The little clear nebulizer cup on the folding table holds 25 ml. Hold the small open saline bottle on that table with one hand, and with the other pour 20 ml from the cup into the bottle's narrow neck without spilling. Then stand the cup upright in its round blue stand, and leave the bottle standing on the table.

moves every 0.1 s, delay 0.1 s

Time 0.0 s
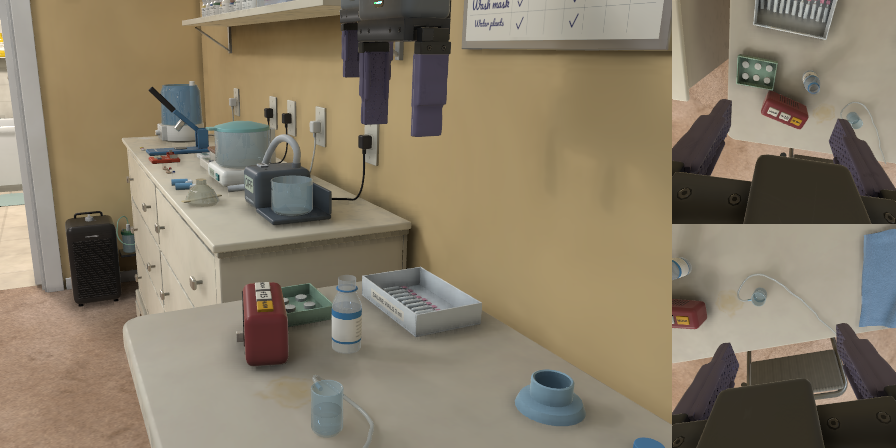C516 R514518410500600500540500408094e446478352 L511511508500600500540500408094e428465471

hold
R499502499500498500500 L499502499501501498500
R497505498500495500500 L497506496502503496500
R492512494499490500500 L493513491503506492500
R488518491499484500500 L490520486505509486500
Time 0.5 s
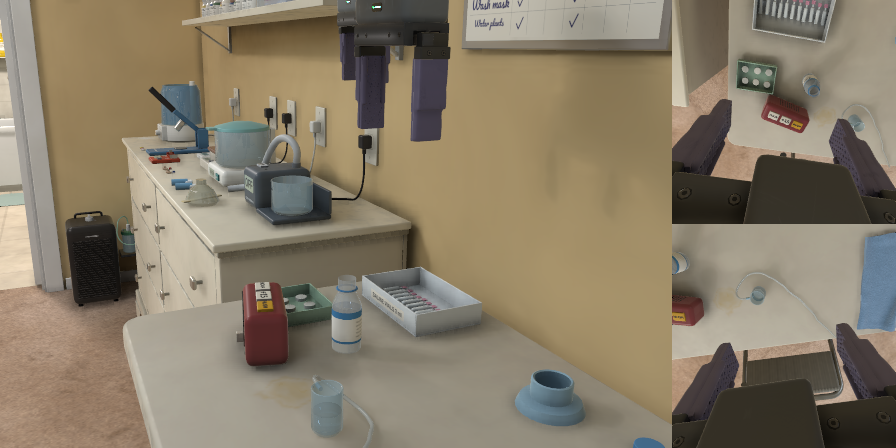C516 R512521409500600499548499412094e445478350 L509513506507600503535500406094e423469469

R483524487499478500500 L485527480506513481500
R480527485499474500500 L481531475505516478500
R478528484499472500500 L479532471504517477500
R477528483499471500500 L477531469503517478500
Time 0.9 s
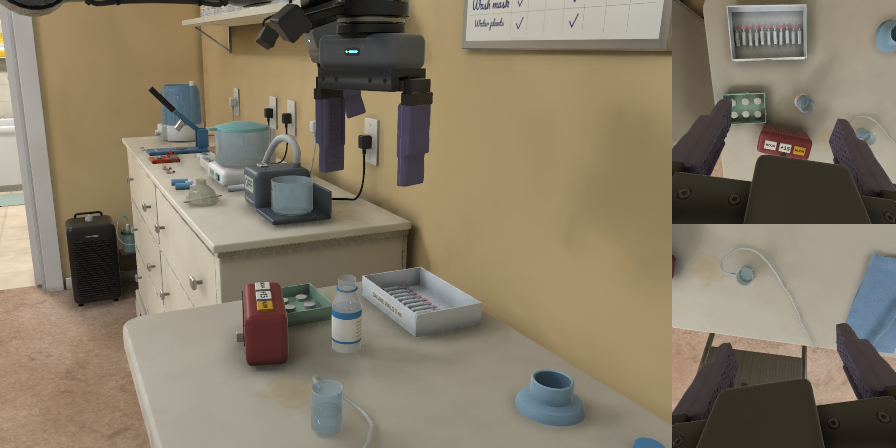C516 R504532403500600498577498437094e437480343 L501526495539592505513499401094e400478451

R477527482499471500500 L474530467502517479500e459502457
R476526481498472500500 L473529465500517480500e458500476
R475525482498472500500 L471527463499517482500e462499489
R474524482499472500500 L469525462497518484500
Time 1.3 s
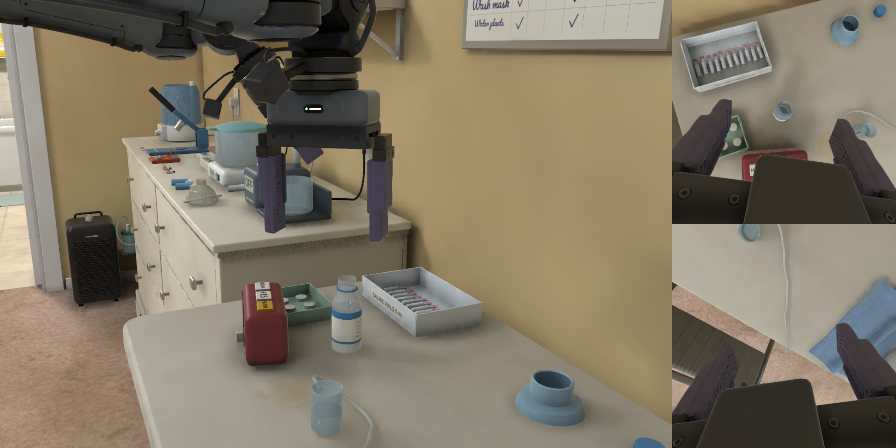C516 R493544395502600496597497477094e431479332 L489539480564576492487501401094e382478439

R474523480499472500500 L469524460496517486500
R473522479499472500500 L468523460496517488500
R472521478499472501500 L466522459496517489500
R472520479499472501500 L465521460496516491500
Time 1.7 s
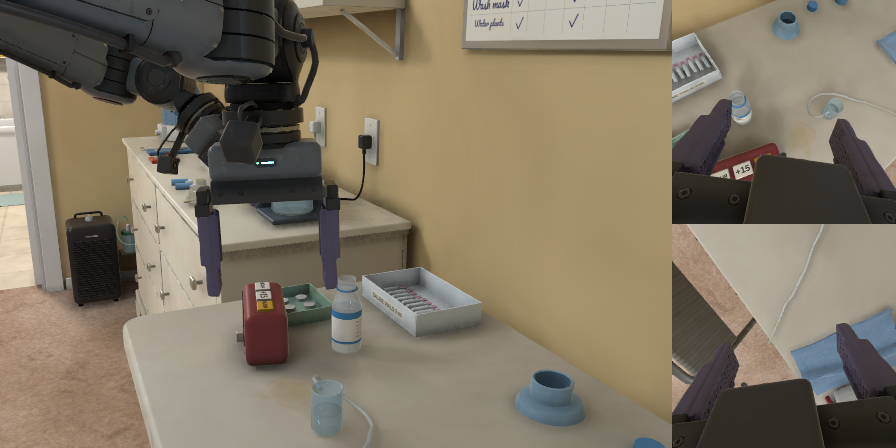C516 R482553387504600495599497515094e431477321 L477548464572563472464500407094e372478439

R471520479499472500500 L465520460496516493500e486499508
R470519478499471500500 L465518459496516495500e489499508
R469517476499471500500 L463517459497516496500e489498509
R468516476499472500500 L462517460498516497500e490498508
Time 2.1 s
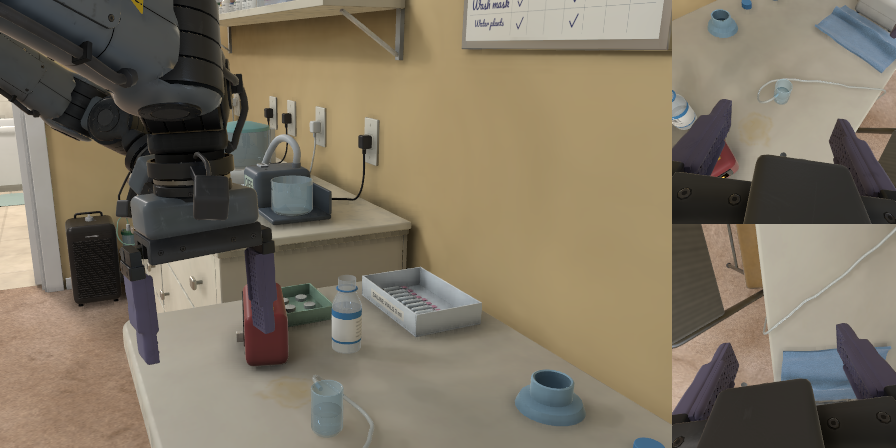C516 R467563376506600495579498561094e442470301 L458557443568553449440500420094e364477443

R470515477499474501500 L466514463498514498500
R473513480499477501500 L471511469499511499500
R479509485499483500500 L478508478499508500500
R486505490499489500500 L486505485499506500500
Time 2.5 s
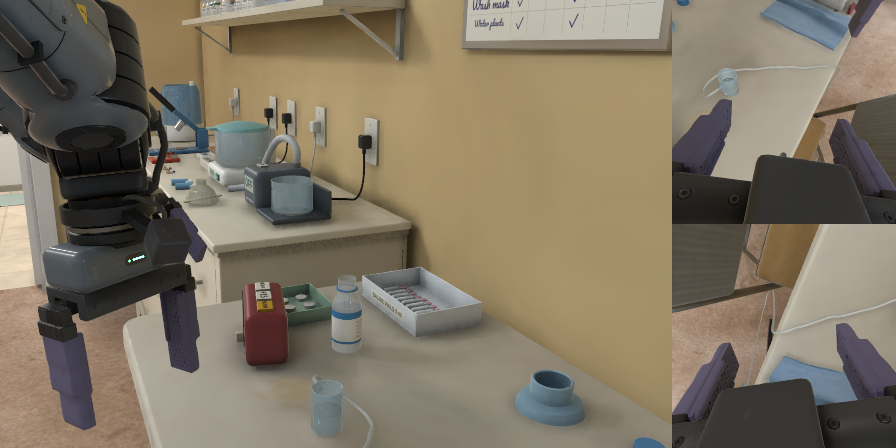C516 R455569366508600496553500585094e451464294 L445563429559551437427500431094e360476445

R494502496500495500500 L494503493500503500500
R498501499 L498501498
hold
hold
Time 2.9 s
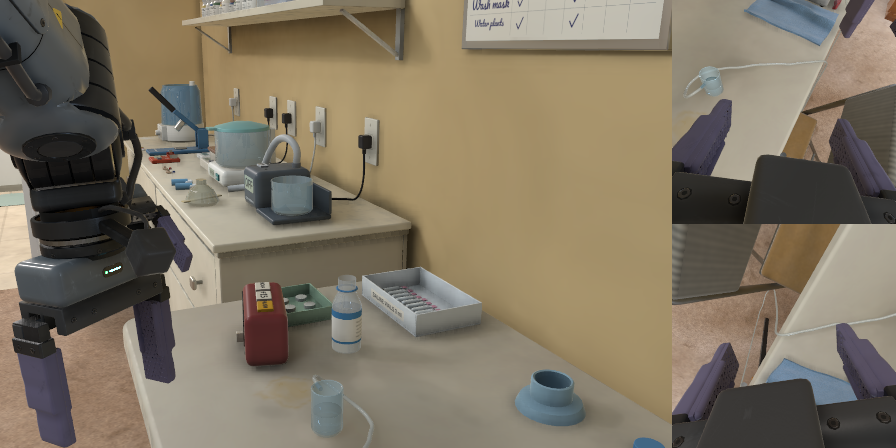C516 R453569365508600496549500587094e453463293 L443563427558550436425500433094e360476445

hold
B503502499
B509506496
R501500501 B518512492
B528518488
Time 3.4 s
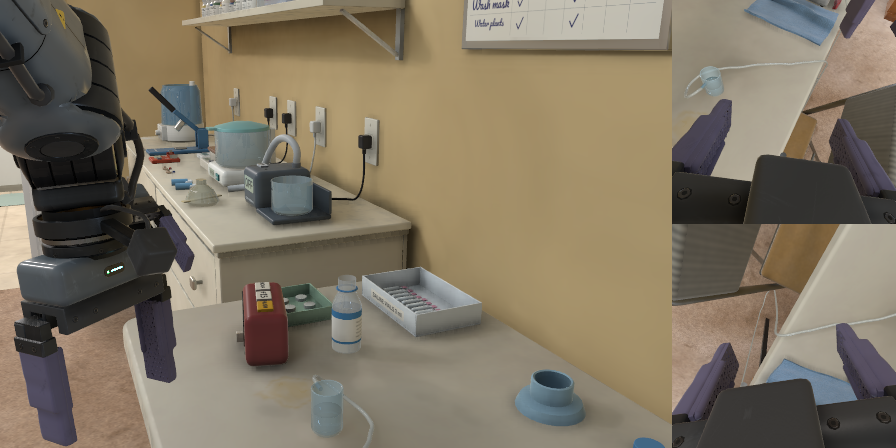C516 R454569366508600496550500587094e453463295 L444563428557551435425500434094e361476447

B536524484
B542528481
B547531479
B551533478
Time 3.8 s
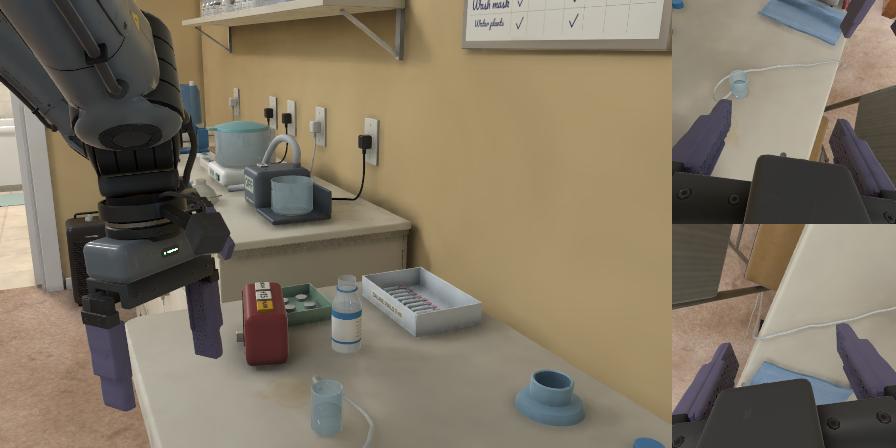C516 R464569381507600496555500584094e460463312 L458563444554551432422500438094e378476470

B554534477
B554535477
B553534477
B550532478
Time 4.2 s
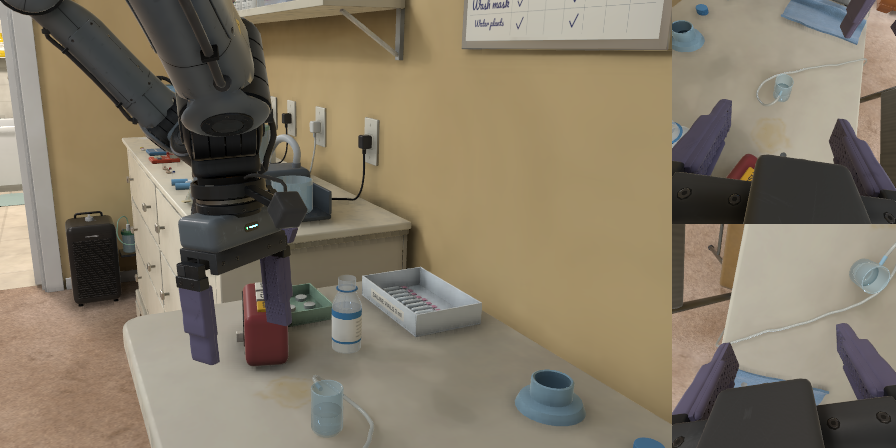C516 R480569401507600495560500580094e471463331 L478563463549551429417500444094e400476495

B546529480
B539526483
B532522485
B525516489
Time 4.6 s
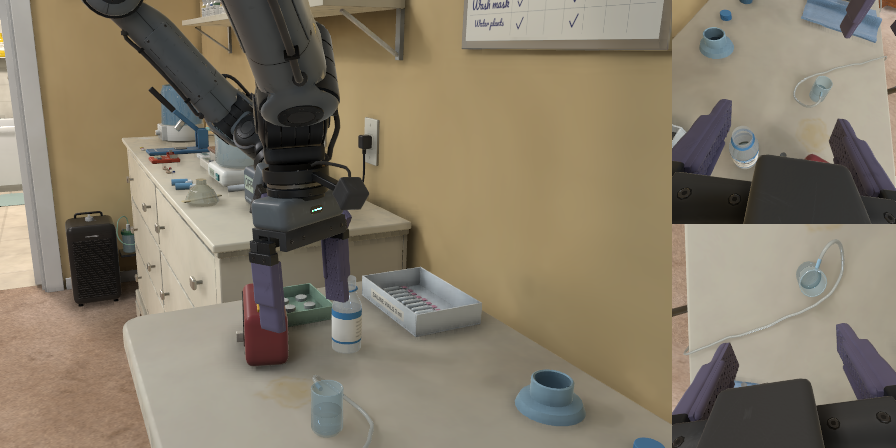C516 R492569414507600495565500576094e478463343 L494563477545551426414500448094e415476509

B517511493
hold
hold
hold
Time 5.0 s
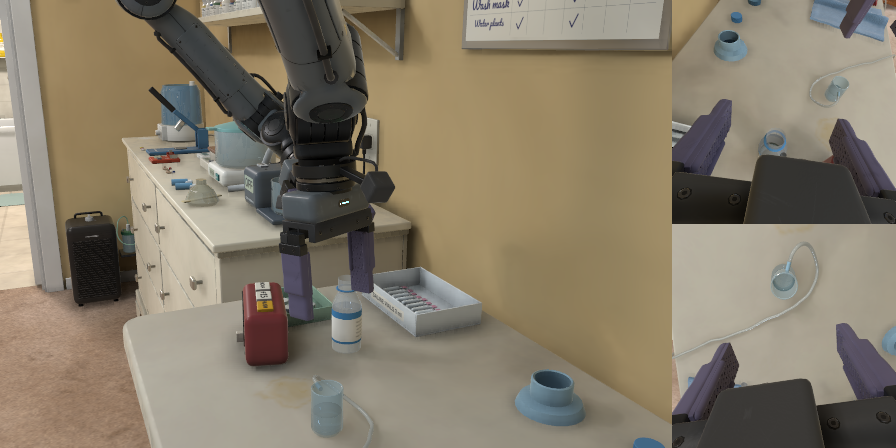C516 R498569420507600494566500575094e482463349 L501563483543551425413500450094e423476517

hold
hold
hold
hold
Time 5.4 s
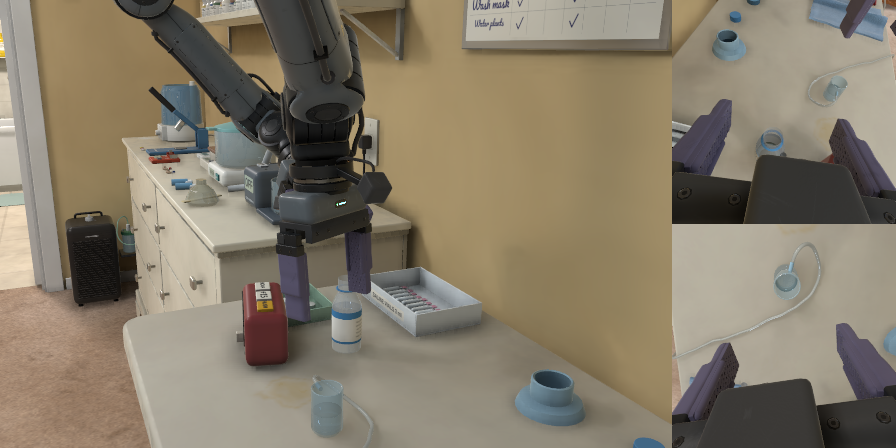C516 R497569419507600494566500575094e481463349 L500563482543551425413500450094e422476516

hold
R500504500e500504500 L500504500e500504500
R500511500e500511500 L500511500e500511500
R500518500e500518500 L500518500e500518500
R500523500e500521501 L500523500e502521501
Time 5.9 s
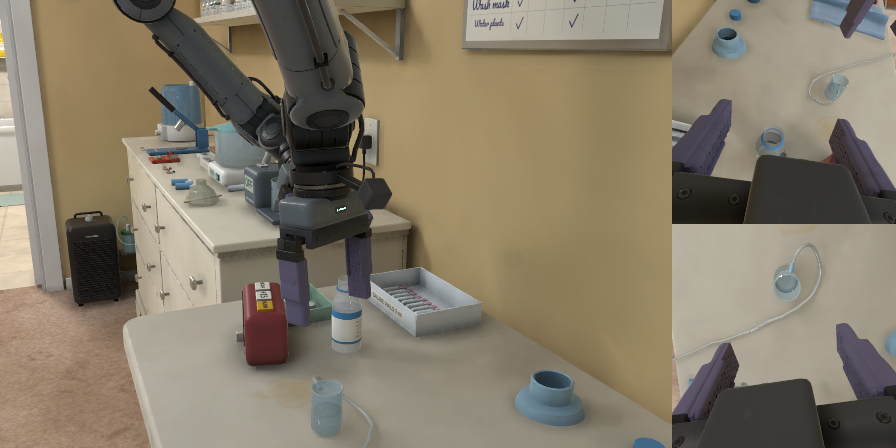C516 R497573419507600494566500575094e481468349 L500567482543551425413500450094e423480516

R500526500e501522502 L500526500e504522502
R500523500e501521501 L500523500e502521501
R500520500e500520500 L500520500e500520500
R500519500e500519500 L500519500e499519500
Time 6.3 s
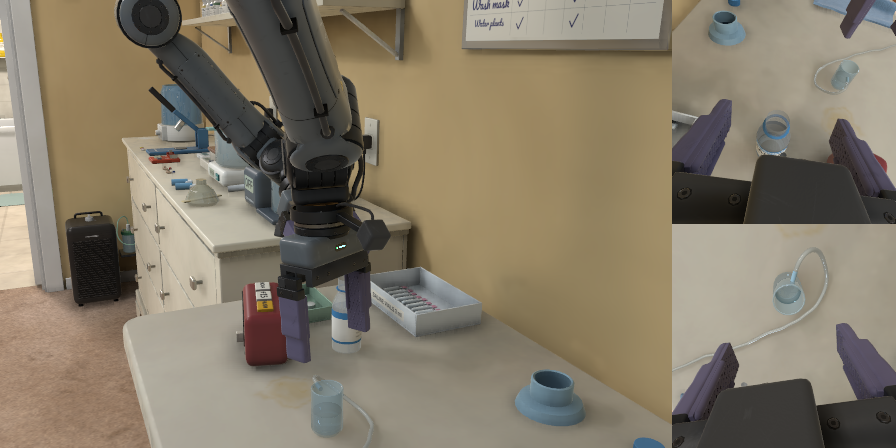C516 R497583419507600494566500575094e482478350 L500578482543551425413500450094e424490517

R500517500e500519499 L500517500e498519499
R500510500e499516497 L500510500e495516497
hold
hold
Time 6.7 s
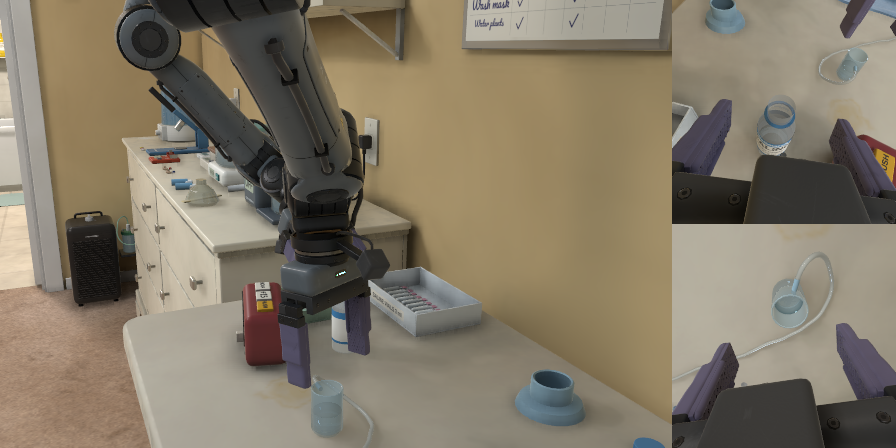C516 R497589419507600494566500575094e481484349 L500583482543551425413500450094e422496516

hold
hold
R500501500
R500501502500500500496 L500502500
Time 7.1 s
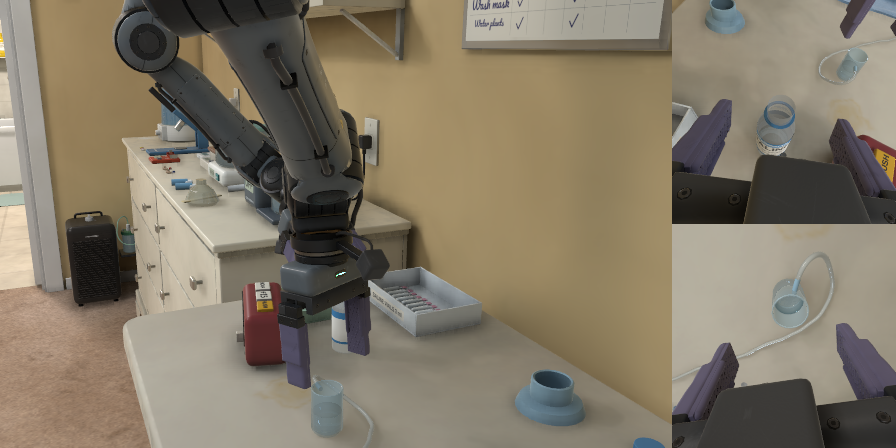C516 R497589419507600494566500575094e481484349 L500583482543551425413500450094e422496516

R499501506 L500504501
R498504509500500500480 L501508501500500500492
R498510510 L503514500
R499514508500500500483 L504516498500500500486
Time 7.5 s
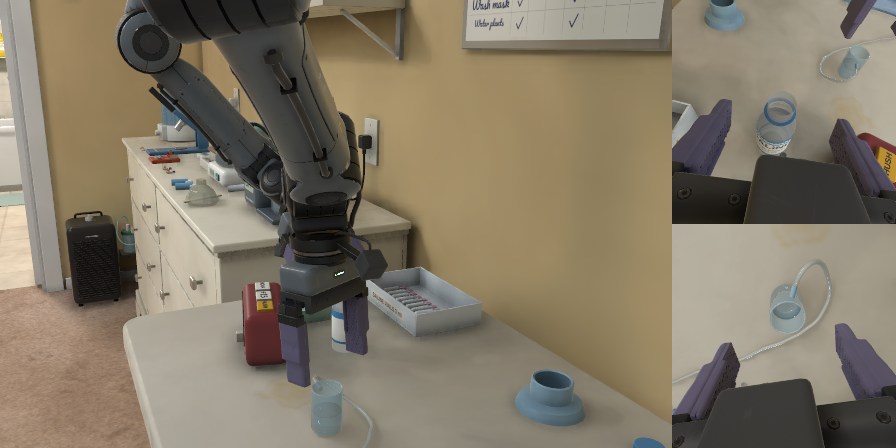C516 R496591422507600494566500575077e482486352 L501586482543550425413500450094e426497518

R500516503 L504515495
R500515501500500500497 L504514493500500500495
R500514500 L505512492
R500512500500499500497 L505509493501500500497
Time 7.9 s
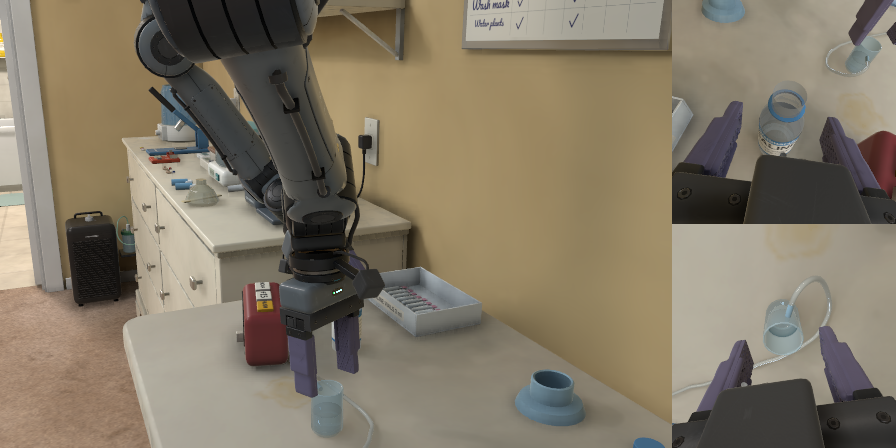C516 R496597423507600494566500575064e482488355 L502592480543550425413500450075e431498519

R500511500 L503508493
R500510499 L503506494
R500508500 L503505496
R499506501 L502503497500500501500
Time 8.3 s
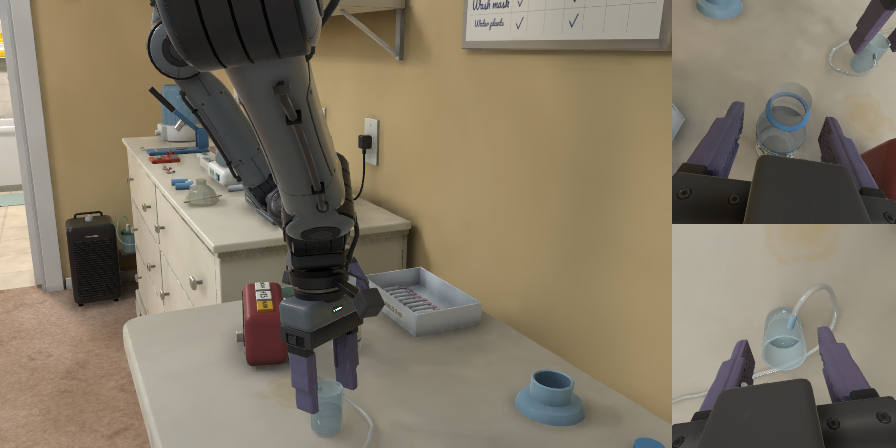C516 R496603423507600494566500575061e483489358 L504596477543551425413501450072e436499519

R499503500
L500501500500500500497
L499501500500500500497
R500500500500500500472 L500500500
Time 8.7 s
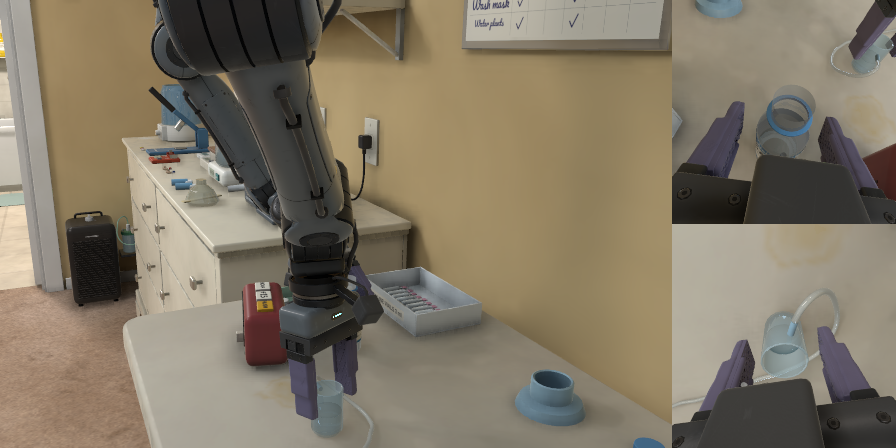C516 R496604423507600494566500575061e483490359 L505597476543551425413500450072e436499519

hold
L500500500500500500472
hold
hold
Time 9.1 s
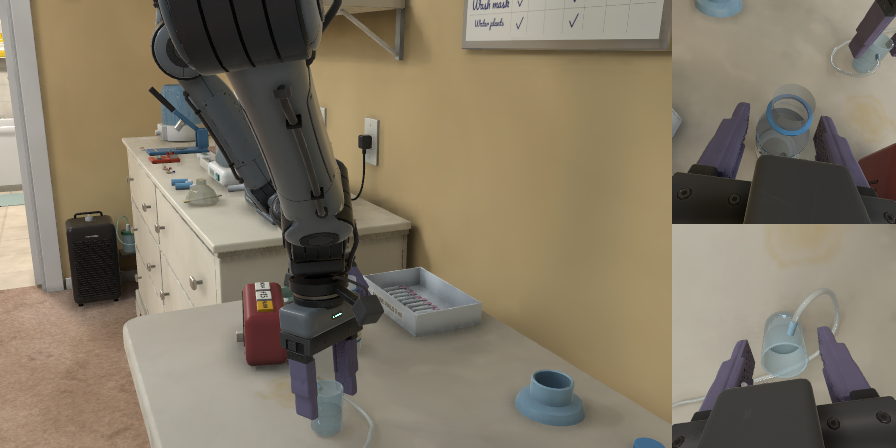C516 R496604423507600494566500575049e483490359 L505597476543551425413500450048e436499519

hold
hold
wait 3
R500496500 L500496500
R501491500500501500500 L500491500
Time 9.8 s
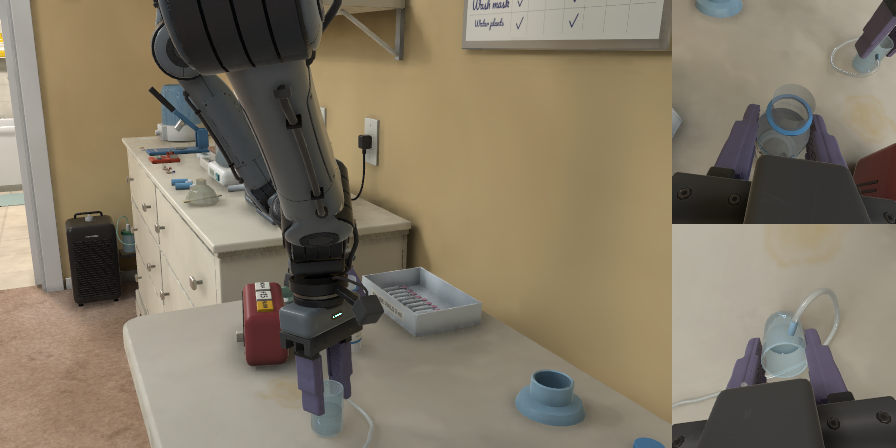C516 R496603423507600494566500575039e483489359 L505596476543551425413500450045e435499518

R502484501500505500500 L503485497
R503478503500509500500 L508480494500499500500
R509473505500515500500 L518482488500496500500
R514471507500520500500 L528489481499493499500
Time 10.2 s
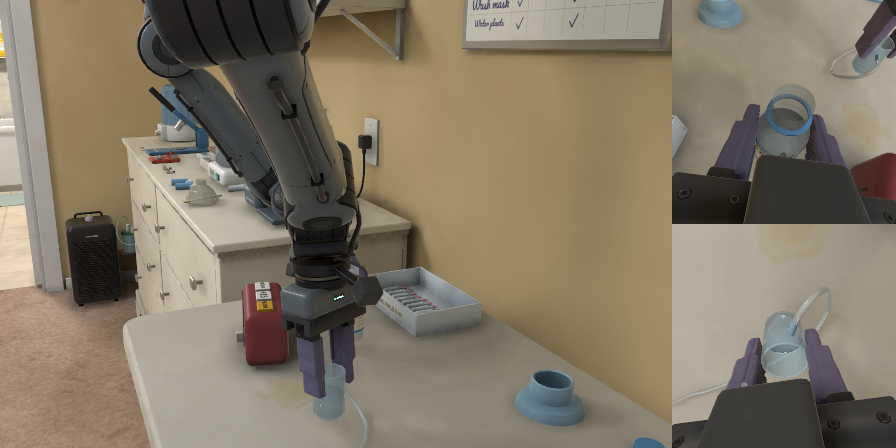C516 R497595424506600494573500568039e479488355 L507589475543552426414500449045e430498513

R520473509500523500500 L534496477499492499500e512500476
R523478512500524500500 L534502478500492500500e517500476
R524483514500524501500 L530508480501492500500e521500483
R525486515502525501500 L526512483501493500500e523501490
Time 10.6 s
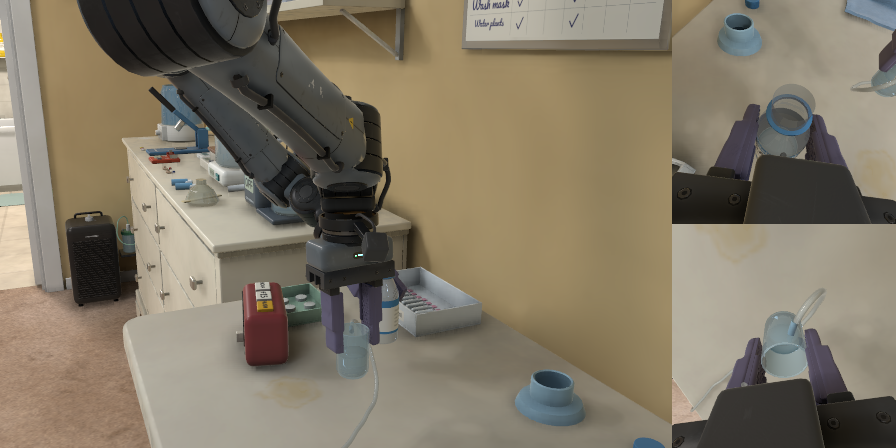C516 R506584429503600493593500538039e468492362 L522589465552550431421500439045e438498504

R525490514505525501500 L518515489e524502498
R525492514507524501500 L509515494
R524492515509523500500 L502512498
R523493515510522499500 L500509501
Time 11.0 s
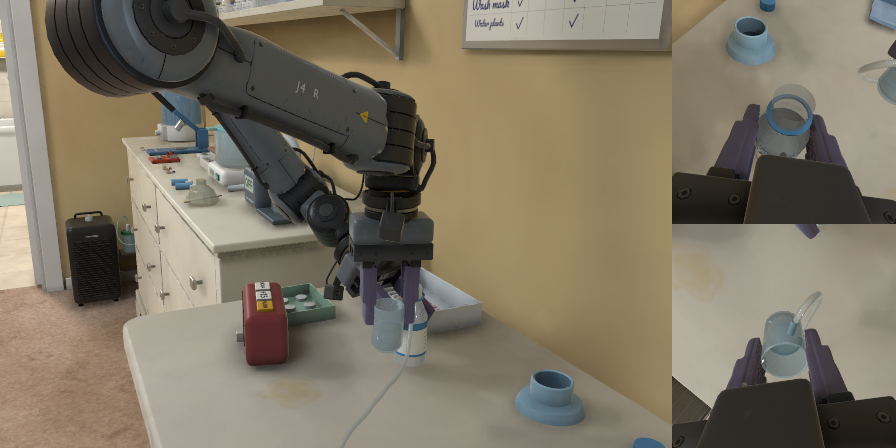C516 R516580434499600499600501505039e461495373 L528594460555551434423500436045e446499504

R523494514512521498500 L500505500
R524494515513521497500
R525494516513521495500
R525494517513520494500
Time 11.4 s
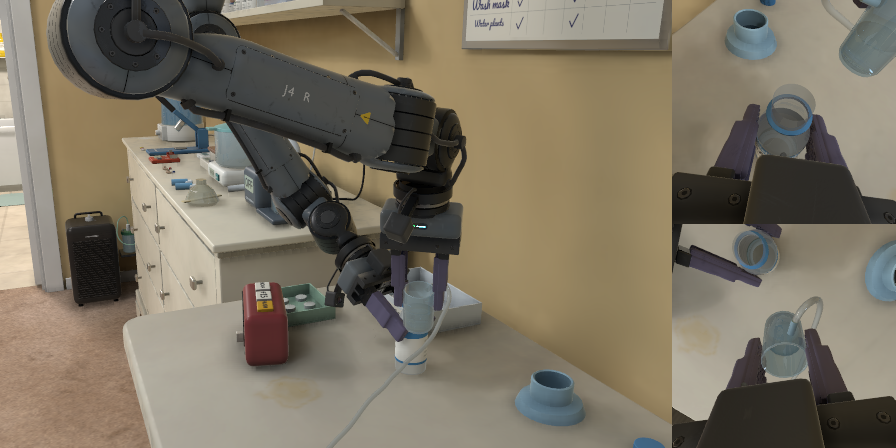C516 R528577442506598519595501468039e454497385 L528597460555551434423500436045e449499506

R523495519514519493500e490499514
R522496522515519491500e489499514
R519498527515518490500
R515499531514517488500
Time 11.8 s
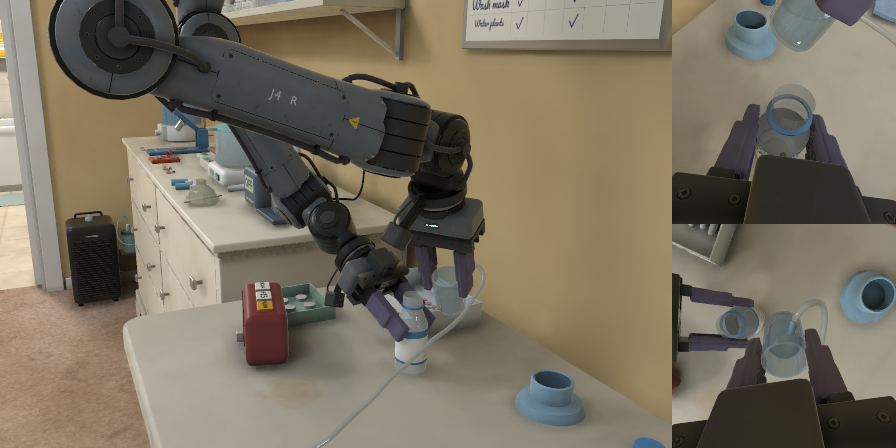C516 R539575451525590535581501441039e450497392 L528597460555551434423500436045e448499506

R503502531513516488500
R491505528511513488500
R484506521508508490500
R481505514506504492500
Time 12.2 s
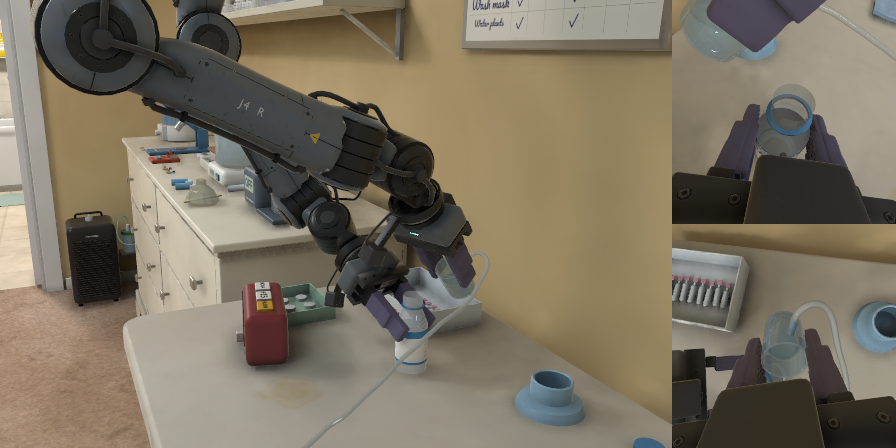C516 R539577464548577543566500425039e443494397 L528597460555551434423500436045e449499506

R485504508504502495500
R490503504502500497500
R496501502
R498501500501500500500
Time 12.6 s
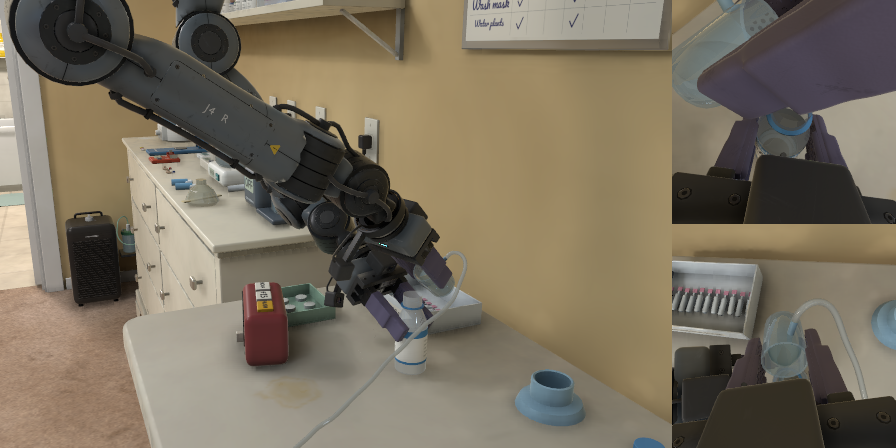C516 R533578467554571545564500423039e439493398 L528597460555551434423500436045e448499506

hold
hold
hold
hold
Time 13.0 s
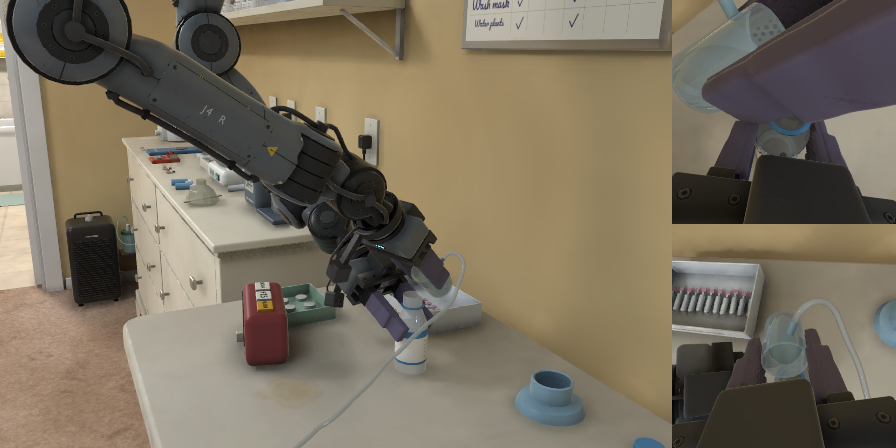C516 R533578467554571546564501423039e439493397 L528597460555551434423500436045e448499506

hold
hold
hold
hold
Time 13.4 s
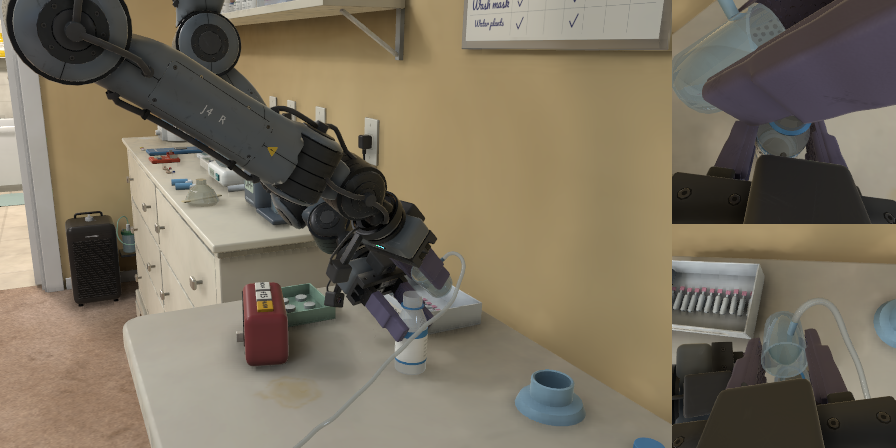C516 R533578467554571546564501423039e439493397 L528597460555551434423500436045e448499506

hold
hold
R499501501502499497500
R498502502505499493500
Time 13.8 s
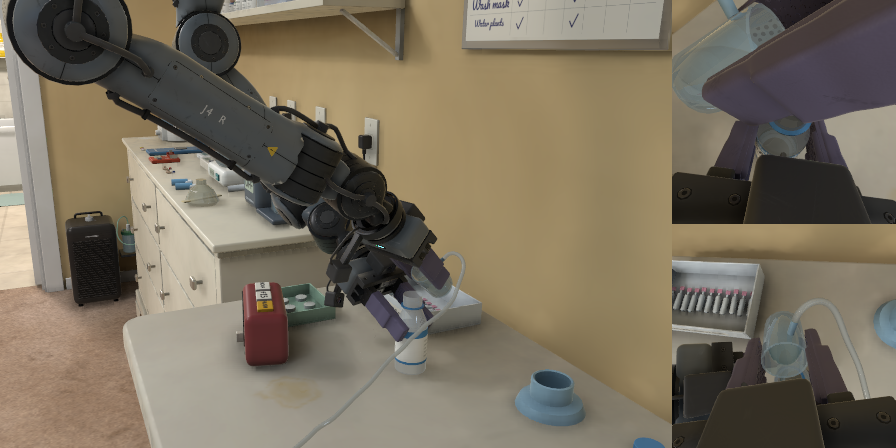C516 R533578467554570546564500423039e439493397 L528597460555551434423500436045e448499506

R498503501506500492500
R499503500506500493500
R500502499506500493500
R500500499506500493500
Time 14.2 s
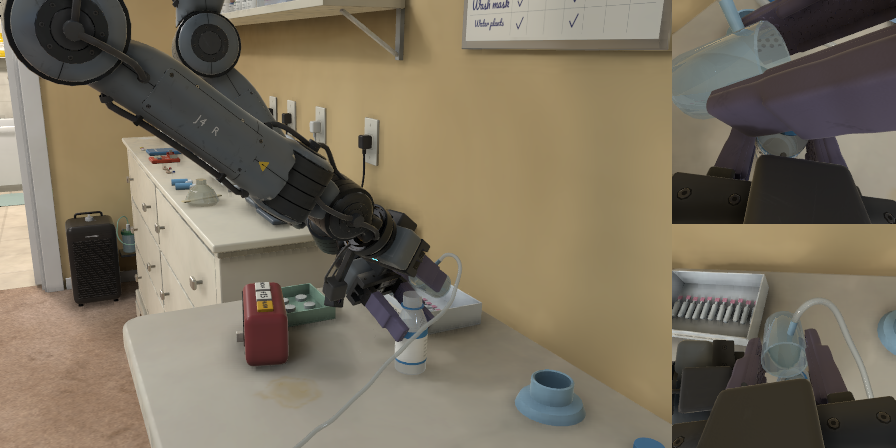C516 R532580467562559552565500424039e440493395 L528597460555551434423500436045e448499506

R500499500505499494500
R500499500503499496500
R500499500503500497500
R499500500502500498500
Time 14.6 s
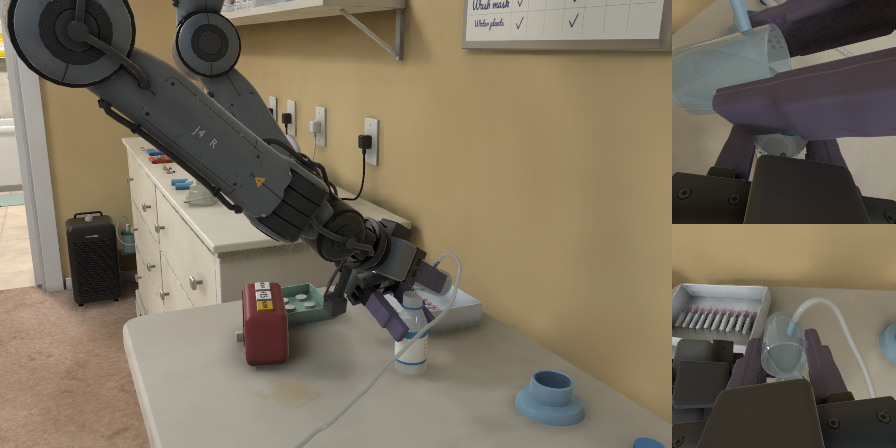C516 R532579467566551556565500424039e441494394 L528597460555551434423500436045e448499506

R499500500502500498500
hold
R500500500501500499500
R500500500501500498500
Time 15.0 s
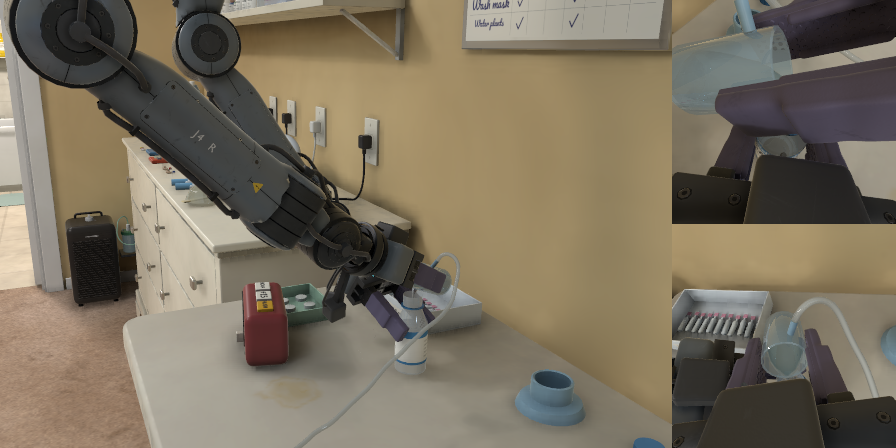C516 R532579467567548557565500424039e441494394 L528597460555551434423500436045e448499506

R500500499501500498500
R500500500501500499500
R500499500502500499500
R500499500502500498500
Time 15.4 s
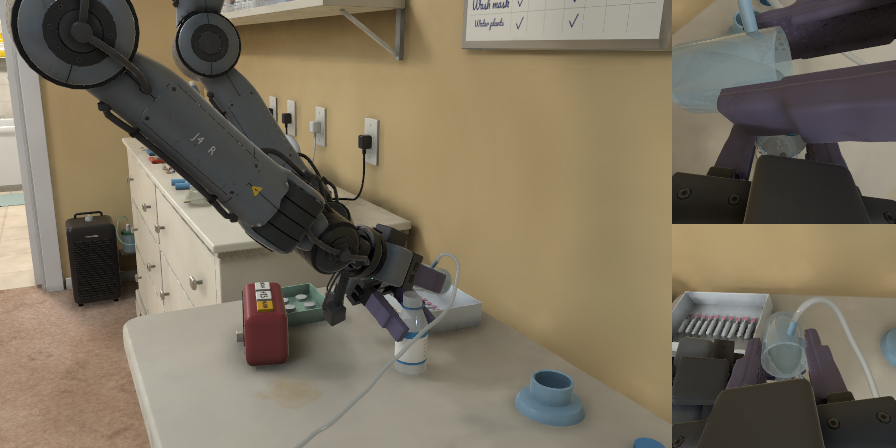C516 R532579467568545558565500424039e442494394 L528597460555551434423500436045e448499506

R500500499501500498500
R500500500501500498500
hold
R500499500501500499500
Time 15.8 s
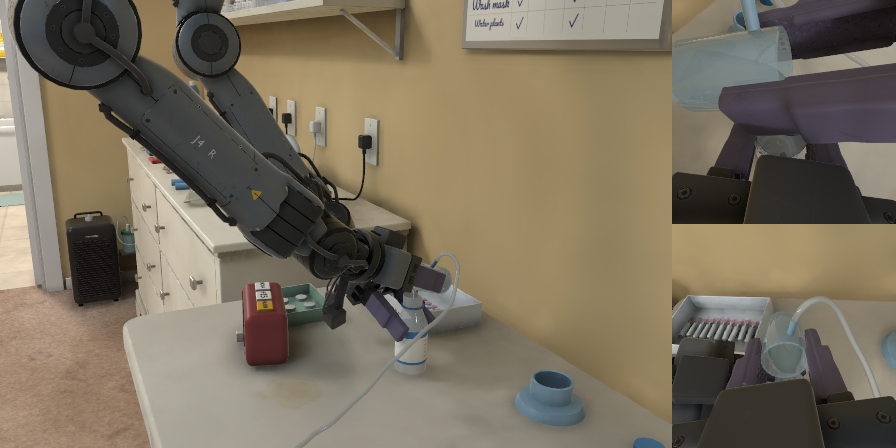C516 R532579467569542559565500424039e442494393 L528597460555551434423500436045e448499506

R500499500502500498500
R500500499502500498500
hold
R500500500501500499500
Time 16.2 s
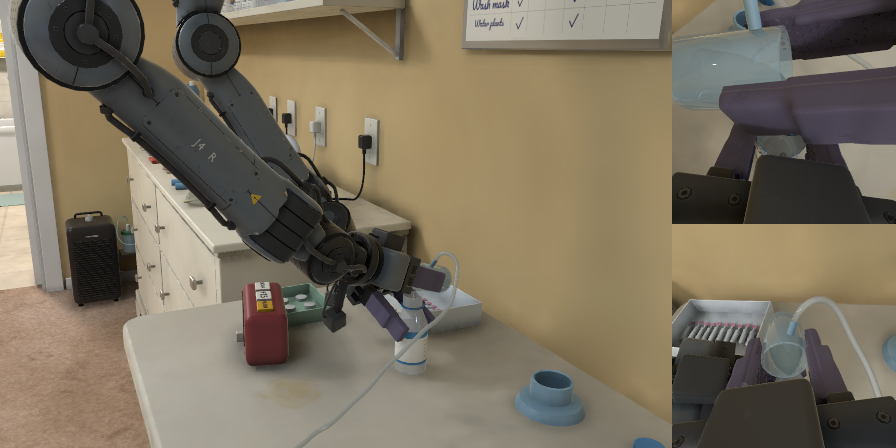C516 R532579467570539560565500424039e443494393 L528597460555551434423500436045e448499506

R500499500502500498500
R499499500502500498500
R499500500501500498500
R500500500501500498500
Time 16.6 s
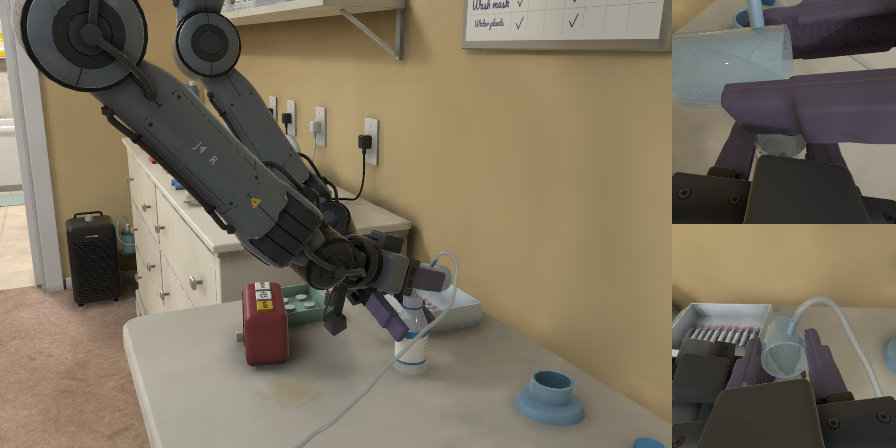C516 R532579467571536561565500424039e444495393 L528597460555551434423500436045e448499506

hold
R500500500501500499500
R499500500502500498500
R499499500502500498500
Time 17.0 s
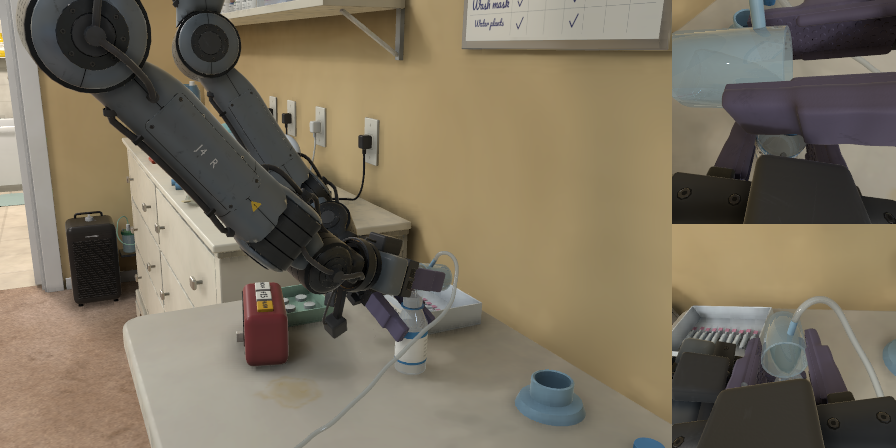C516 R532579467572534561565500424039e444495393 L528597460555551434423500436045e448499506

hold
R500500500501500499500
R500500500502500498500
R500500499502500498500
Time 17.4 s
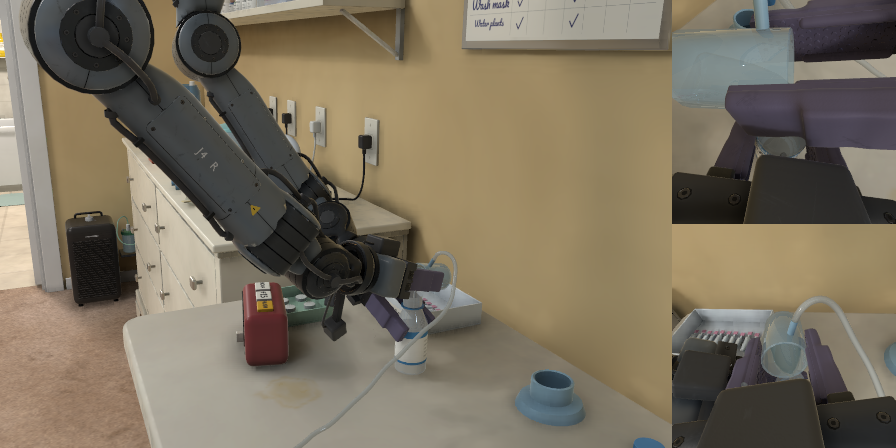C516 R532579467573530562565500424039e445495393 L528597460555551434423500436045e449499506

R500500499501500498500
R500499500501500498500
R500499500502500498500
hold
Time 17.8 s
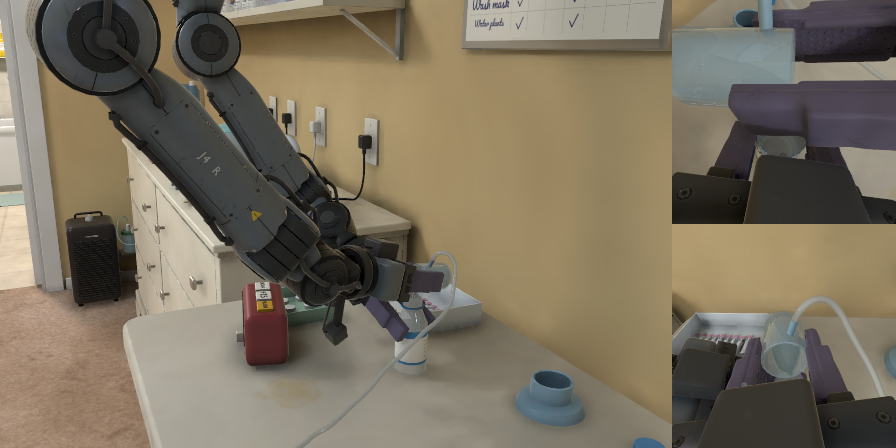C516 R532578467574526562565500424039e447496394 L528597460555551434423500436045e449499506

R500500500501500499500
R500500500501500498500
R499500500502500498500
R499500500502500498500
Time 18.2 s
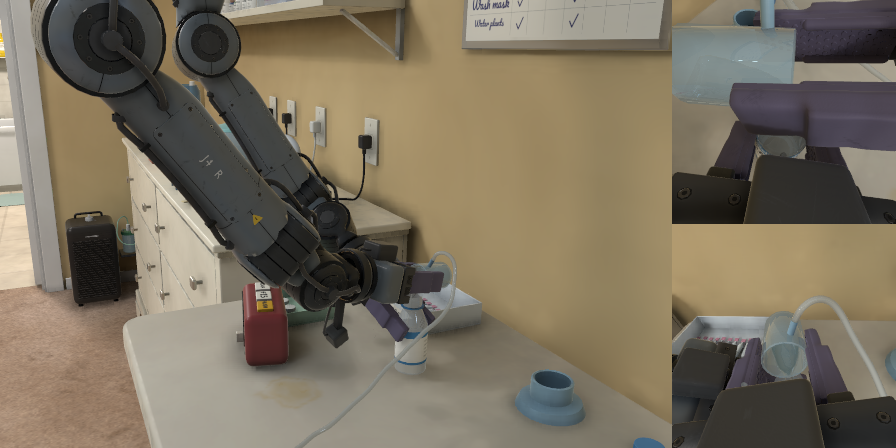C516 R532578466574523563565500424039e448496394 L528597460555551434423500436045e448499506

R500499500502500498500
R500499500501500498500
R500500500501500498500
hold
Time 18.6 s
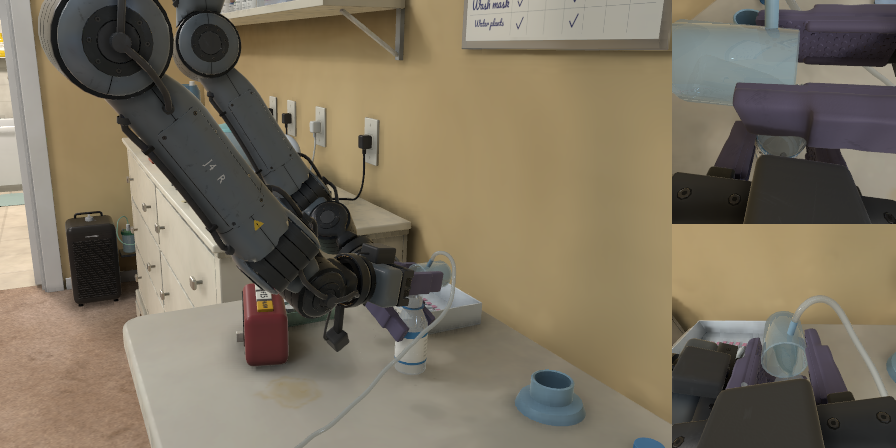C516 R532578466575520563565500424039e449496394 L528597460555551434423500436045e448499506

R500500501499500502500
R500500501496500505500
R501501501493500509500
R502501501490500511500
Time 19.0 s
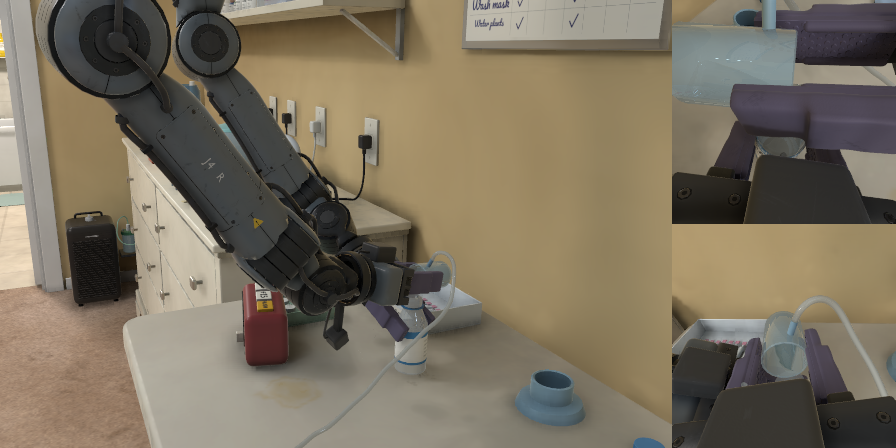C516 R532578467574526563565500424039e446495394 L528597460555551434423500436045e448499506

R502501501488500513500
R501500501489500513500
R501500500490500512500
R501501500491500510500
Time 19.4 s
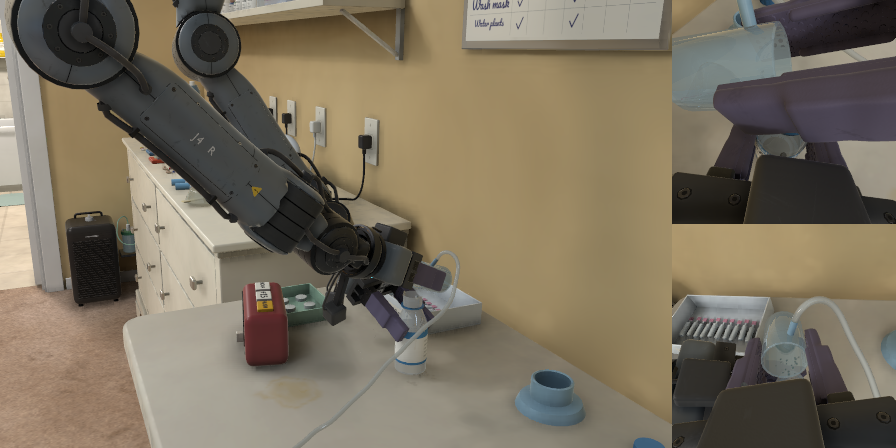C516 R532579467566549556565500424039e440493394 L528597460555551434423500436045e449499506

R500500501495500506500
hold
R500500500
hold
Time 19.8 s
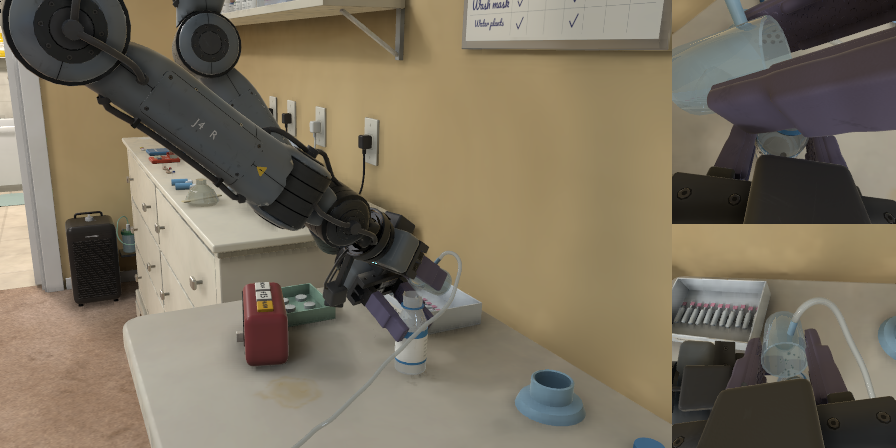C516 R532579467562558553565500424039e440493395 L528597460555551434423500436045e449499506

hold
hold
hold
hold
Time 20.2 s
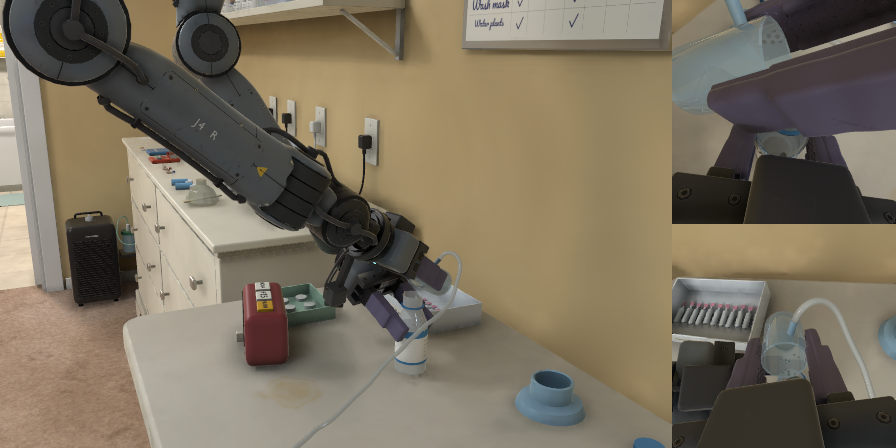C516 R532579467562558553565500424039e440493395 L528597460555551434423500436045e448499506

hold
hold
hold
hold
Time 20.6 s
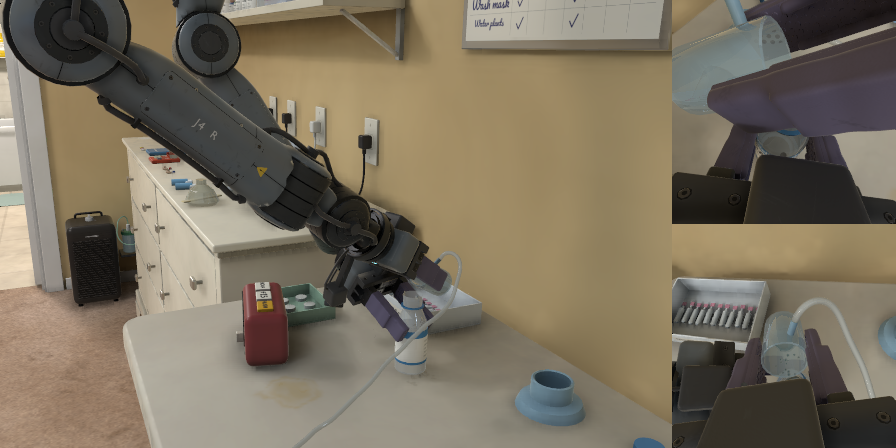C516 R532579467562557553565500424039e440493395 L528597460555551434423500436045e448499506

hold
R502500499498500502500
R505499498496500504500
R510498496494501507500
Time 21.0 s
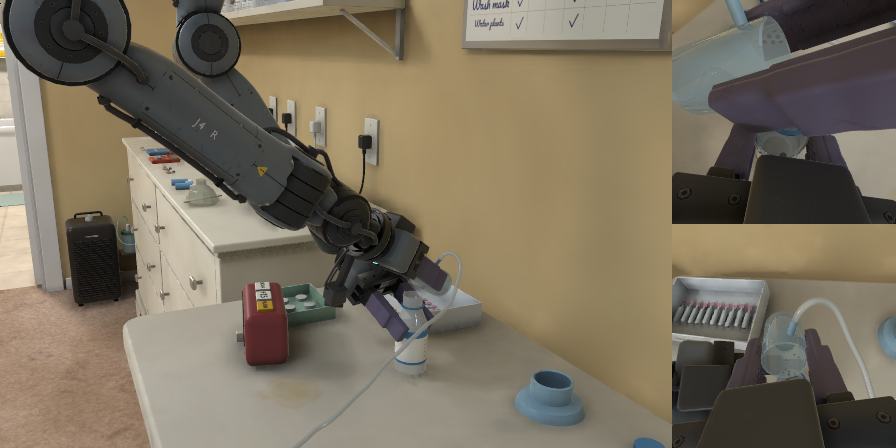C516 R533579467561560552565500424039e440493395 L528597460555551434423500436045e449499506

R513498494492503510500
R515499491490505512500
R515500490489506513500
R516500489490507513500
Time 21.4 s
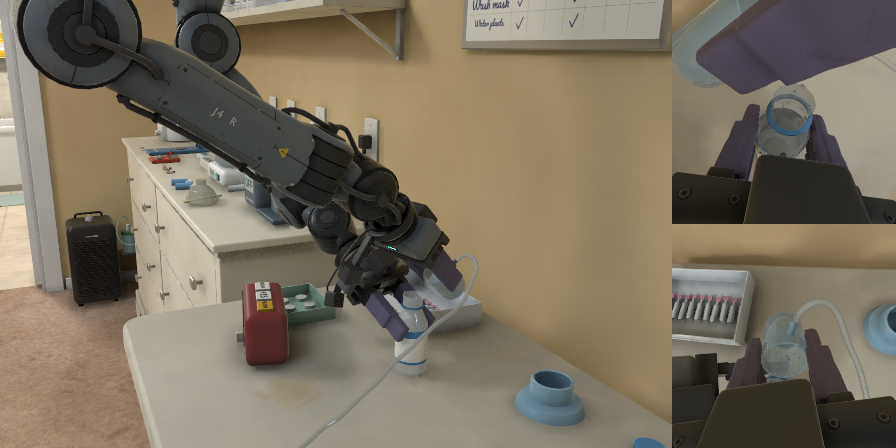C516 R538578464554573542562500421039e442494398 L528597460555551434423500436045e449499506

R515500489491508513500
R514500489492509513500
R514501488492510513500 L500500500500500500531
R514501488493511513500
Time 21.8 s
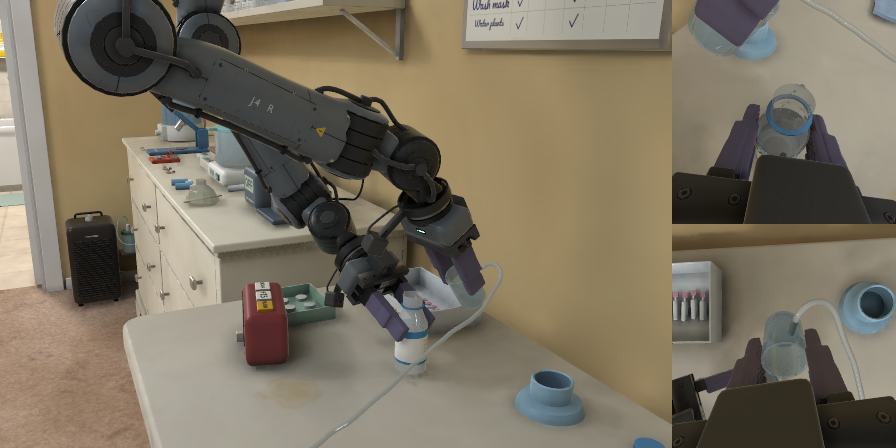C516 R545578458540589523550500413039e451497406 L528597460555551434423500436045e449499506

R514501488493512512500
R513502487494512512500
R513502487495512512500
R514502487496513512500
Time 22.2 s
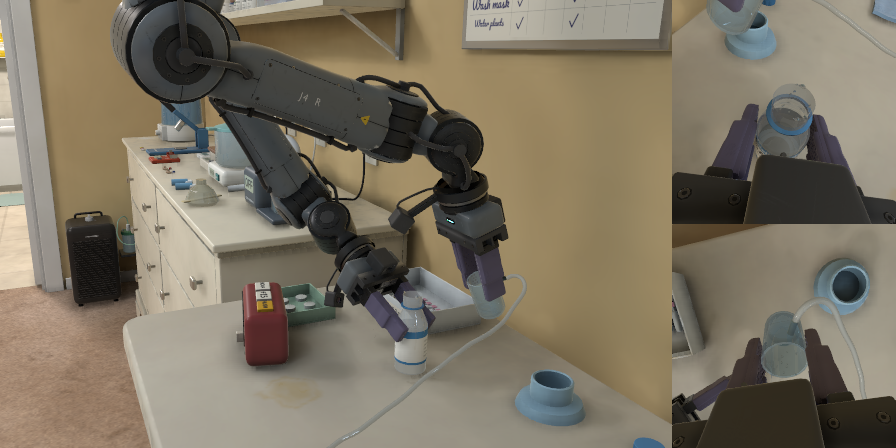C516 R551579454527596510536500407039e460498410 L528597460555551434423500436055e448499506

R515502487497514512500
R515503486497514511500
R515503486498513511500 L500500500500500500504
R517504485499514510500 L498497503
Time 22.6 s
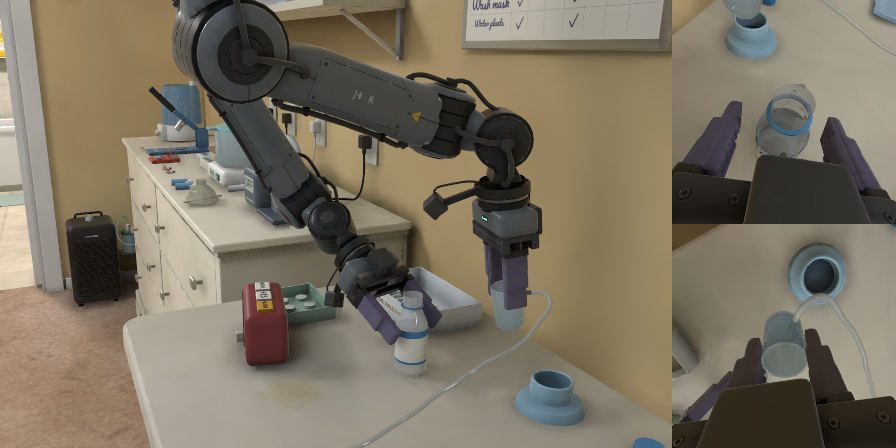C516 R558580447508600501513500401039e477498415 L528597460555551434423500436080e448499506

R519506483499514510500 L495491506500500500513
R521510481500513509500 L489483512
R522513480500512507500 L485476516
R515513487500507504500 L483474519
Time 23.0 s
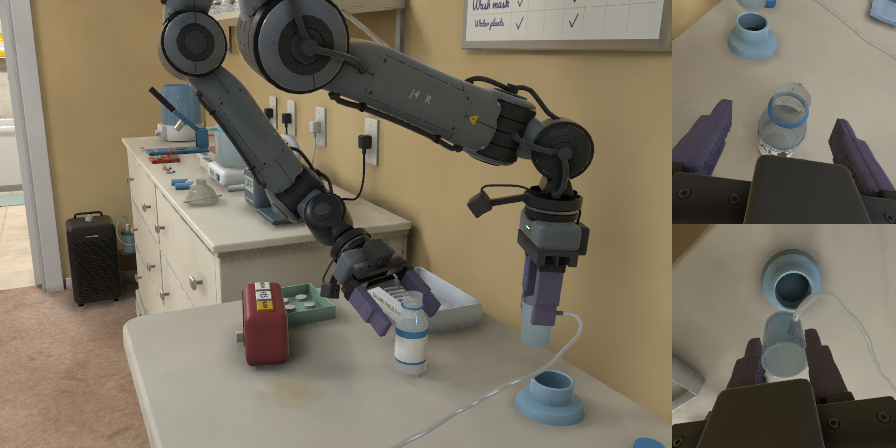C516 R567584439494600500492500400039e493495419 L525591464555551434423500436093e437498504

R507511494 L484474518
R501507498500501500500 L488481513
R501502499 L493488508
L498494504
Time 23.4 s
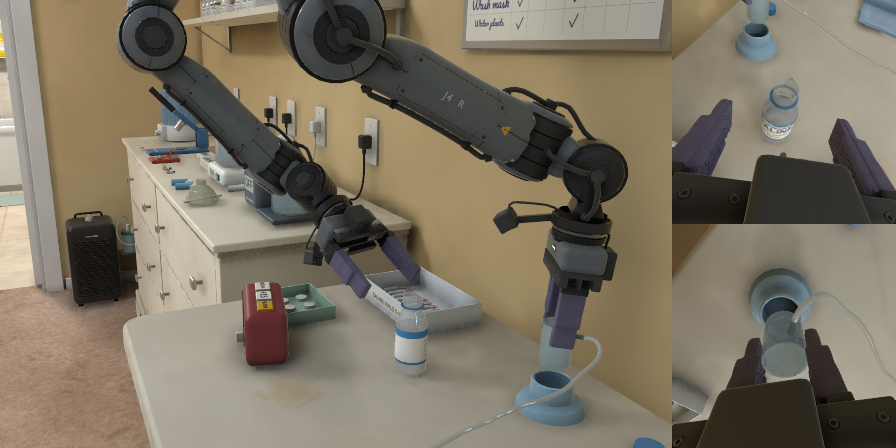C516 R569588436491600501487500401039e497493419 L519581471555551434423500436093e426496503

hold
hold
hold
hold
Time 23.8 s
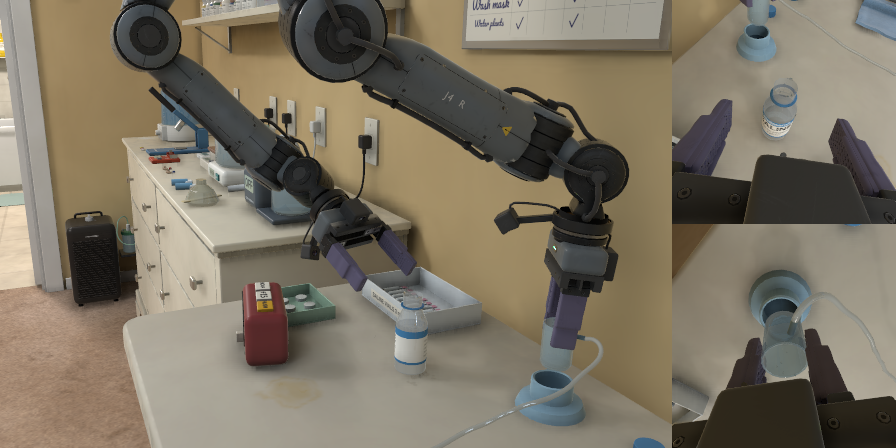C516 R570588436491600501487500401039e497493419 L518581472555551434423500436093e426496503

hold
hold
hold
hold
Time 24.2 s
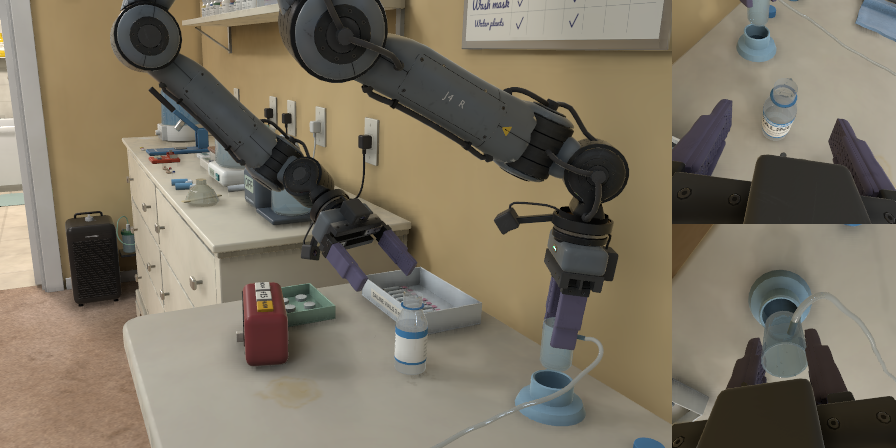C516 R570588436491600501487500401039e497493419 L518581472555551434423500436093e426496503

R500503501
R499507501
R499511502
R500514501501499499500
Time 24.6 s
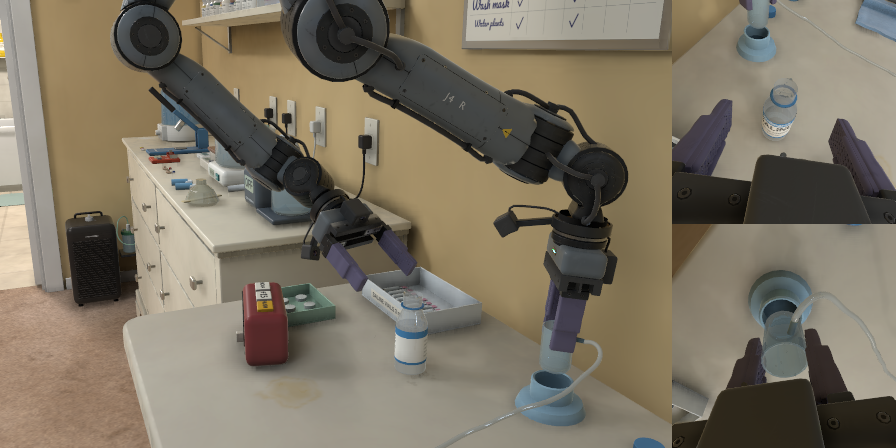C516 R569590436491600501487499401039e499493420 L518581472555551434423500436093e426496503

R501515501
R500514500500500500500
R500513500
R500511500
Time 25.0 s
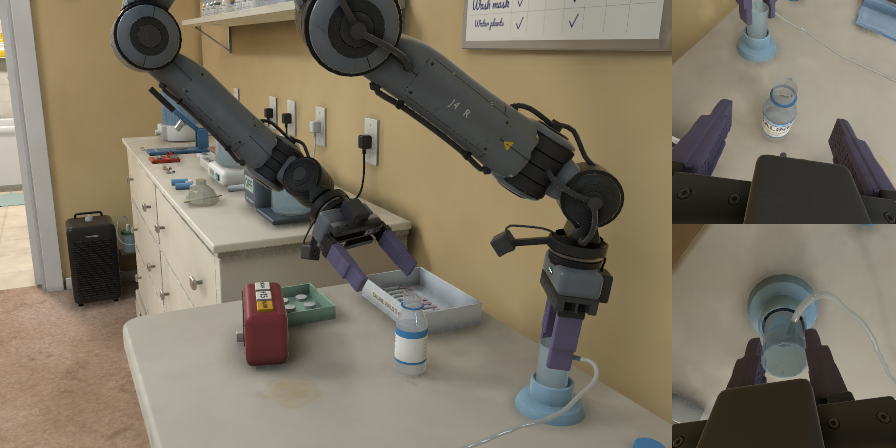C516 R569596437491600501488500401039e502492420 L518581471555551434423500436093e426496503

R500509500
R500507500500500500523
hold
hold
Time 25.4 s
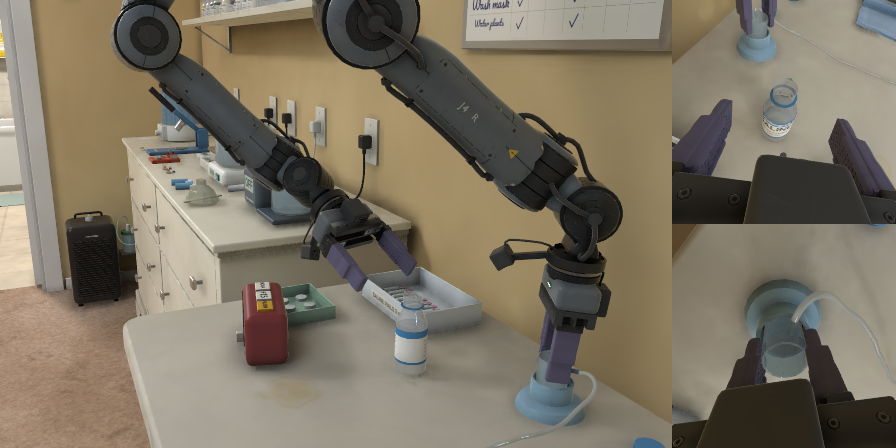C516 R569601437491600501488500401039e506490420 L518581471555551434423500436093e426496503

hold
hold
hold
hold
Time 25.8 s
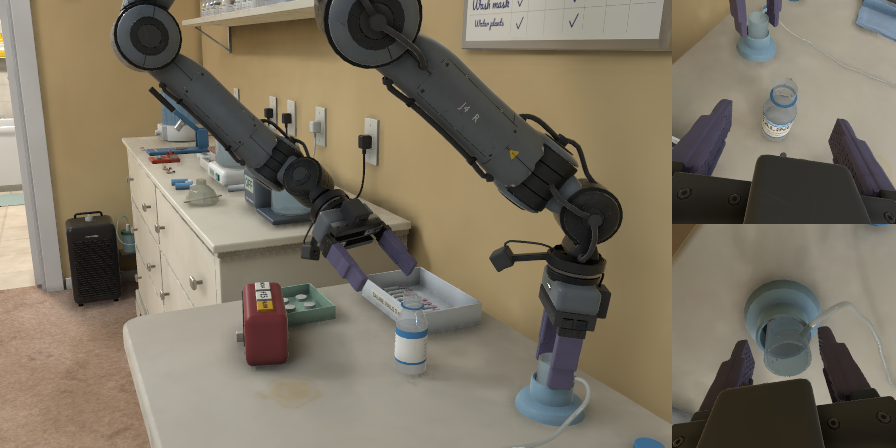C516 R569601437491600501488500401062e506490420 L518581471555551434423500436093e426496503

hold
hold
hold
hold
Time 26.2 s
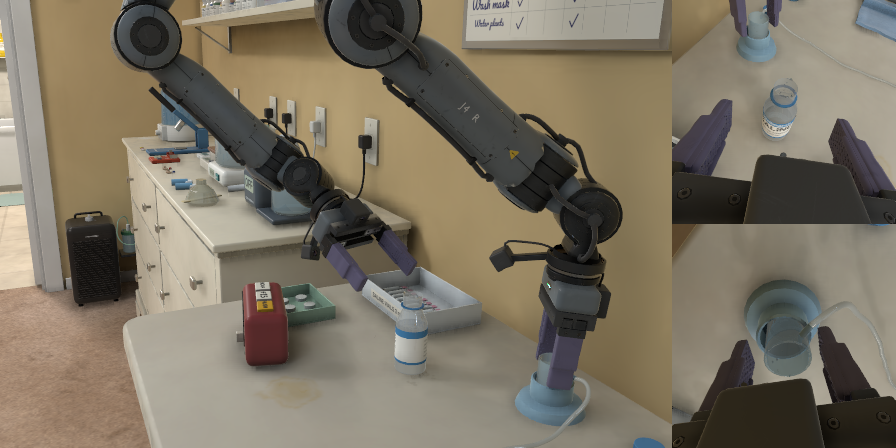C516 R569601437491600501488500401062e506490420 L518581472555551434423500436093e426496503

R500495500500500500508
R500488500500500500532
R499477500
R497467499
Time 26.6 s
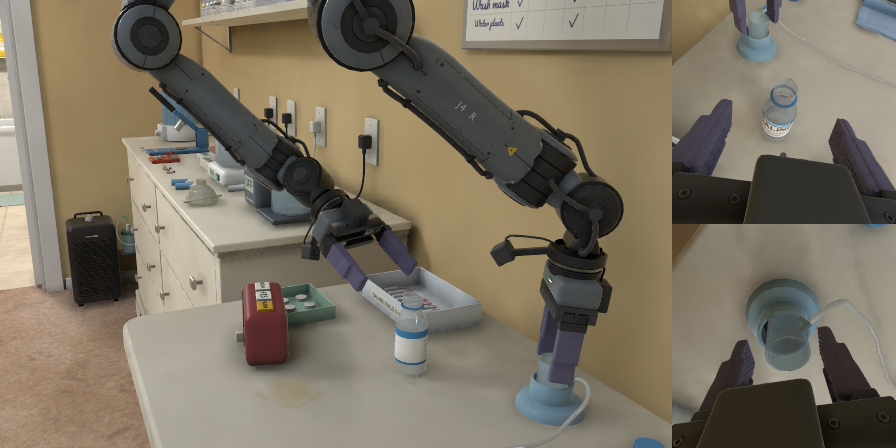C516 R569596437491600501488500401068e500492420 L518581472555551434423500436093e426496503

R495463500
R494465500
R494474500
R496485500
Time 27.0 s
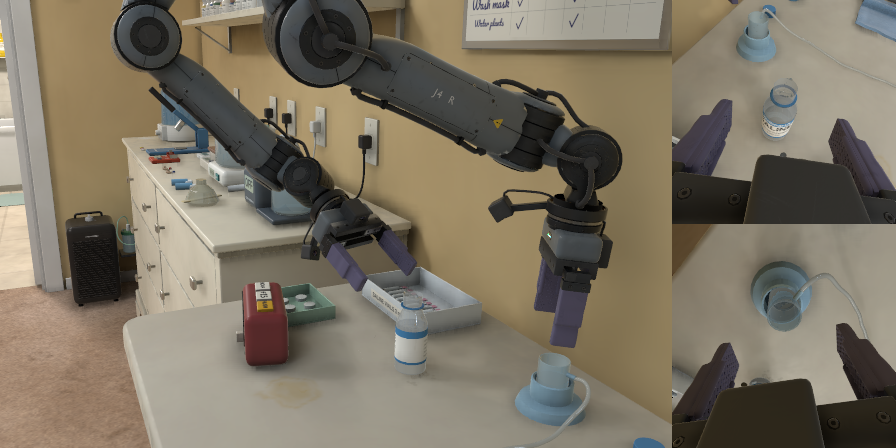C516 R568582437492600501488500401094e492495418 L518581472555551434423500436093e426496503

R498493500
hold
hold
hold
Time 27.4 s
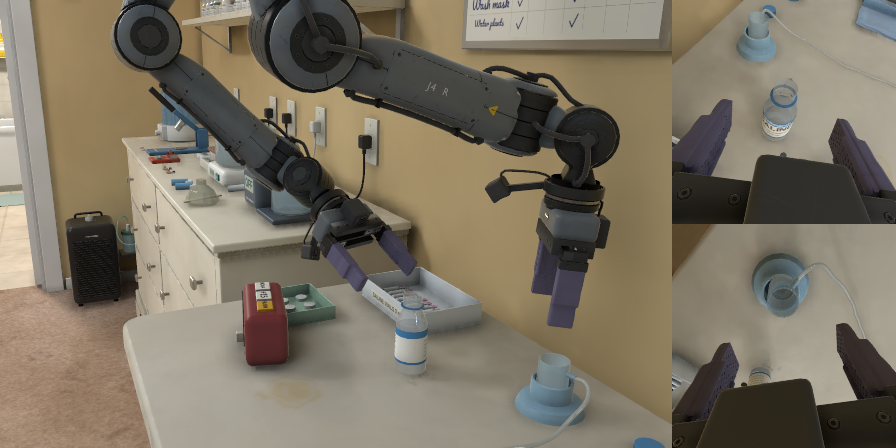C516 R566578437491600501488500401094e490496416 L518581472555551434423500436093e426496503

hold
hold
hold
hold
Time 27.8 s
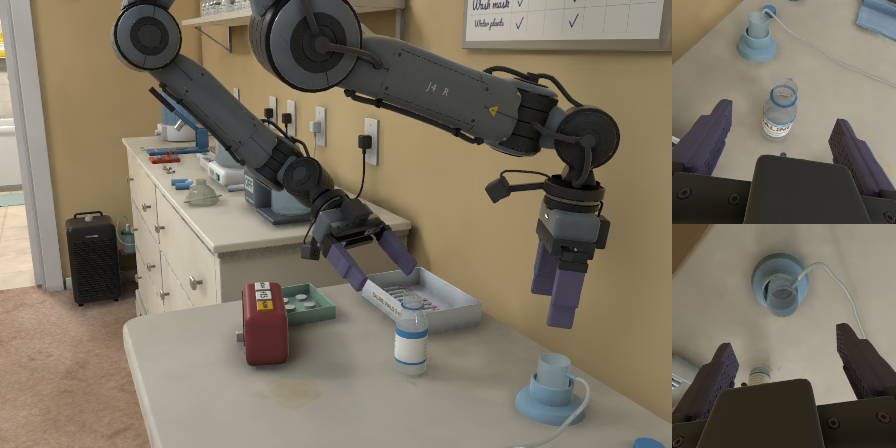C516 R566578437491600501488500401094e490496416 L518581472555551434423500436093e426496503

hold
hold
hold
hold
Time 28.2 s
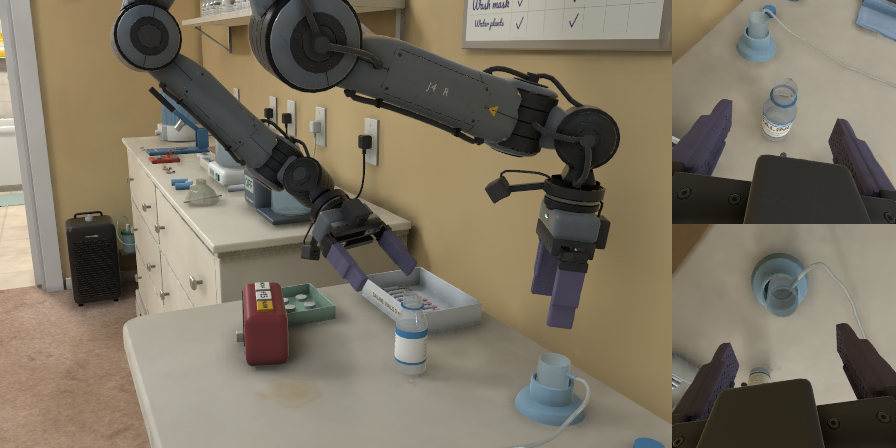C516 R566578437491600501488500401094e490496416 L518581471555551434423500436093e426496503

hold
hold
hold
hold
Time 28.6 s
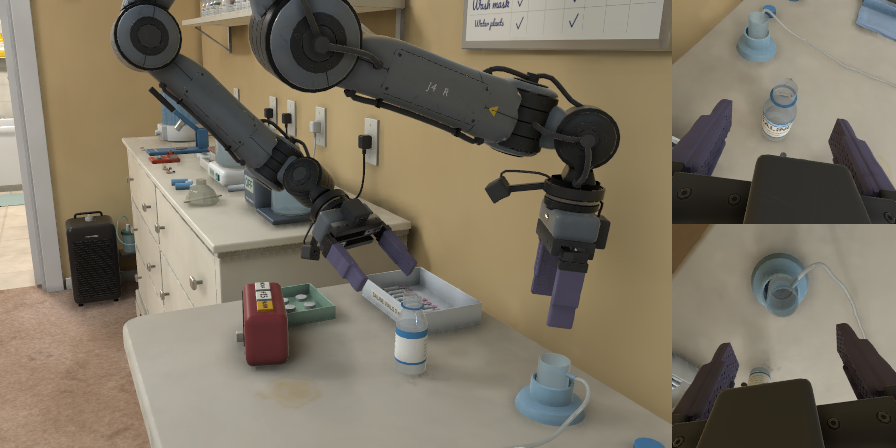C516 R566578437491600501488500401094e490496416 L518581471555551434423500436093e426496503

hold
hold
hold
hold
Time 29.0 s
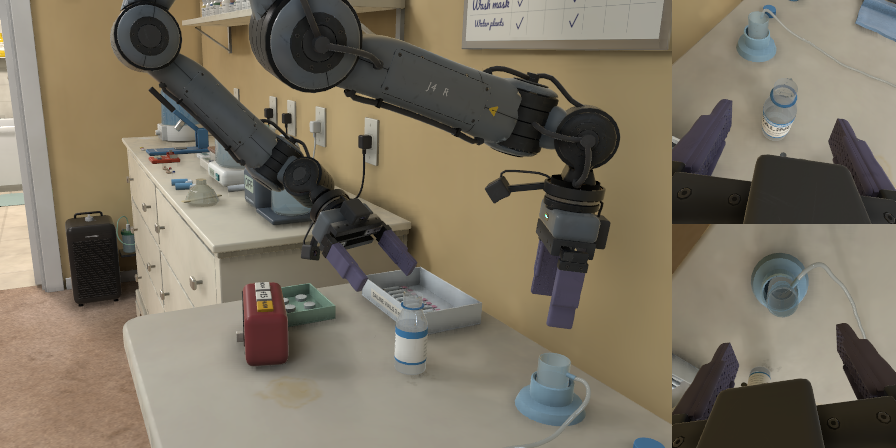C516 R566578437491600501488500401094e490496416 L518581471555551434423500436093e426496503

done
